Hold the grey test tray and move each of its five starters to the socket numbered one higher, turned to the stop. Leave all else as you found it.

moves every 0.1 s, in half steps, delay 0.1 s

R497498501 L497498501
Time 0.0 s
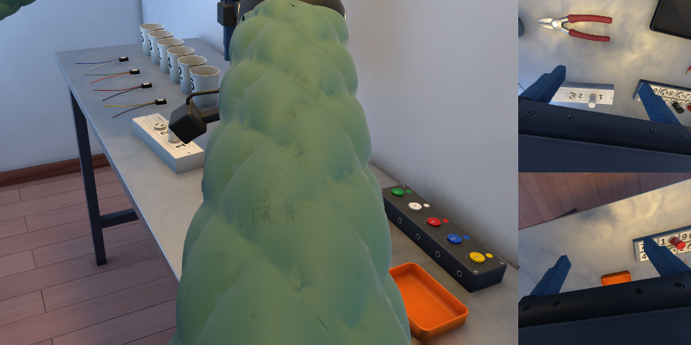C531 R506581349500600500457500590110e490545225 L494582483500600500543500410110e385546543

R500500507503508507500 L496498495500502500500
R505506513506518516500 L496498488500504500495
R509510518507526522500 L495500479500506500500
R510514521507530525500 L494502474500506500487
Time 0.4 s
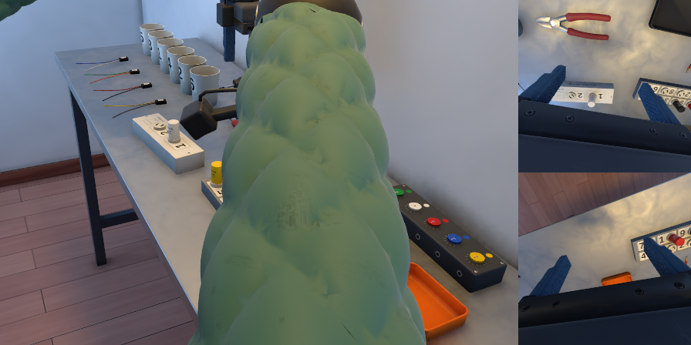C531 R507582351493600503464495593110e491546226 L494582481500600500542500409110e385546543

R510514521509530526500 L491502467500508500500
R510514521509530526496 L492502463498510499492
R510514521509530526500 L491502460498512499500
R509512523509528526500 L491504457500512500492
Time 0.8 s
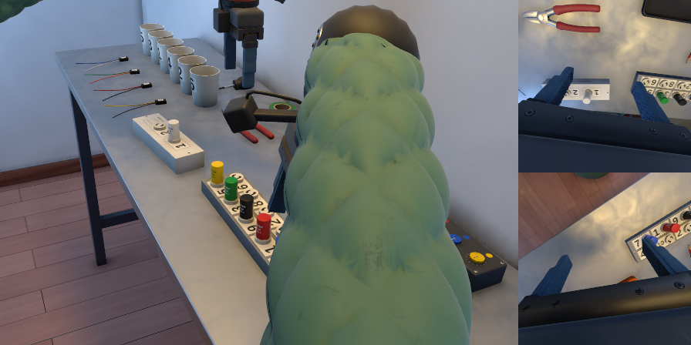C531 R510585354478597511484486598106e492549227 L493583475500600500537500407089e387546542

R510514521509528526500e509512508 L490506454500514500500
R510514521509530526500 L490506454500514500492
R510514521507530525500 L488506453500514500500
R510514521507530525497 L488506453500512500492e525500488
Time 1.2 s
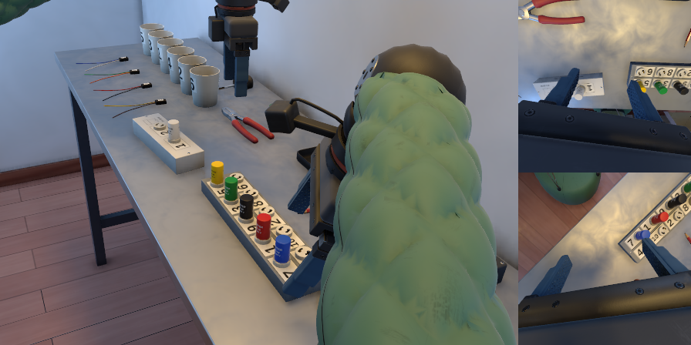C531 R512589359463590524511479597106e493551227 L491584465500600500527500404073e391546540

R510514521509528523500 L490506454500512500500
R510514521510528524495 L490506454500512500492
R509514518509530526500 L490506454498514499500
R509516518509530526500 L489508456498514499492
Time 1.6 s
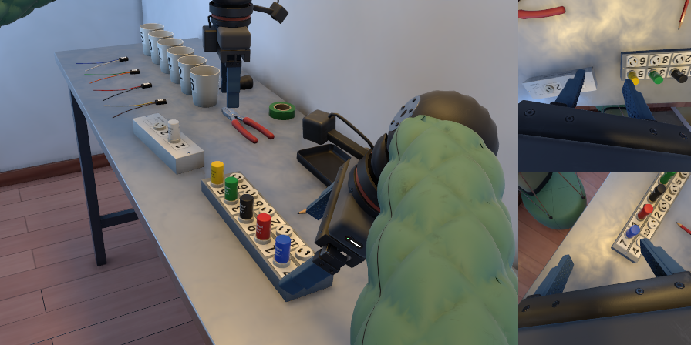C531 R515593363454580538534477591101e493556226 L490586455500600501518501402057e395546538

R509516518509530526500 L489510456500514500500
R510516521509530526500e501516498 L490510454500514500492
R511518520509530526500 L492510456500512500500
R509516518509528523497 L491510457498512499497
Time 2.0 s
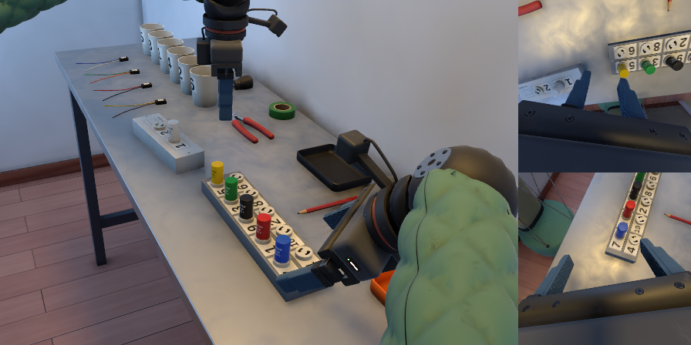C531 R517596366450570551554480582101e492560224 L488589447500600500509500400041e400546536

R509520516509530523500 L491510460498512499500
R510518517509530526500 L492510466500510500500
R509518516509530526500 L491510470500508500500e525504485
R509518516509528526500 L494510474500508500500e521502487
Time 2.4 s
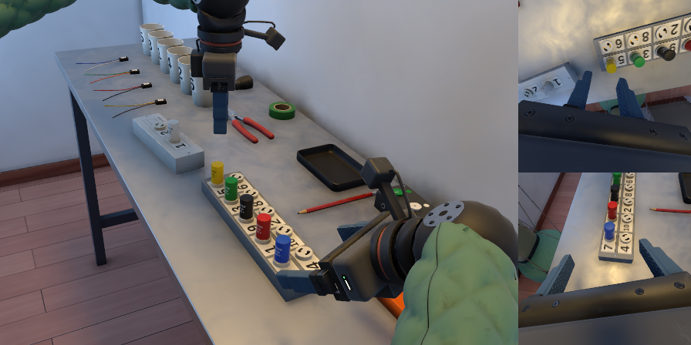C531 R520601370451556567575488565098e490564221 L487591438500600501501501400038e405547533

R508520513507530525500 L495506479500508500500
R510520514507530525500 L494506484
R506514509508522517500
R501504506504510508500 L497500498498502499500
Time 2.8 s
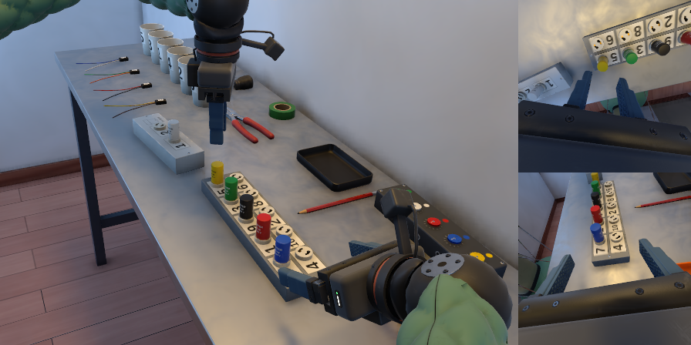C531 R522606373457544579587499548098e488568218 L486593433500600501496501400038e407547531

R499498502
hold
hold
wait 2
R494494501 L494494501
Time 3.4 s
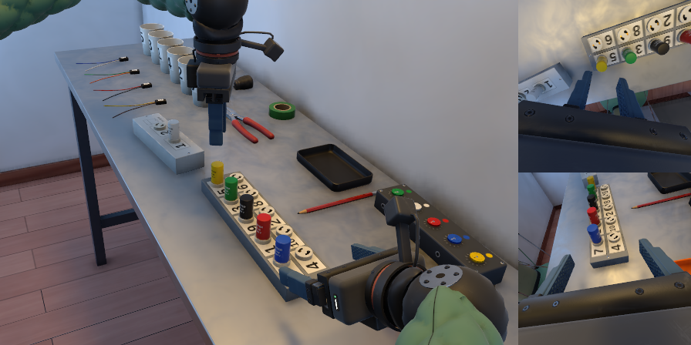C531 R523606373458542580589500546098e487570217 L486593433501600500495500400038e407547532

hold
R496494502
hold
hold
R494516508 L498512503
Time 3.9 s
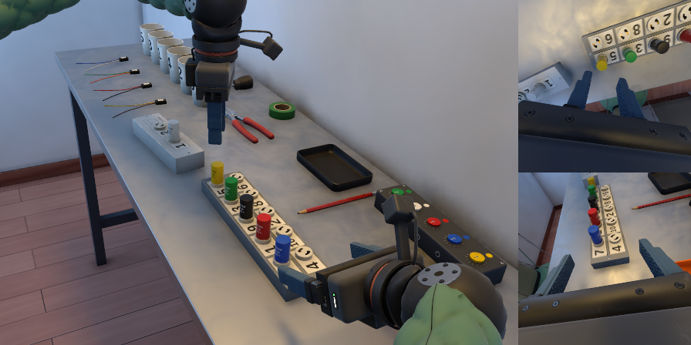C531 R522606373458543580589500546098e487569217 L486593433501600500495500400038e407547532

R490536518e518504520 L498526503
R486550527 L498536506499498502500
R483550532500500500488 L498538506
R484544528 L497534505
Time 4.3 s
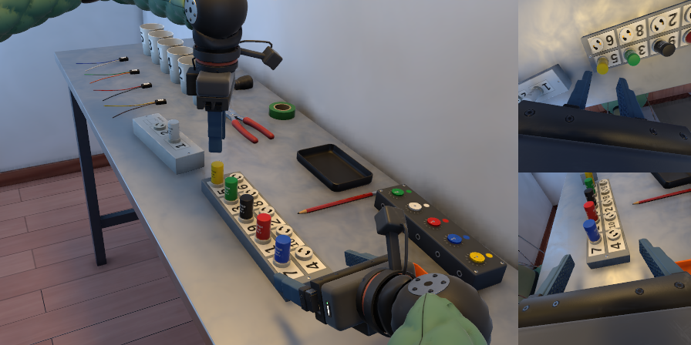C531 R521612376458542580589500546098e489570220 L486598434500600500496500400038e407550532

R485530521 L495526504
R491512513 L496512502
hold
hold
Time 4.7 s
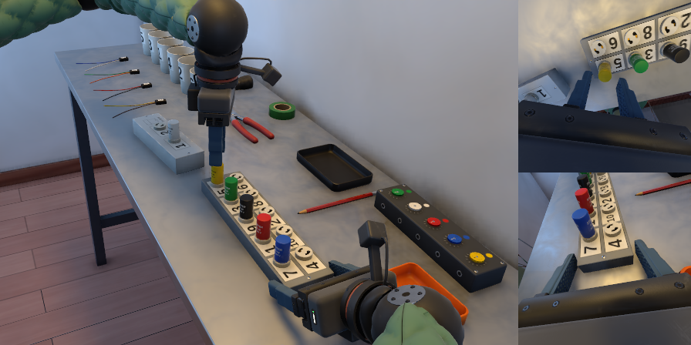C531 R519619381458542580589500546086e492572223 L486604435500600499496499400038e407553533

R498498499500500500460
R497498501500500500460
R497498501500500500490
R497498501500500500490
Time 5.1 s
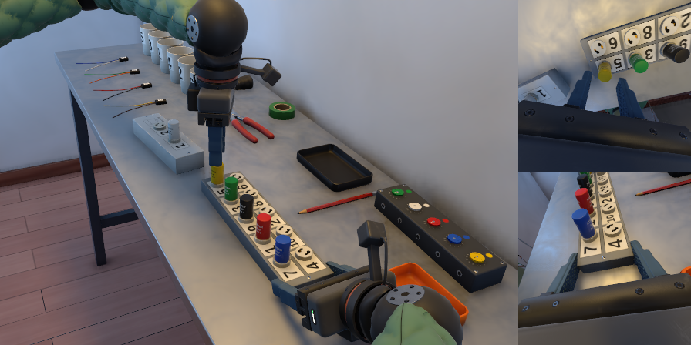C531 R519619381458542580589500546075e492572223 L486604435500600500496500400038e407553533

R497498501500500500490
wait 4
L497514501
L497530501501502498494
L497540501e511518495
L497536501500500500488
L497526501
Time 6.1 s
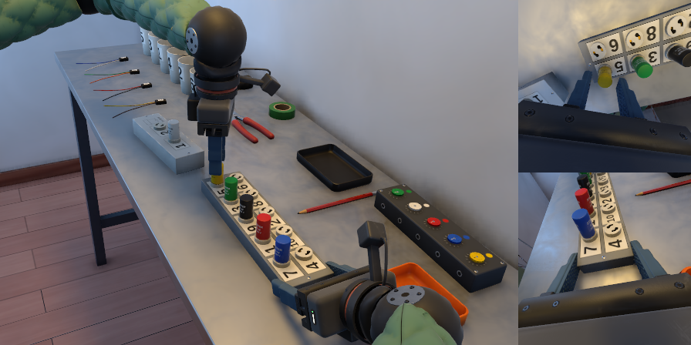C531 R519619381458542580589500546075e492572223 L486609435500600500495500400037e407556533

L497514501
hold
hold
L499496502500500500474
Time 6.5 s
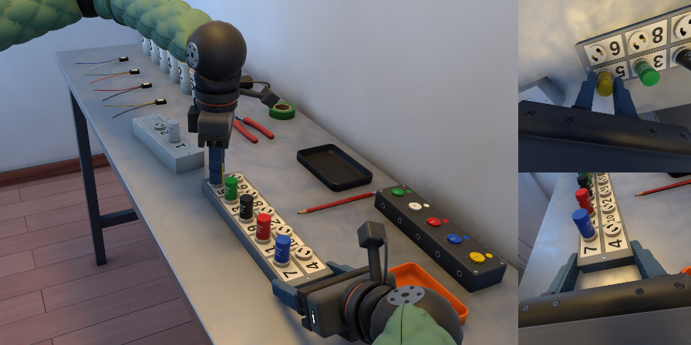C531 R519619381458542580589500546075e492572223 L486613435500600500496500400026e407557533

hold
hold
hold
L497498501500494500500
L497498501500466500500
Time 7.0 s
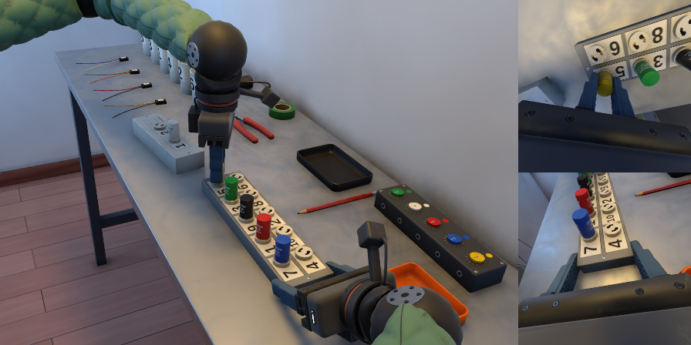C531 R519619381458542580589500546075e492572223 L486613435500600500496500400020e407557533

L497498501500434500500
L497498501500408500500e506494495
L497498501500394500500
L497498501500390500500e503486495
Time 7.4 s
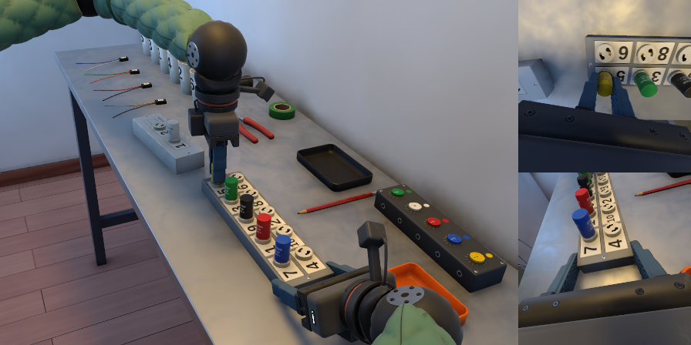C531 R519619381458542580589500546075e492572223 L486613435500600500536500407020e407556533

L497498501500396500500
L497498501500434500500
L497496501500474500500
L497492501
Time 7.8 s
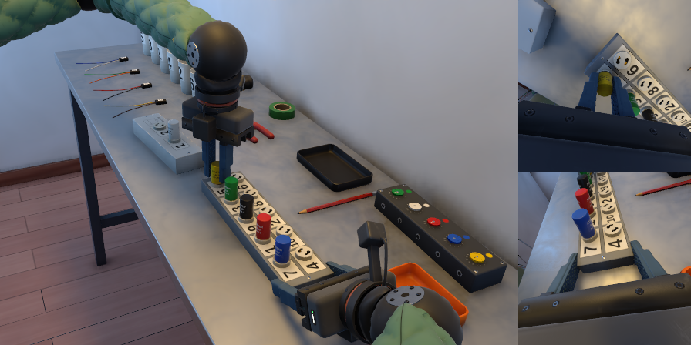C531 R519619381458542580589500546075e492573223 L486613435500600500586500448020e407553533

L497486501500504500500
hold
hold
hold
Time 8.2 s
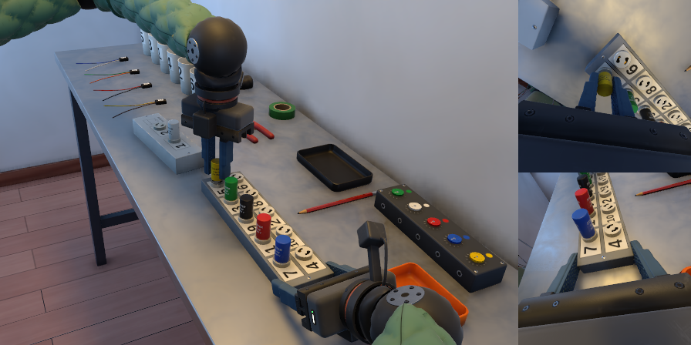C531 R519619381458542580589500546075e492573223 L486612435500600500586500449020e407553533

L513488509
L529482518500502500500
L537488520500504500500
L532500520
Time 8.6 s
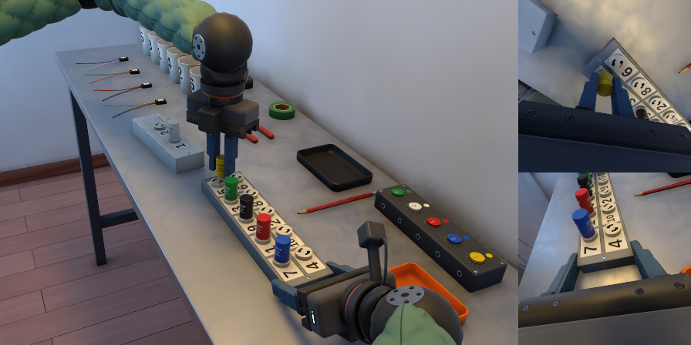C531 R519619381458542580589500546075e492573223 L489610436500600500585500448020e407552532

L520502514501502498500
hold
hold
hold
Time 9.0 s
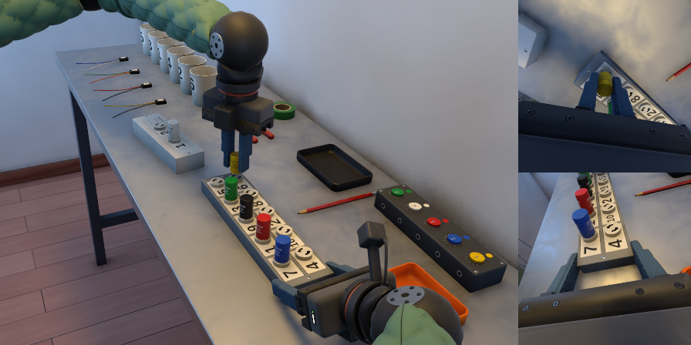C531 R519619381458542580589500546075e492573223 L494610439500600500584500447020e409553532

L499498502
L500502500
L498508499
L498510499
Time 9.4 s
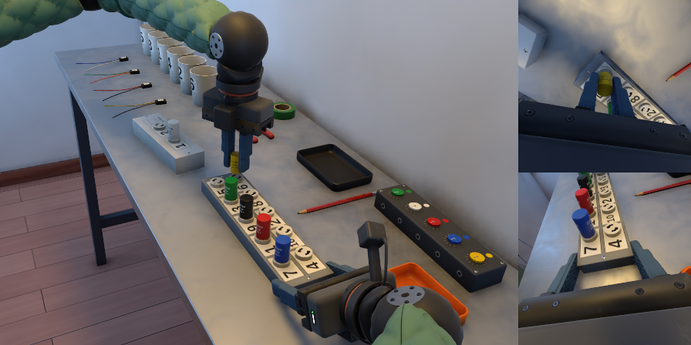C531 R519619381458542580589500546075e492573223 L494611439500600500584500446020e409553532

L497510501498500499500
L497508501498502499500
L497506501500510500500
L497500501500522500500e508504496
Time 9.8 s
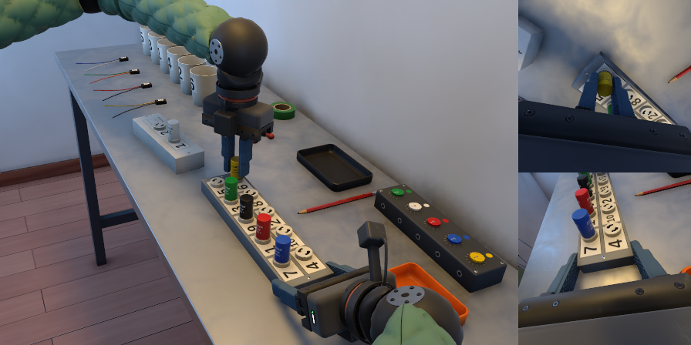C531 R519619381458542580589500546075e492573223 L494613439500600500584500446020e409555532

L497500501500552500500
L497500501500582500500
L497500501500600500500e509520497
L497500501500602500500
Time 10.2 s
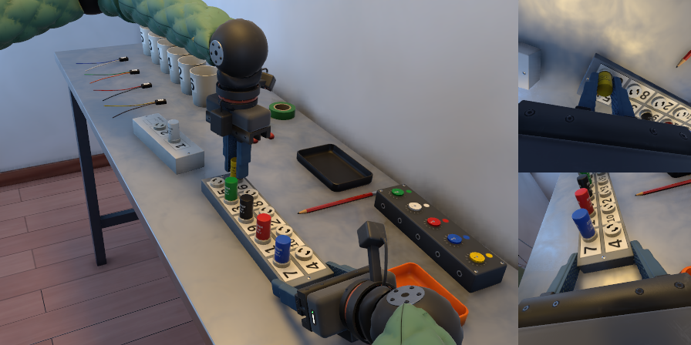C531 R519619381458542580589500546075e492572223 L494613439500600500561500421020e409556532

L497500501500602500500e506512499
L497498501500588500500
L497496501500556500500
L497492501500522500500
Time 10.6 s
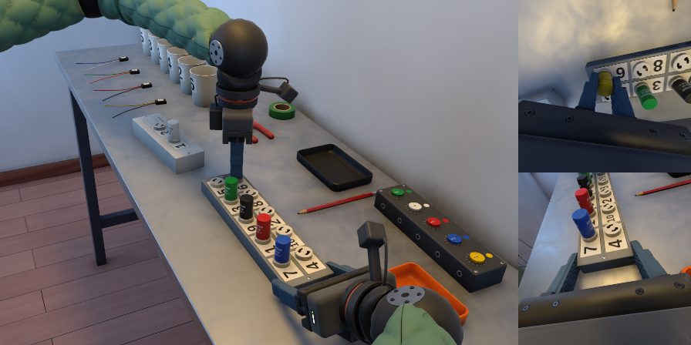C531 R519619381458542580589500546075e492572223 L494613439500600500497500400020e409557532

hold
hold
hold
L497494501498500499518
hold
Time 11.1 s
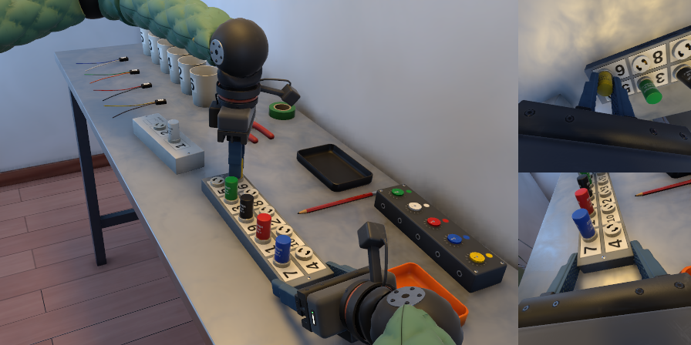C531 R519619381458542581589500546075e492572223 L494613439500600500488500401020e409557532

hold
hold
hold
hold
L499492502
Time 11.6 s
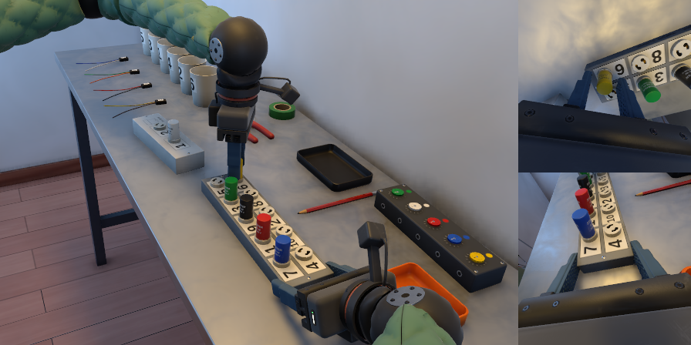C531 R519619381458542580589500546075e492572223 L494612439500600500488500401038e409557532

L499470502
L497450498
L496444485500498500500
L496454471500494500500
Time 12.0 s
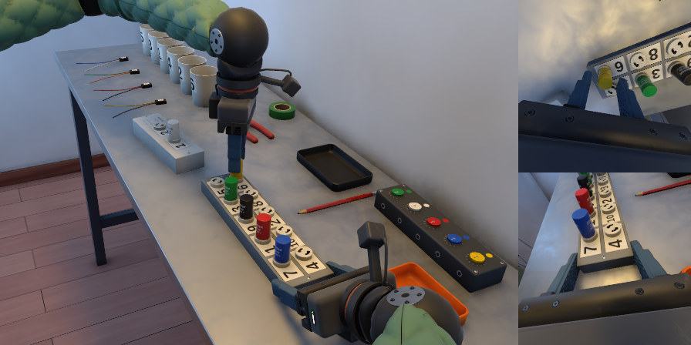C531 R519619381458542580589500546075e492572223 L494608439500600500488500401038e409555532

L493474442500492500500
L493492425500490500500e550488462
L493506429500492500500
L494510455
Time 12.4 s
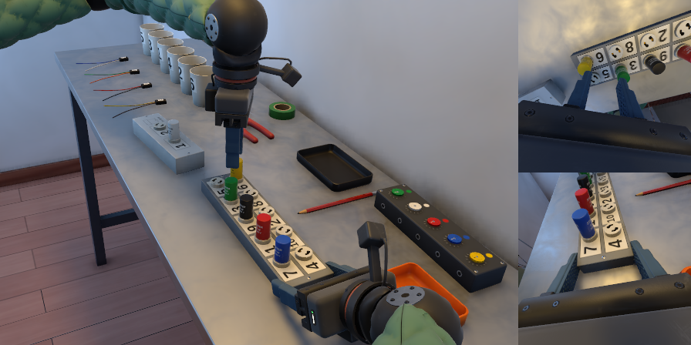C531 R519619381458542580589500546075e492572223 L493602428500600500493500400038e415551527

L495510479500498500500
hold
hold
L497500501
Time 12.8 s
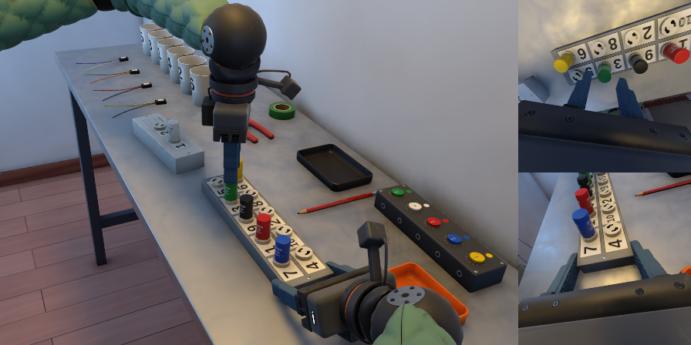C531 R519619381458542580589500546075e492572223 L493604422500600500496500400038e419551524

L497514501
L496530499498500499494
L497538501
L496536502500500500488
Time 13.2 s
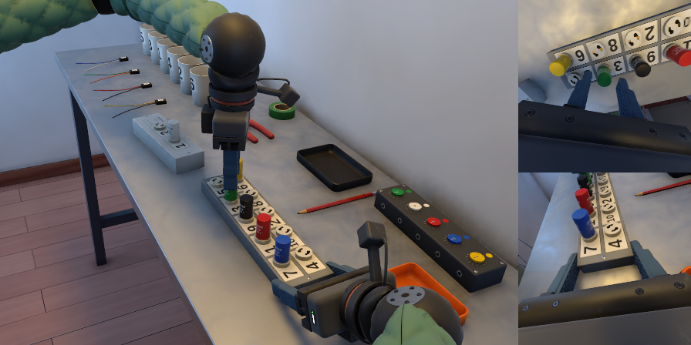C531 R519619381458542580589500546075e492572223 L492608422500600500496500400032e419553525

L497524501
L497512501
L497504501
L497500501
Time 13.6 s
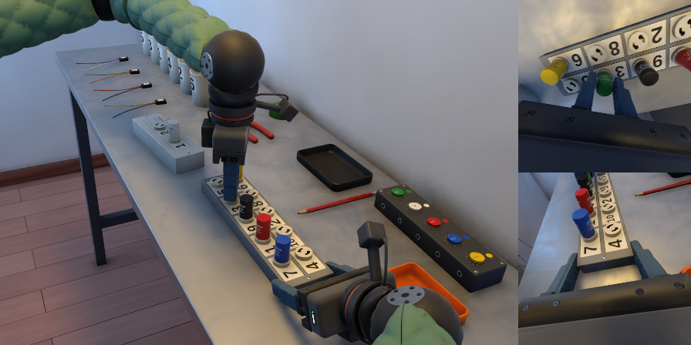C531 R519619381458542580589500546075e492572223 L492613422500600500496500400026e419556525

hold
L497496501498500499474
hold
hold
hold
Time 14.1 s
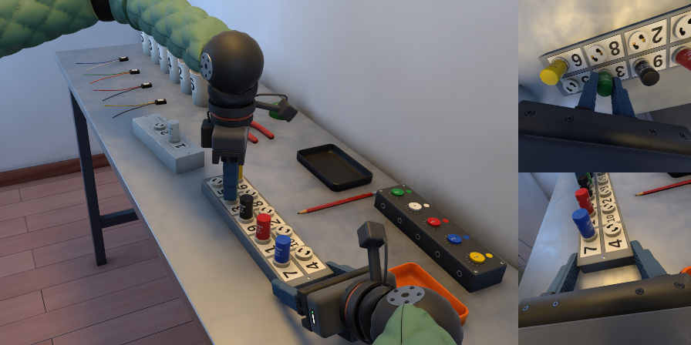C531 R519619381458542580589500546075e492572223 L492613422500600499496499400020e419557525

L497498501500494500500
L497498501500466500500
L497498501500434500500e507494493
L499498502500408500500
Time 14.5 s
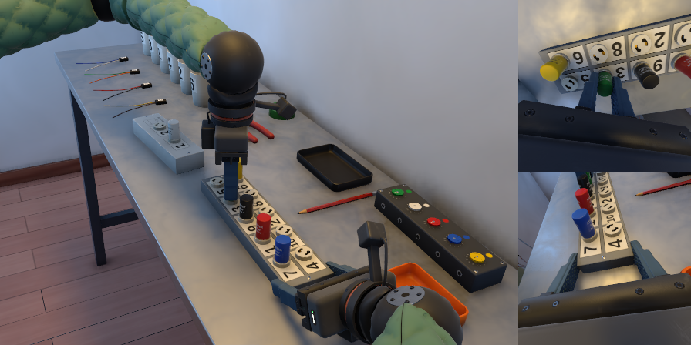C531 R519619381458542580589500546075e492572223 L492613422500600500510500401020e419556525

L499498502500394500500e505486493
L497498501500388500500
L497498501500394500500
L497498501500430500500
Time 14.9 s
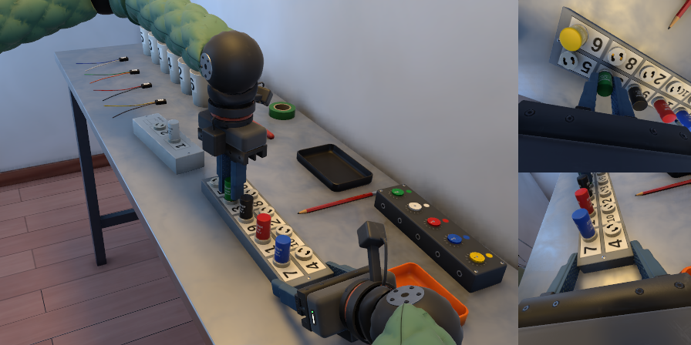C531 R519619381458542580589500546075e492572223 L492613422500600500567500426020e419553525

L497496501
L497492501500498500500
L499488502500504500500
L499488502
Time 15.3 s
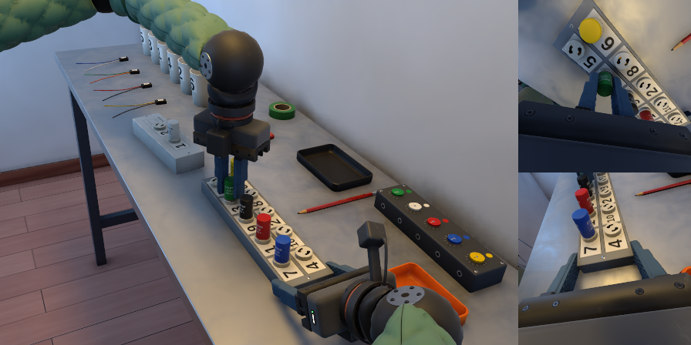C531 R519619381458542580589500546075e492572223 L492612422500600500586500450020e419552525

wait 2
L497498501
L497494501
L498474499e503486495
L501454496
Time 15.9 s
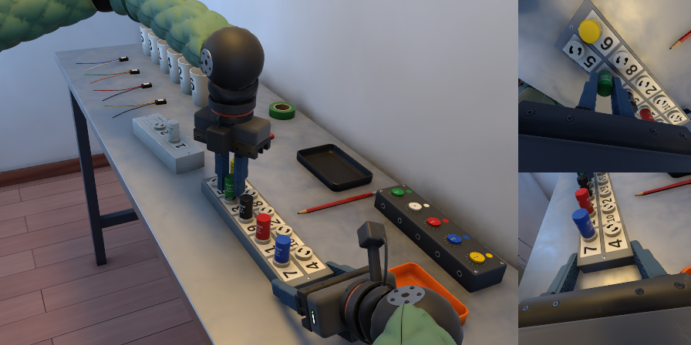C531 R519619381458542580589500547075e492572223 L492611422500600500586500449020e419551525

L512448482
L528456466
L546472444500502500500
L556488429
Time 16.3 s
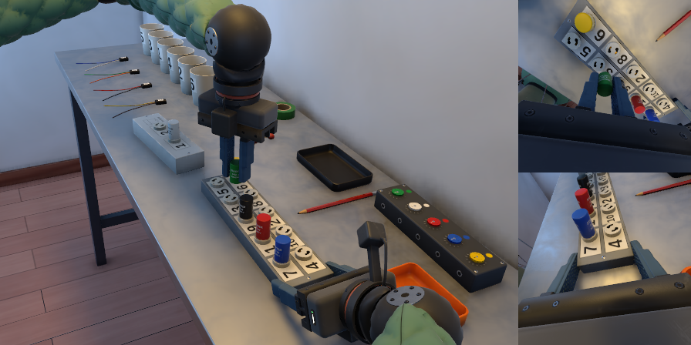C531 R519619381458542580589500546075e492572223 L496603419500600500586500449020e422546521

L559498424e574502427
L561498425498502499500e571502425
L561496425e568502423
L561500425
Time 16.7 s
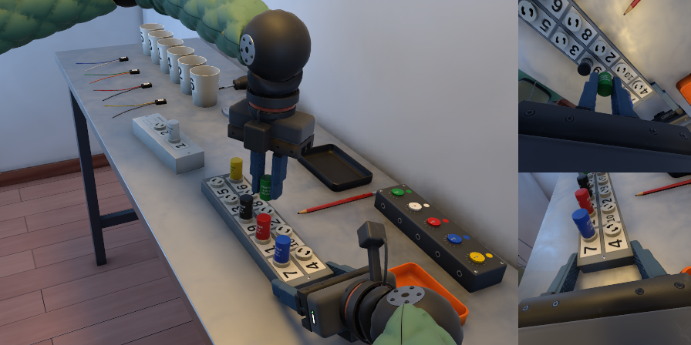C531 R519619381458542580589500547075e492572223 L508601404500600500585500448020e435545507

L549514439501502498500
L537530453
L519538476
L507538490
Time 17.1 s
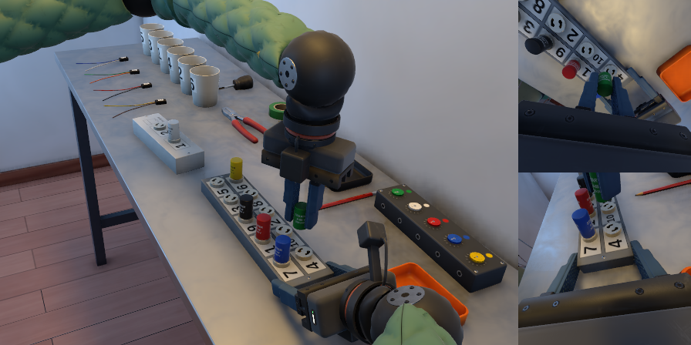C531 R519619381458542580589500547075e492572223 L519605391500600500585501447020e446546494

L498524499
hold
hold
hold
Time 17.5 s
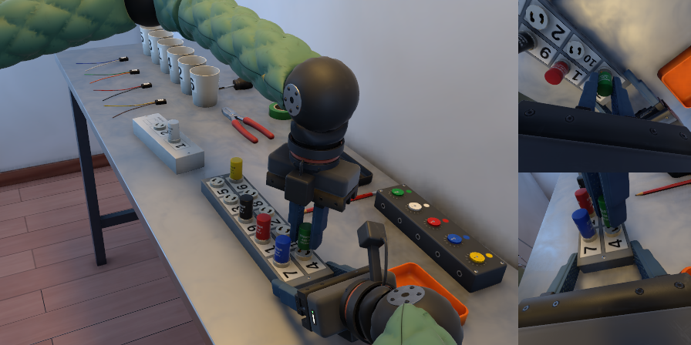C531 R519619381458542580589500547075e492572223 L520611389500600500585500447020e447549493

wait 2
L497500501
L497506501
L497510501
L497510501
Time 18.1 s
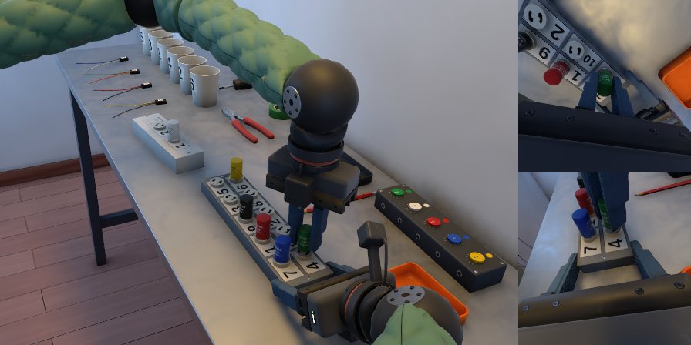C531 R519619381458542580589500546075e492572223 L520612389500600500585500447020e447550493

L497506501498504499500
L497502501498510499500
L497498501500528500500
L497498501500558500500
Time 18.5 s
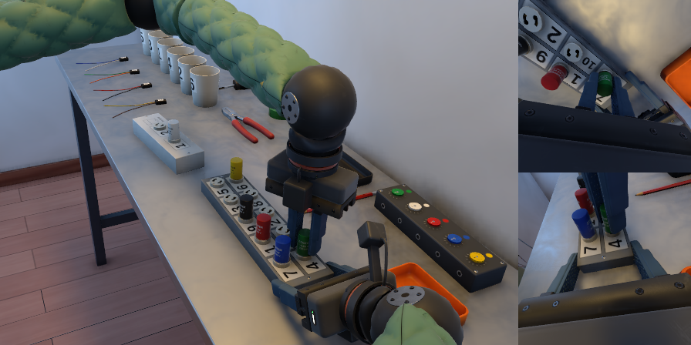C531 R519619381458542580589500546075e492572223 L520613389500600500582500443020e447551493

L497498501500586500500
L496498502500598500500e508524496
L496498502500602500500
L497498501500600500500
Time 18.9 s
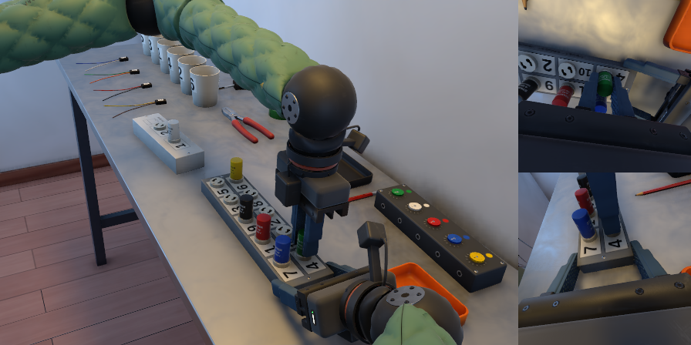C531 R519619381458542580589500546075e492572223 L520613389500600500535500406020e448554493

L497496501500584500500
L497494501500548500500
L497490501
hold
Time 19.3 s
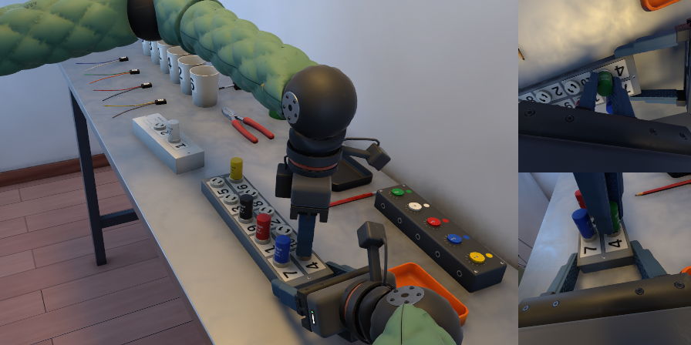C531 R519619381458542580589500546075e492572223 L520613389500600500489500401020e448556494

hold
L497496501500500500500
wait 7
L497496501500500500518
hold
hold
hold
hold
hold
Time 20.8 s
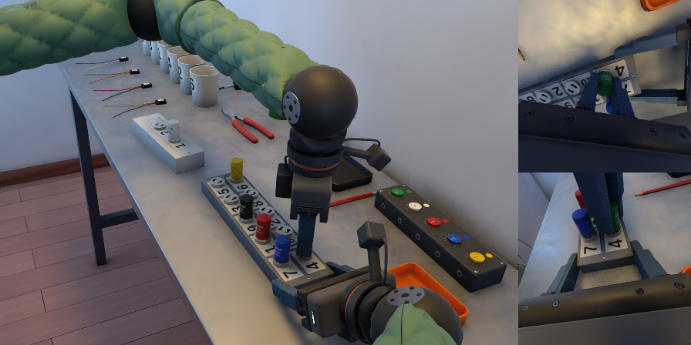C531 R519619381458542580589500546075e492572223 L520613389500600500489500401020e448556493

hold
hold
L497496501
L497472501498500499500
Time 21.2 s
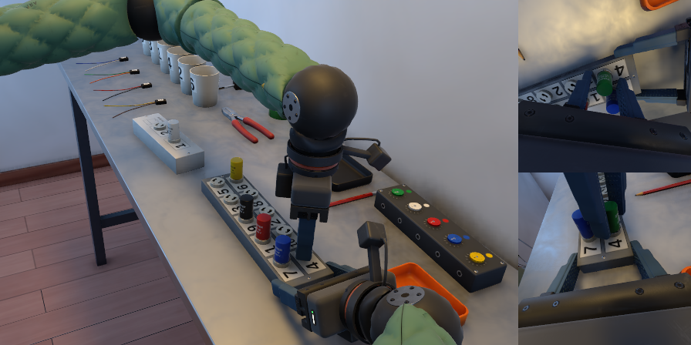C531 R519619381458542580589500546075e492572223 L520613389500600500489500401038e448556493

L497446501
L486440495500494500500
L470460487500490500500
L460478480500490500500
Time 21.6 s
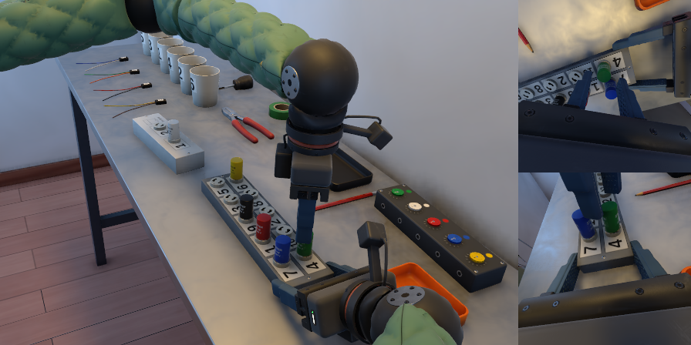C531 R519619381458542580589500546075e492572223 L518605388500600500491500400038e448553493

L459496482500492500500
L472504488
hold
hold
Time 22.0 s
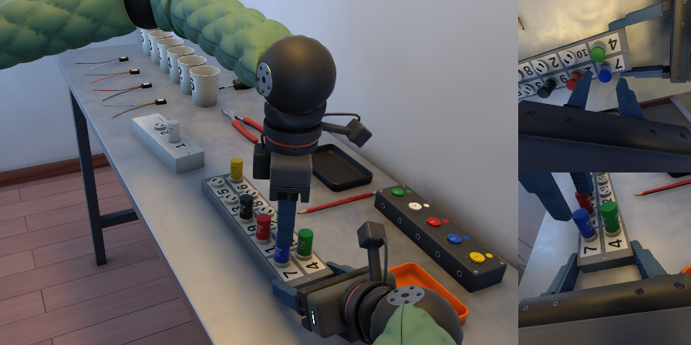C531 R519619381458542580589500546075e492572223 L512604385500600500496500400038e447551494

L497496501
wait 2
L497514501
L497530501500500500494
L497538501
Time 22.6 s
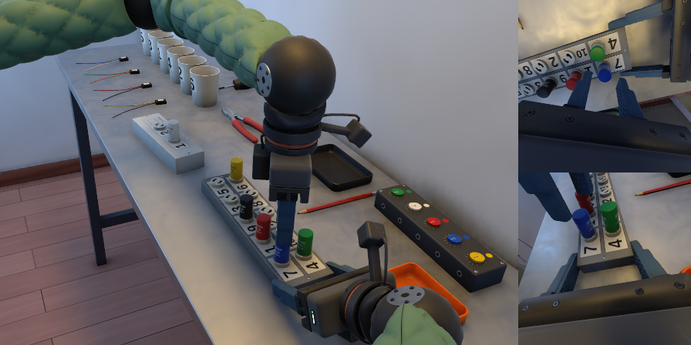C531 R519619381458542580589500546075e492572223 L512605385500600500496500400038e447552494

L497534501501500498494
L497524501
L497514501
hold
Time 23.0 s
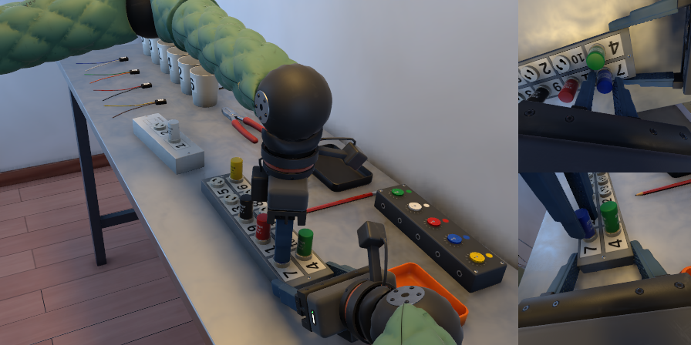C531 R519619381458542580589500546075e492572223 L512612385500600500496500400026e448556494

hold
L497496501500500500474
hold
hold
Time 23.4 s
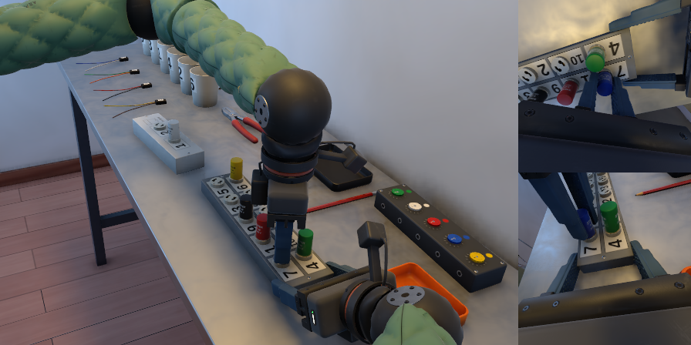C531 R519619381458542580589500546075e492572223 L512613385500600500496500400020e448556494

hold
L497498501498494499500
L497498501498468499500e502500497
L497498501500434500500
L497498501500406500500
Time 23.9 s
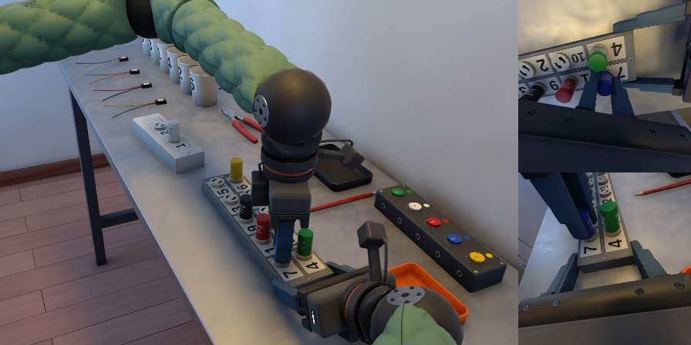C531 R519619381458542580589500547075e492572223 L512613385500600500510500400020e448555494

L497498501500392500500
L499498502500388500500e503488492
L499498502500398500500
L497498501498436499500
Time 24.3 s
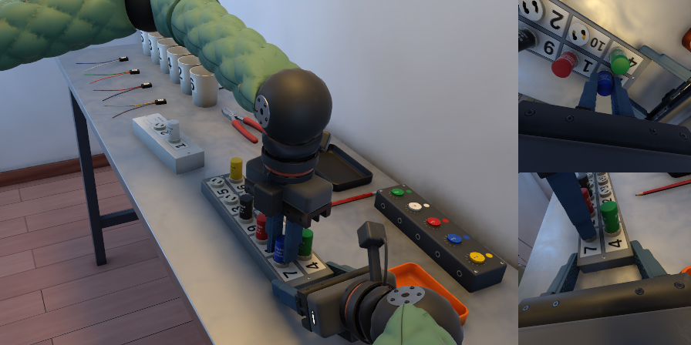C531 R519619381458542580589500547075e492572223 L512613385500600500575500433020e447552493

L497496501498472499500
L499492502500498500500
L499488502500504500500
L497488501
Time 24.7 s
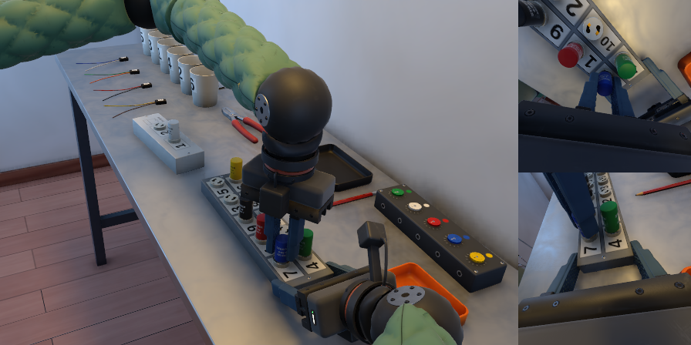C531 R519619381458542580589500547075e492572223 L512612385500600500586500449020e447551494

hold
hold
hold
L496474502
L495452507
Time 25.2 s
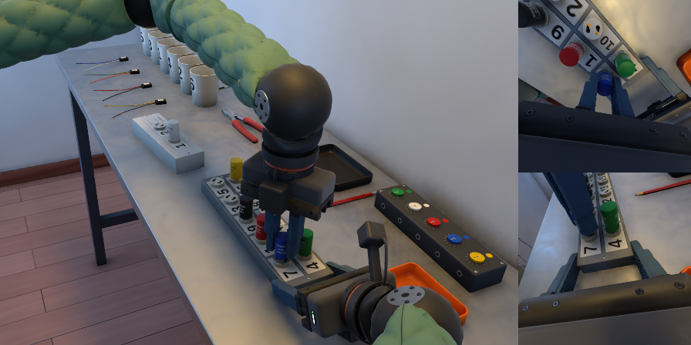C531 R519619381458542580589500546075e492572223 L512612385500600500586500449020e447550494

L491444523
L486454546
L479472570
L473488588500502500500e454504560
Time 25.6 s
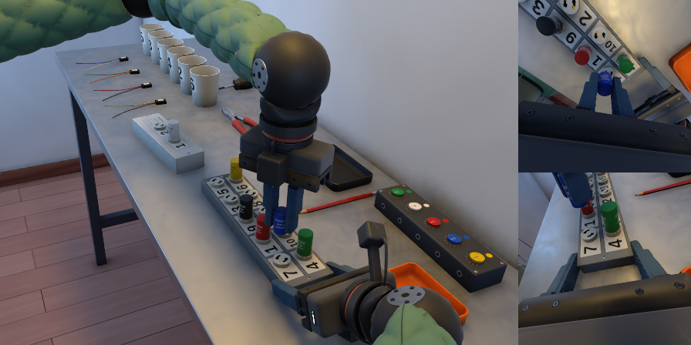C531 R519619381458542580589500547075e492572223 L510602390501600500586499449020e443546497

L471496596e448508566
L469496598e443508565
L471498596502502501500
L471500596
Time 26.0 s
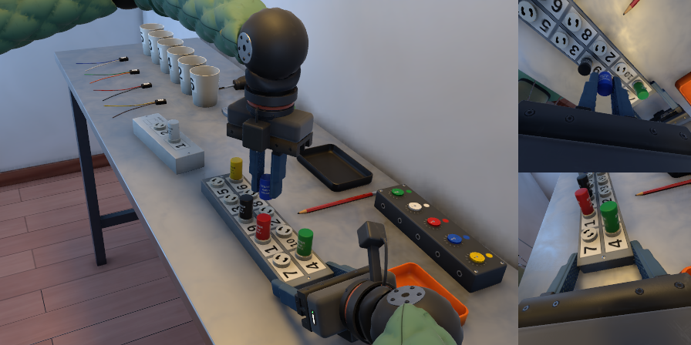C531 R519619381458542580589500547075e492572223 L505601408501600499585499448020e432546511

L476514578500502500500
L481530560
L489542534
L494540513
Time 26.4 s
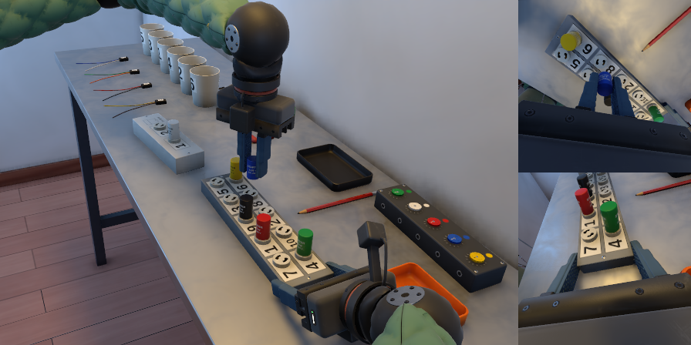C531 R519619381458542580589500546075e492572223 L501604425501600500585499447020e421550523

L496526502
hold
hold
hold
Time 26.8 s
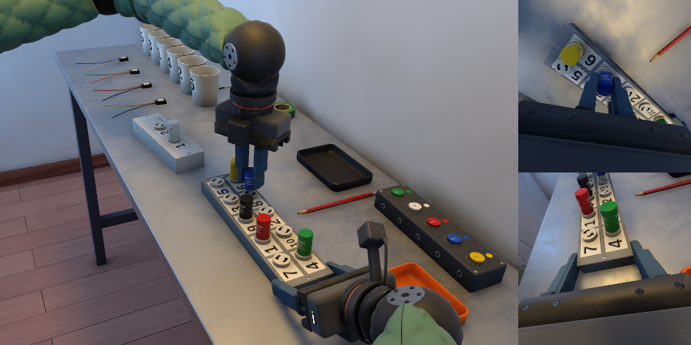C531 R519619381458542580589500547075e492572223 L500610426501600500585499447020e420553524

L499500502
L499504502
L499508502
L497510501e510508492
L497510501e510508492
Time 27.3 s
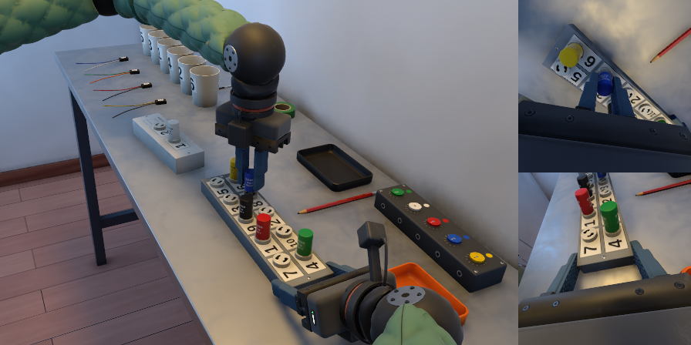C531 R519619381458542580589500547075e492572223 L500611426501600500585499447020e420554524

L497508501500504500500e509508494
L497504501500512500500
L497502501500532500500
L497502501500562500500
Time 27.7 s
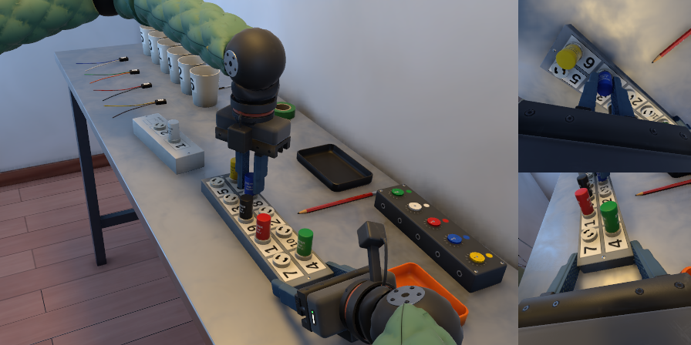C531 R519619381458542580589500546075e492572223 L500613426500600500583500444020e420554524

L497502501500588500500
L497502501500600500500e507518497
L499502502500602500500
L499502502500602500500
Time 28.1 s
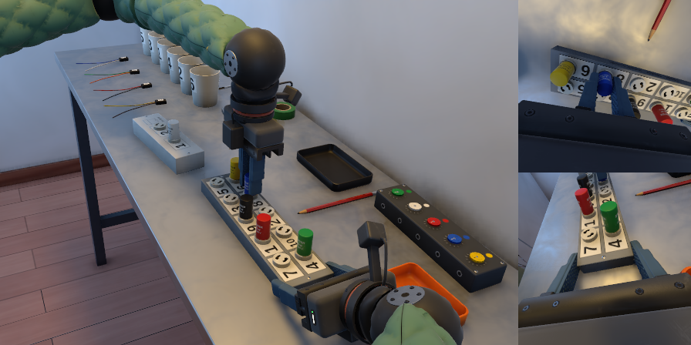C531 R519619381458542580589500546075e492572223 L500613426500600500550500413020e420556524

L499500502500582500500
L497496501500546500500
L497494501
L497494501500504500500
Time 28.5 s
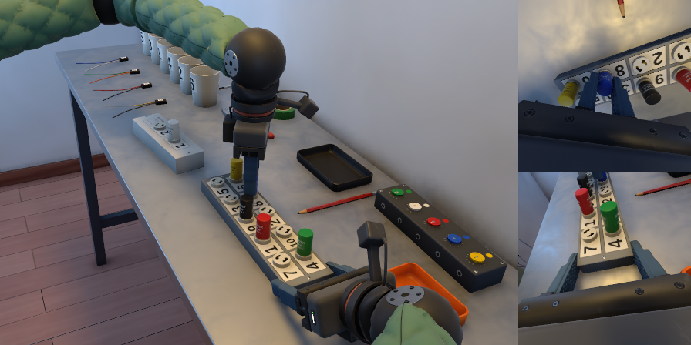C531 R519619381458542580589500546075e492572223 L500613426500600500490500401020e420558524

hold
hold
L497494501500502500518
hold
hold
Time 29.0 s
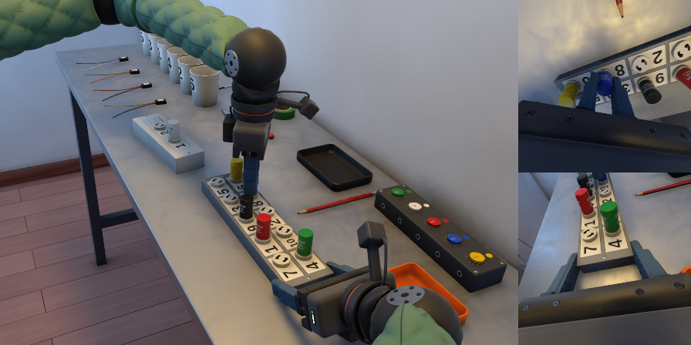C531 R519619381458542580589500546075e492572223 L500613426500600500489500401020e420558524

hold
L497488501
L497464501e503484495
L498446496e506474492
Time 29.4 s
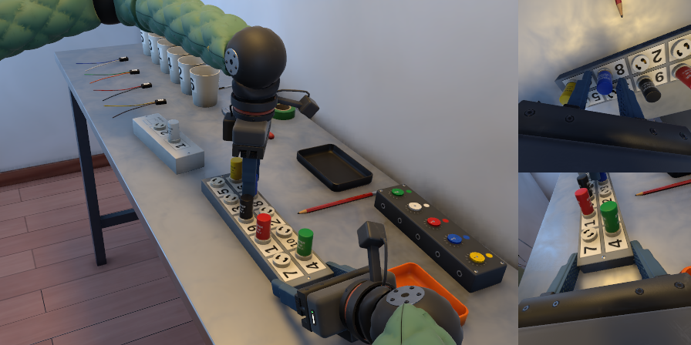C531 R519619381458542580589500546075e492572223 L500612426500600500488500401038e420558524

L497446483500496500500e512472486
L494460462500492500500e528484473
L492480434500490500500e543494462
L492496424500492500500e549500456
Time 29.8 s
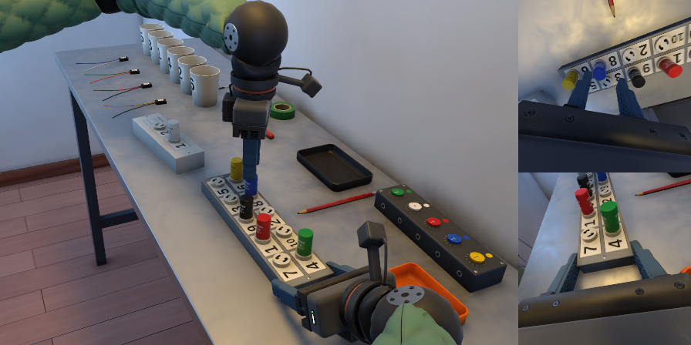C531 R519619381458542580589500546075e492572223 L500602423500600500491500400038e422551522

L492508437500494500500e541506465
L493510464500496500500e524506480
L495506487e511506491
Le508512496
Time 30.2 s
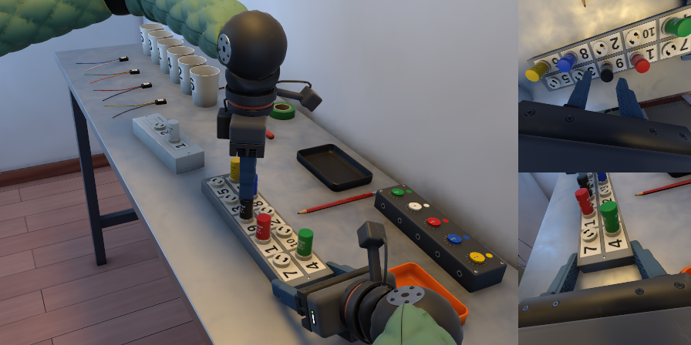C531 R519619381458542580589500546075e492572223 L499604410500600500495500400038e429551515

hold
hold
L498514499498500499500
L500530500498498499494
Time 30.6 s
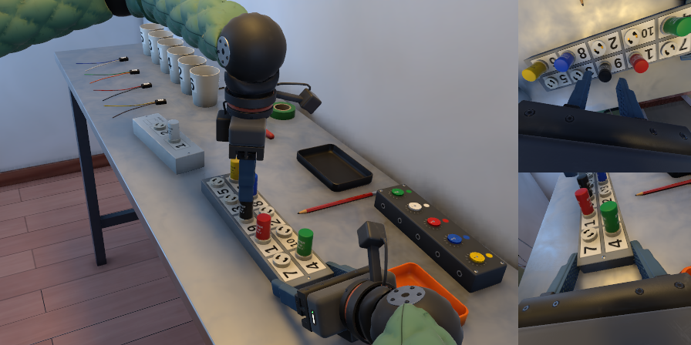C531 R519619381458542580589500546075e492572223 L499604410500600500495500400038e429551515

L499540502
L499534502500500500488
L497524501
L497514501
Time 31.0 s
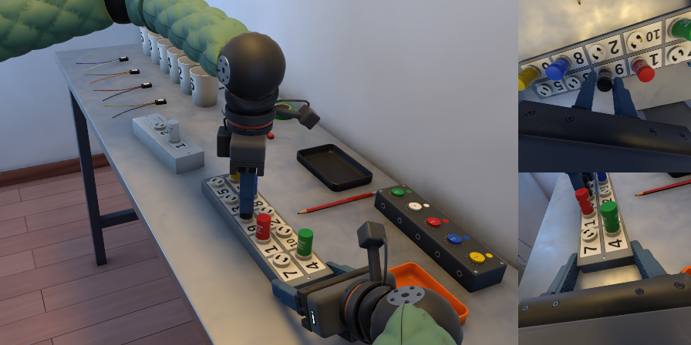C531 R519619381458542580589500546075e492572223 L499611410500600500496500400026e430555516

hold
hold
hold
L497496501500500500474
hold
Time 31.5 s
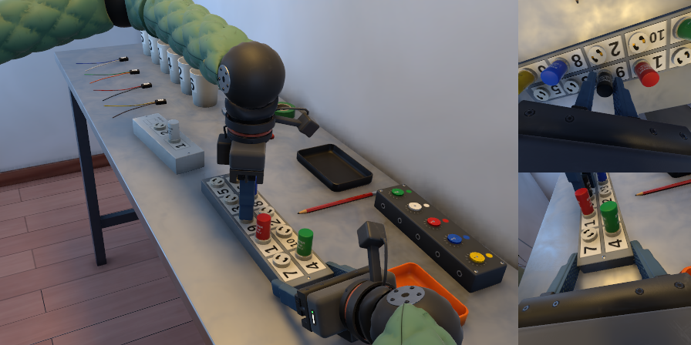C531 R519619381458542580589500546075e492572223 L499613410500600500496500400026e430557516

hold
hold
L497498501500482500500e503496495
L497498501500450500500
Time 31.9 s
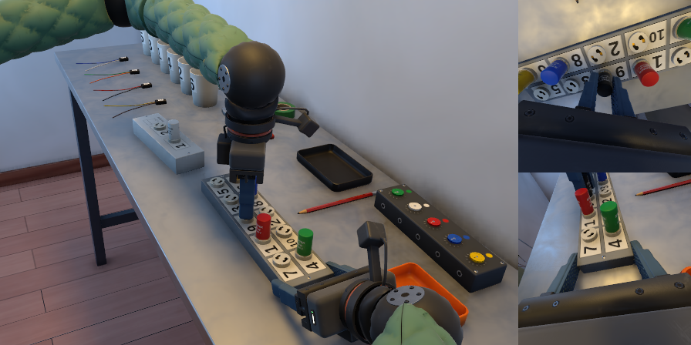C531 R519619381458542580589500546075e492572223 L499613410500600500496500400020e430556516

L497498501500420500500
L497498501500398500500
L497498501500392500500
L497498501500388500500e503488495
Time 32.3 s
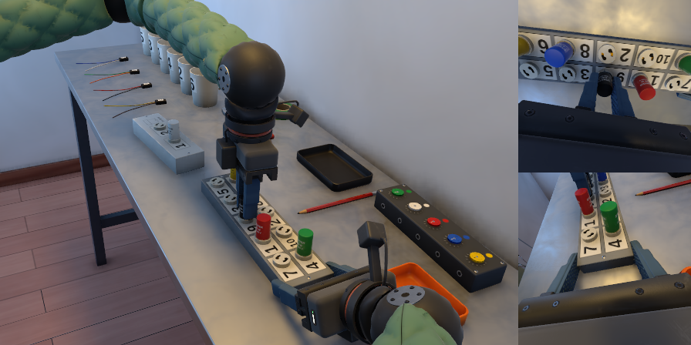C531 R519619381458542580589500547075e492572223 L499613410500600500544500410020e430554515

L497498501500410500500
L498498499500454500500
L498494499500490500500
L499490502500504500500
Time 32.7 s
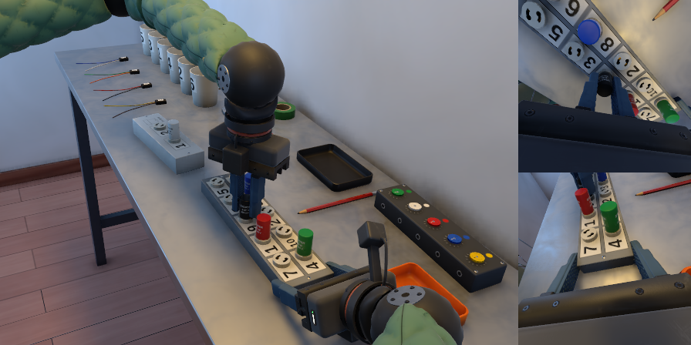C531 R519619381458542580589500547075e492572223 L499613410500600500587500450020e429551515

L499488502
L497490501
hold
hold
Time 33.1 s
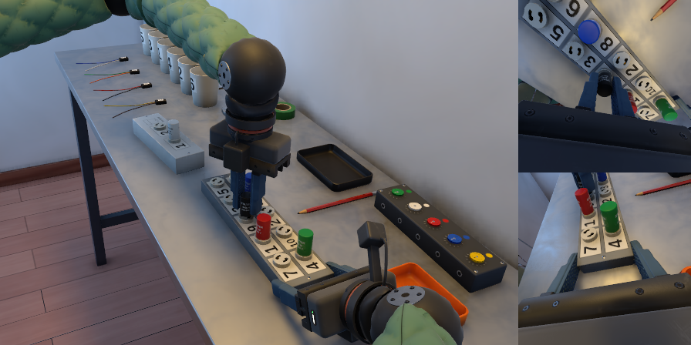C531 R519619381458542580589500546075e492572223 L499612410500600500586500449020e429551515

hold
L513488492
L531482483
L548484472501502498500
L556492468499504497500
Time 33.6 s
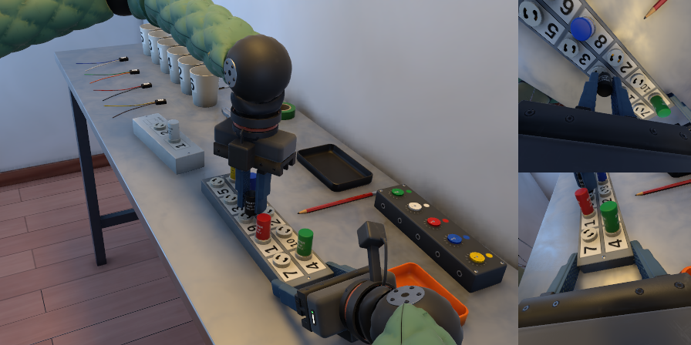C531 R519619381458542580589500546075e492572223 L502610408499600500586500449020e432550513

L552500470
L539504478500502500500
L520502489
hold
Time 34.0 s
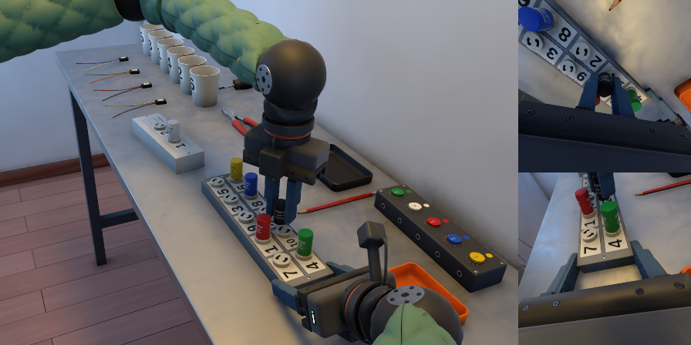C531 R519619381458542580589500546075e492572223 L512610403500600500585500447020e439551505

hold
hold
L497498501
L497502501
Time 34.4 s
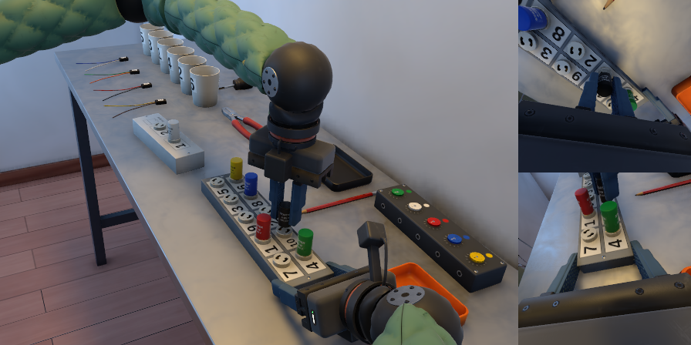C531 R519619381458542580589500546075e492572223 L514610402500600500585500447020e439551504

L497506501
L497510501
L497510501
L497510501498502499500e506510495
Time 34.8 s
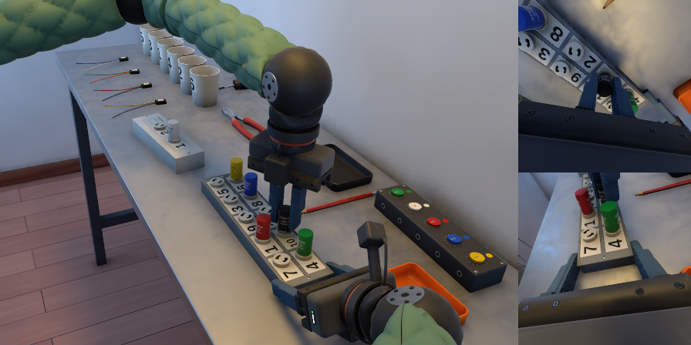C531 R519619381458542580589500546075e492572223 L513612402500600500585500447020e440552504

L497504501498508499500
L497500501500520500500
L497500501500550500500
L497500501500580500500
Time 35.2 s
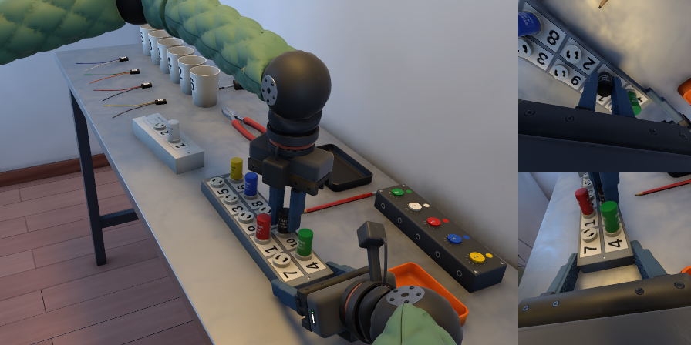C531 R519619381458542580589500546075e492572223 L513613402500600500579500438020e440552504

L497500501501596498500
L497500501501604498500e509522494
L497500501500602500500
L497500501500592500500
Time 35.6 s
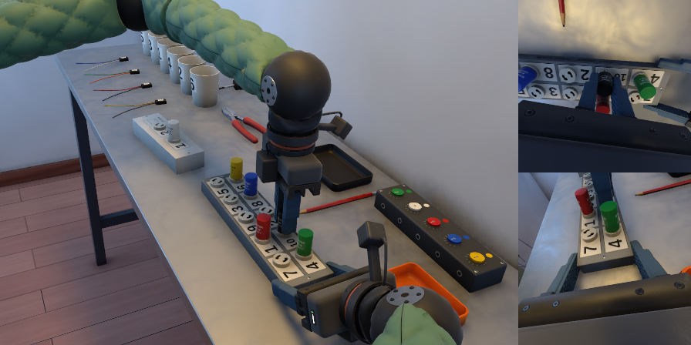C531 R519619381458542580589500546075e492572223 L514613402500600500523500403020e440555505

L497496501498560499500
L497494501498524499500
hold
hold
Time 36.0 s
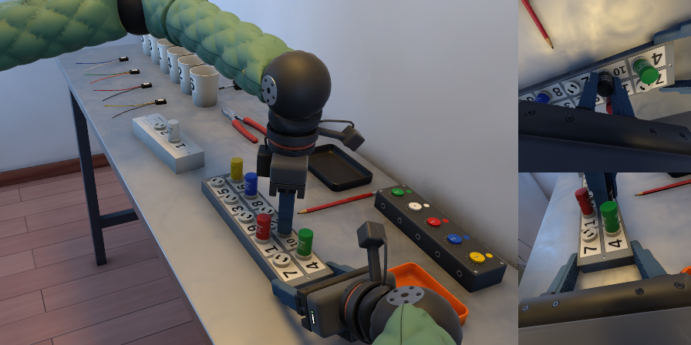C531 R519619381458542580589500546075e492572223 L513613402500600500489500401020e440557505

L497492501500502500518
hold
hold
L497494501
L497494501
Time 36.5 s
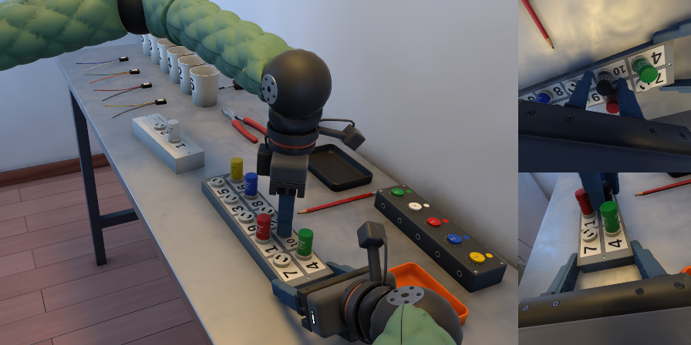C531 R519619381458542580589500546075e492572223 L513612402500600500488500401038e440557505

L499476502e502486494
L496454499500498500500e503478492
L481448492500494500500e502480494
L467458485500490500500e501484496
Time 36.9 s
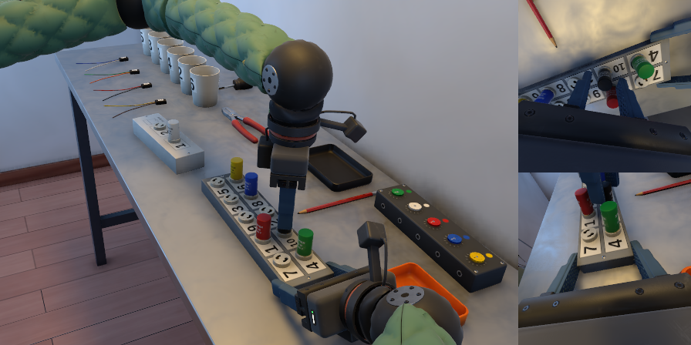C531 R519619381458542580589500546075e492572223 L513608402500600500489500401038e440553504

L459482482500490500500
L461496483500492500500
L474502489
hold
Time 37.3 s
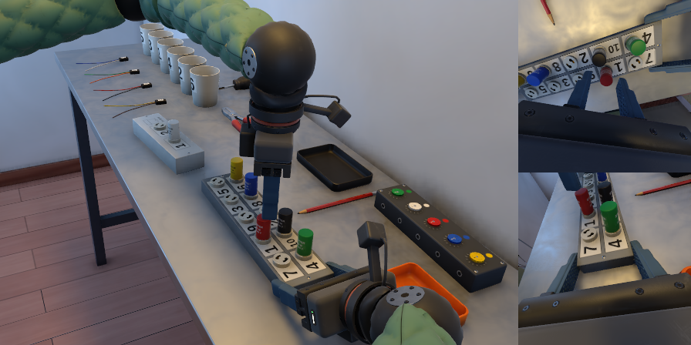C531 R519619381458542580589500546075e492572223 L507604398500600500495500400038e439550505

hold
hold
L498514499
L497530498500500500494
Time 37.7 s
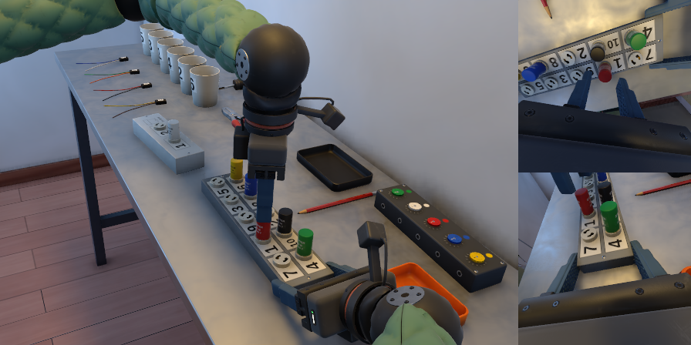C531 R519619381458542580589500546075e492572223 L505604398500600500495500400038e439550505

L496540499
L497536501498500499488
L499524502
L497512501
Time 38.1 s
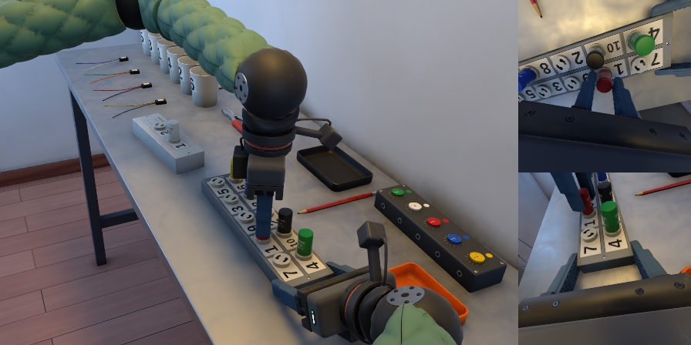C531 R519619381458542580589500546075e492572223 L505612397500600499495499400026e439555505

L497502501
L497500501
L497498501500500500474
hold
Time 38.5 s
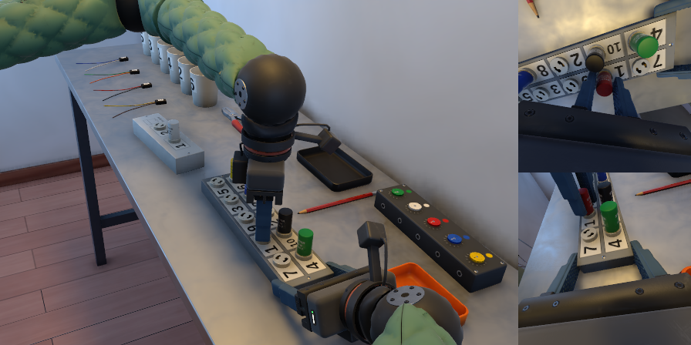C531 R519619381458542580589500546075e492572223 L505613397500600499495499400020e439556505

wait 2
L497498501500494500500
L497498501500466500500
L497498501500434500500
L497498501500408500500e505490493
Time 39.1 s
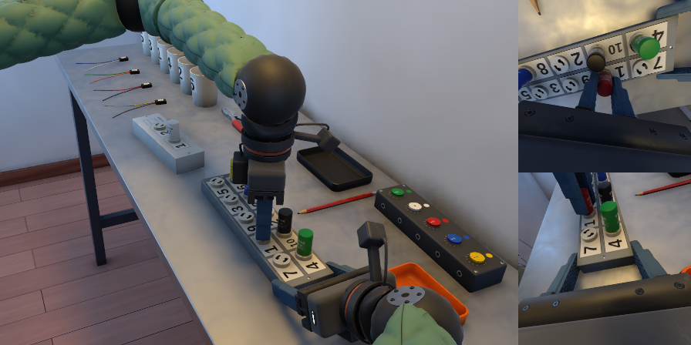C531 R519619381458542580588500547075e492572223 L505613397500600499504499400020e439556505

L497498501500394500500
L497498501500390500500
L497498501499398502500e503488492
L497498501499434502500
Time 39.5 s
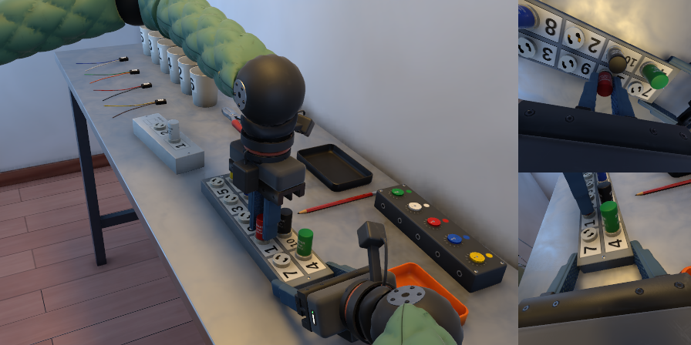C531 R519619381458542580588500547075e492572223 L505613397501600500568499427020e439552505

L497496501500472500500
L499492502500498500500
L499486502500504500500
hold
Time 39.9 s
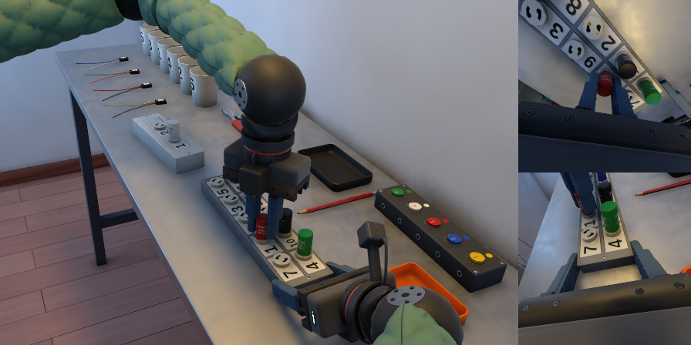C531 R519619381458542580588500547075e492572223 L505613397500600500586500450020e439550505

hold
hold
L497476501
L498456503
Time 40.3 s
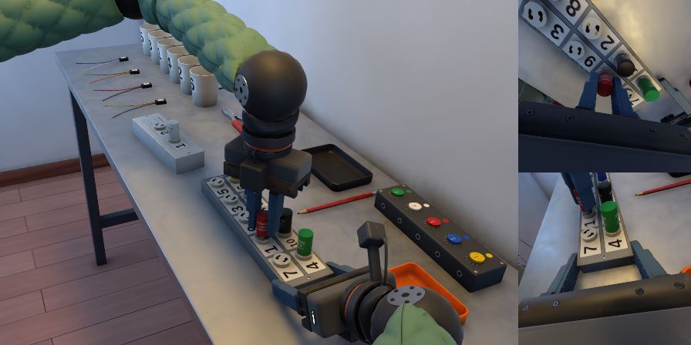C531 R519619381458542580589500547075e492572223 L505612397500600500586500449020e439549505

L498452513
L499466530500502500500
L502480557
L503492577500502500500
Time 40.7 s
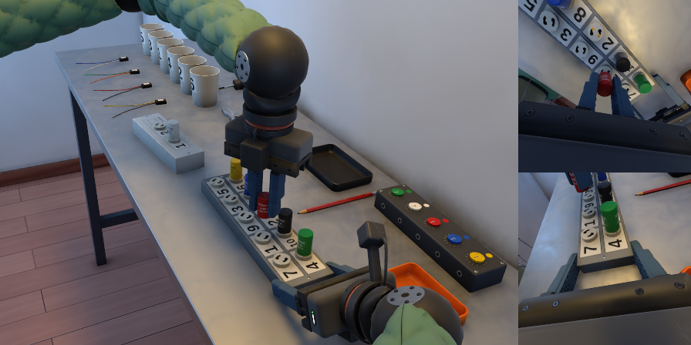C531 R519619381458542580589500546075e492572223 L506604400500600500586500448020e437546506

L503508570500502500500
L501520549
L500530522500502500500
L500534507
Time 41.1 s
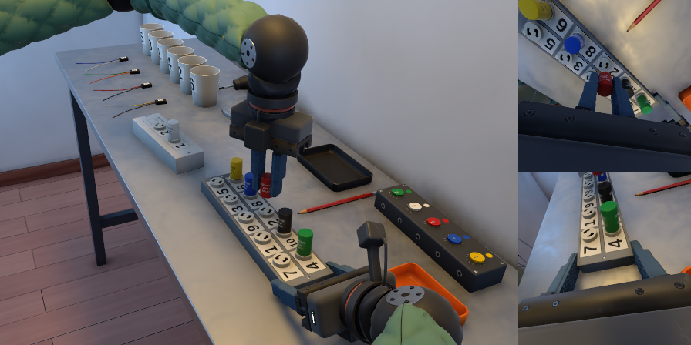C531 R519619381458542580589500546075e492572223 L507605413500600500585500447020e430549514

L497522501
hold
L497496501
hold
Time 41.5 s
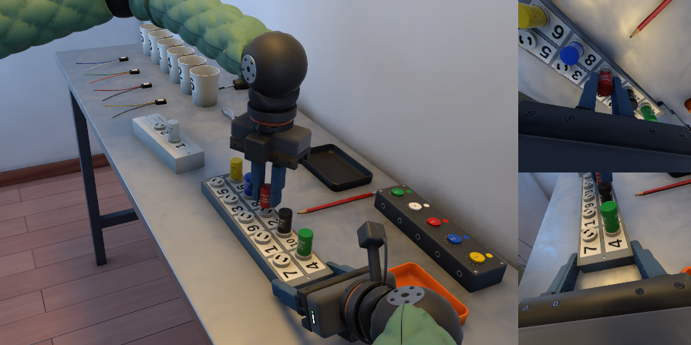C531 R519619381458542580589500547075e492572223 L507610414500600500585500447020e430551515

hold
L497502501
L499506502
L499510502
L497510501e505504496
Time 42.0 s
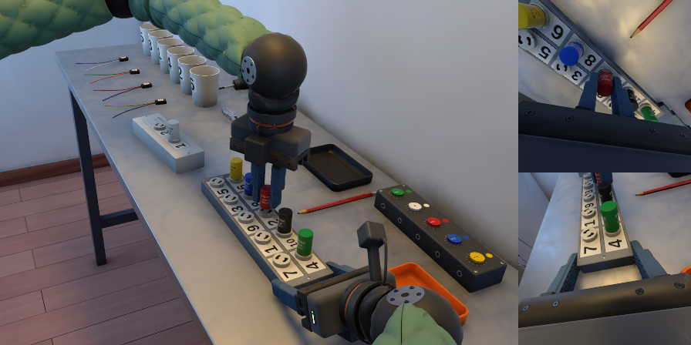C531 R519619381458542580589500546075e492572223 L507611414500600500585500447020e430552515

L497508501501502498500e506502495
L497502501501510498500
L497500501500526500500
L497500501500556500500
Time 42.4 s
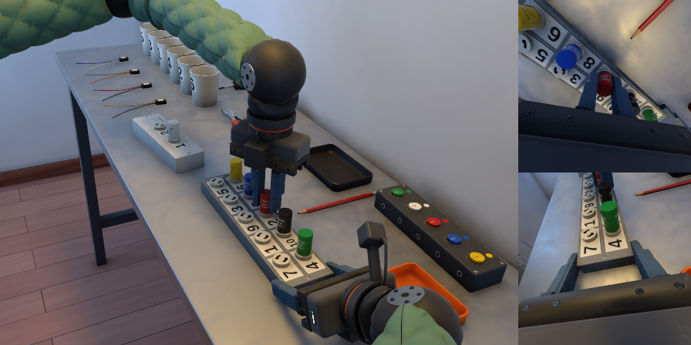C531 R519619381458542580589500547075e492572223 L507613414500600500583500444020e430552515

L497500501500584500500
L497500501500600500500
L497500501500600500500e508518496
L497500501500600500500
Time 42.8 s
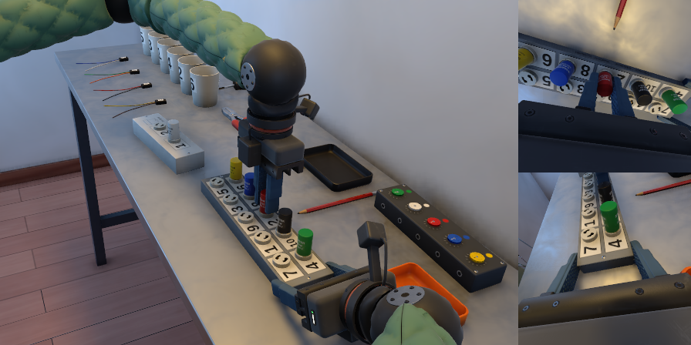C531 R519619381458542580589500547075e492572223 L507613414500600500544500410020e430555515

L499498502501588498500
L499494502500552500500
L497492501
hold
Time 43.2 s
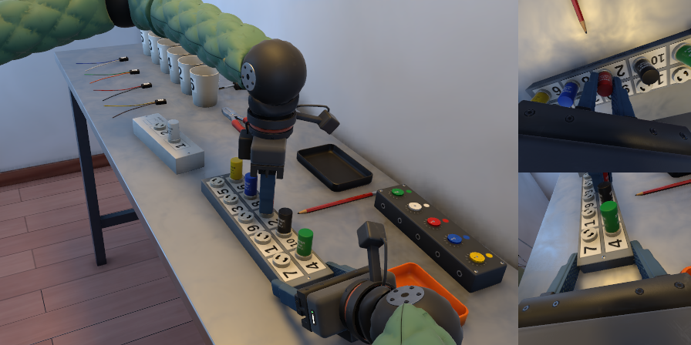C531 R519619381458542580589500546075e492572223 L507613414500600500490500401020e431557515

hold
L497492501
hold
L497498501500500500500
hold
L497496501
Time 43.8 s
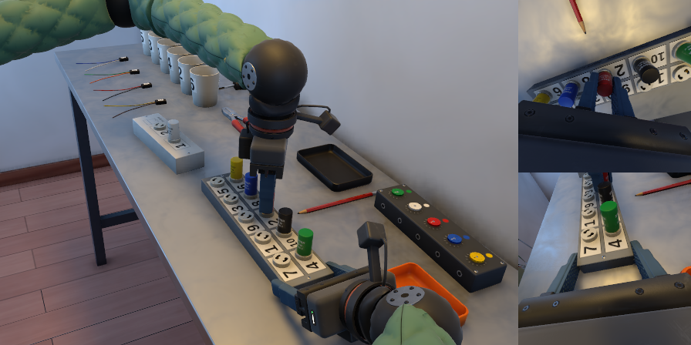C531 R519619381458542580589500546075e492572223 L507613414500600500489500401020e431556515

hold
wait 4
R497496501500500500517 L497498501500500500518
hold
hold
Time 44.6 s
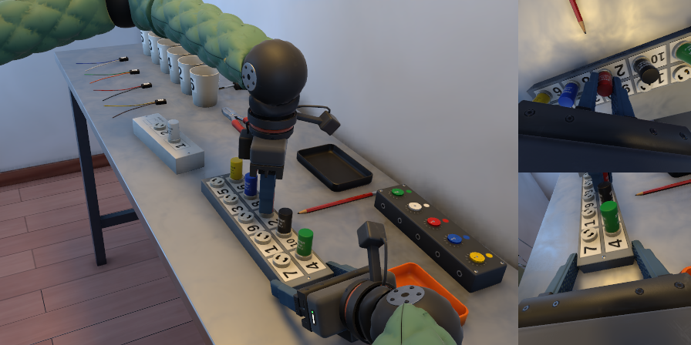C531 R519619381458542580589500547089e492572223 L507613414500600500489500401023e431557515

hold
L497496501
R503488492 L497478501498502499500
R509476480 L497456501
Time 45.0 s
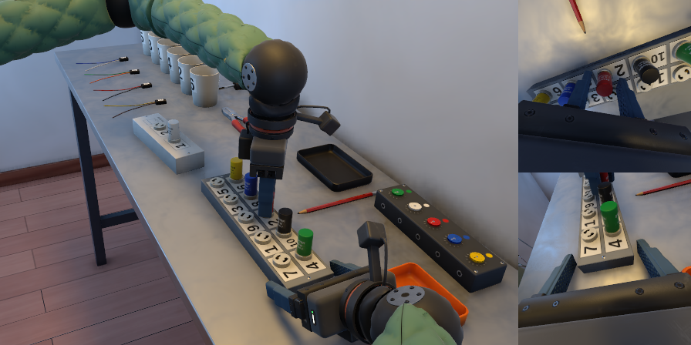C531 R519619381458542580589500546092e492572223 L507613414499600500489500401038e431557515

R513458470 L497432501
R515446467 L496418502
R514440473 L493416510
R509438480 L488424521e488466504
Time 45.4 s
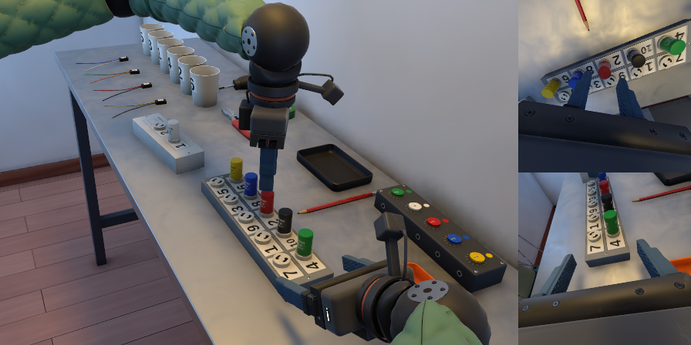C531 R522611375458542580589500546092e489571219 L507599414500600499488499401038e430551515

R505444489 L484442528
R503458492 L482460529
R501474496 L486480520
L494490508
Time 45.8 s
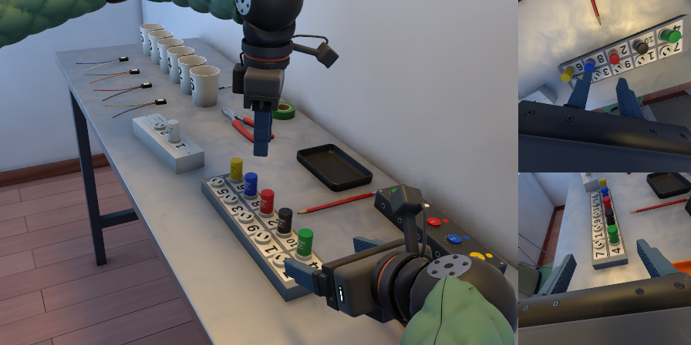C531 R523602372458542580589500546092e487568217 L504590419500600499488499401038e425545517

hold
hold
hold
L497496501501500498500
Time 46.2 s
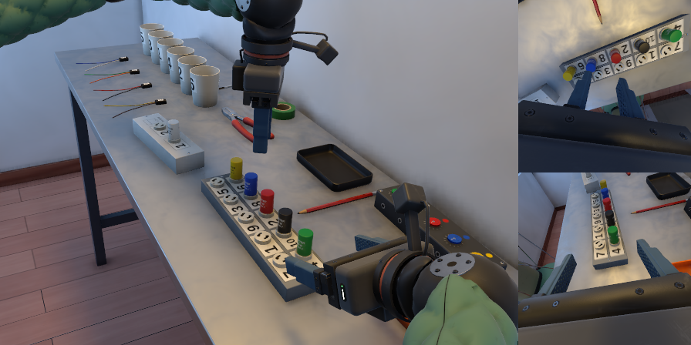C531 R524601372458542580589500546092e486568217 L504589420500600499488499401038e425545518

hold
L497498501
hold
hold
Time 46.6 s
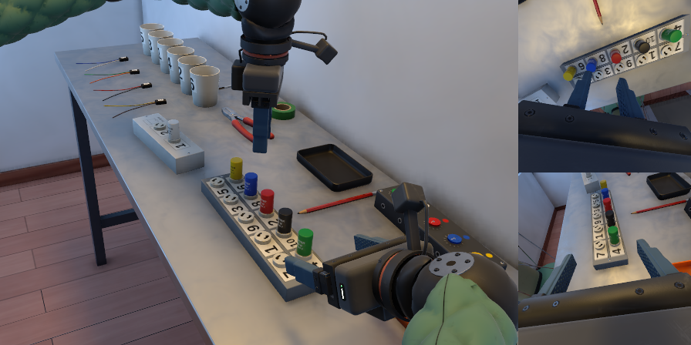C531 R523601372458542580589500547092e486568217 L504589420500600500488500401038e425545518

hold
hold
hold
hold
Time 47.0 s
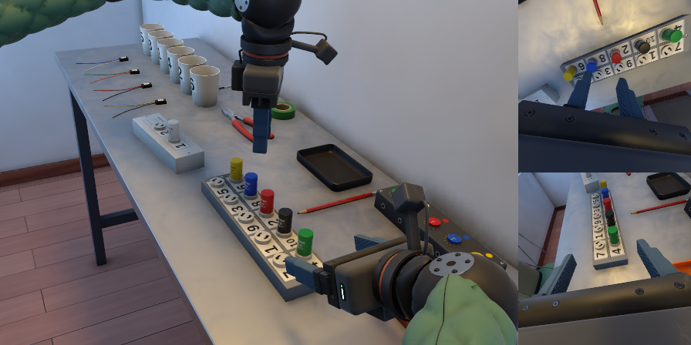C531 R524601372458542580589500546092e486568217 L504589420500600500488500401038e425545518

hold
hold
hold
hold
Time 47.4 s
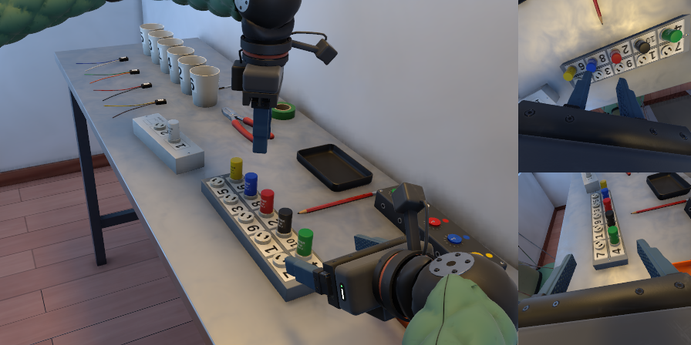C531 R524601372458542580589500546092e486568217 L504589420500600500488500401038e425545518

done
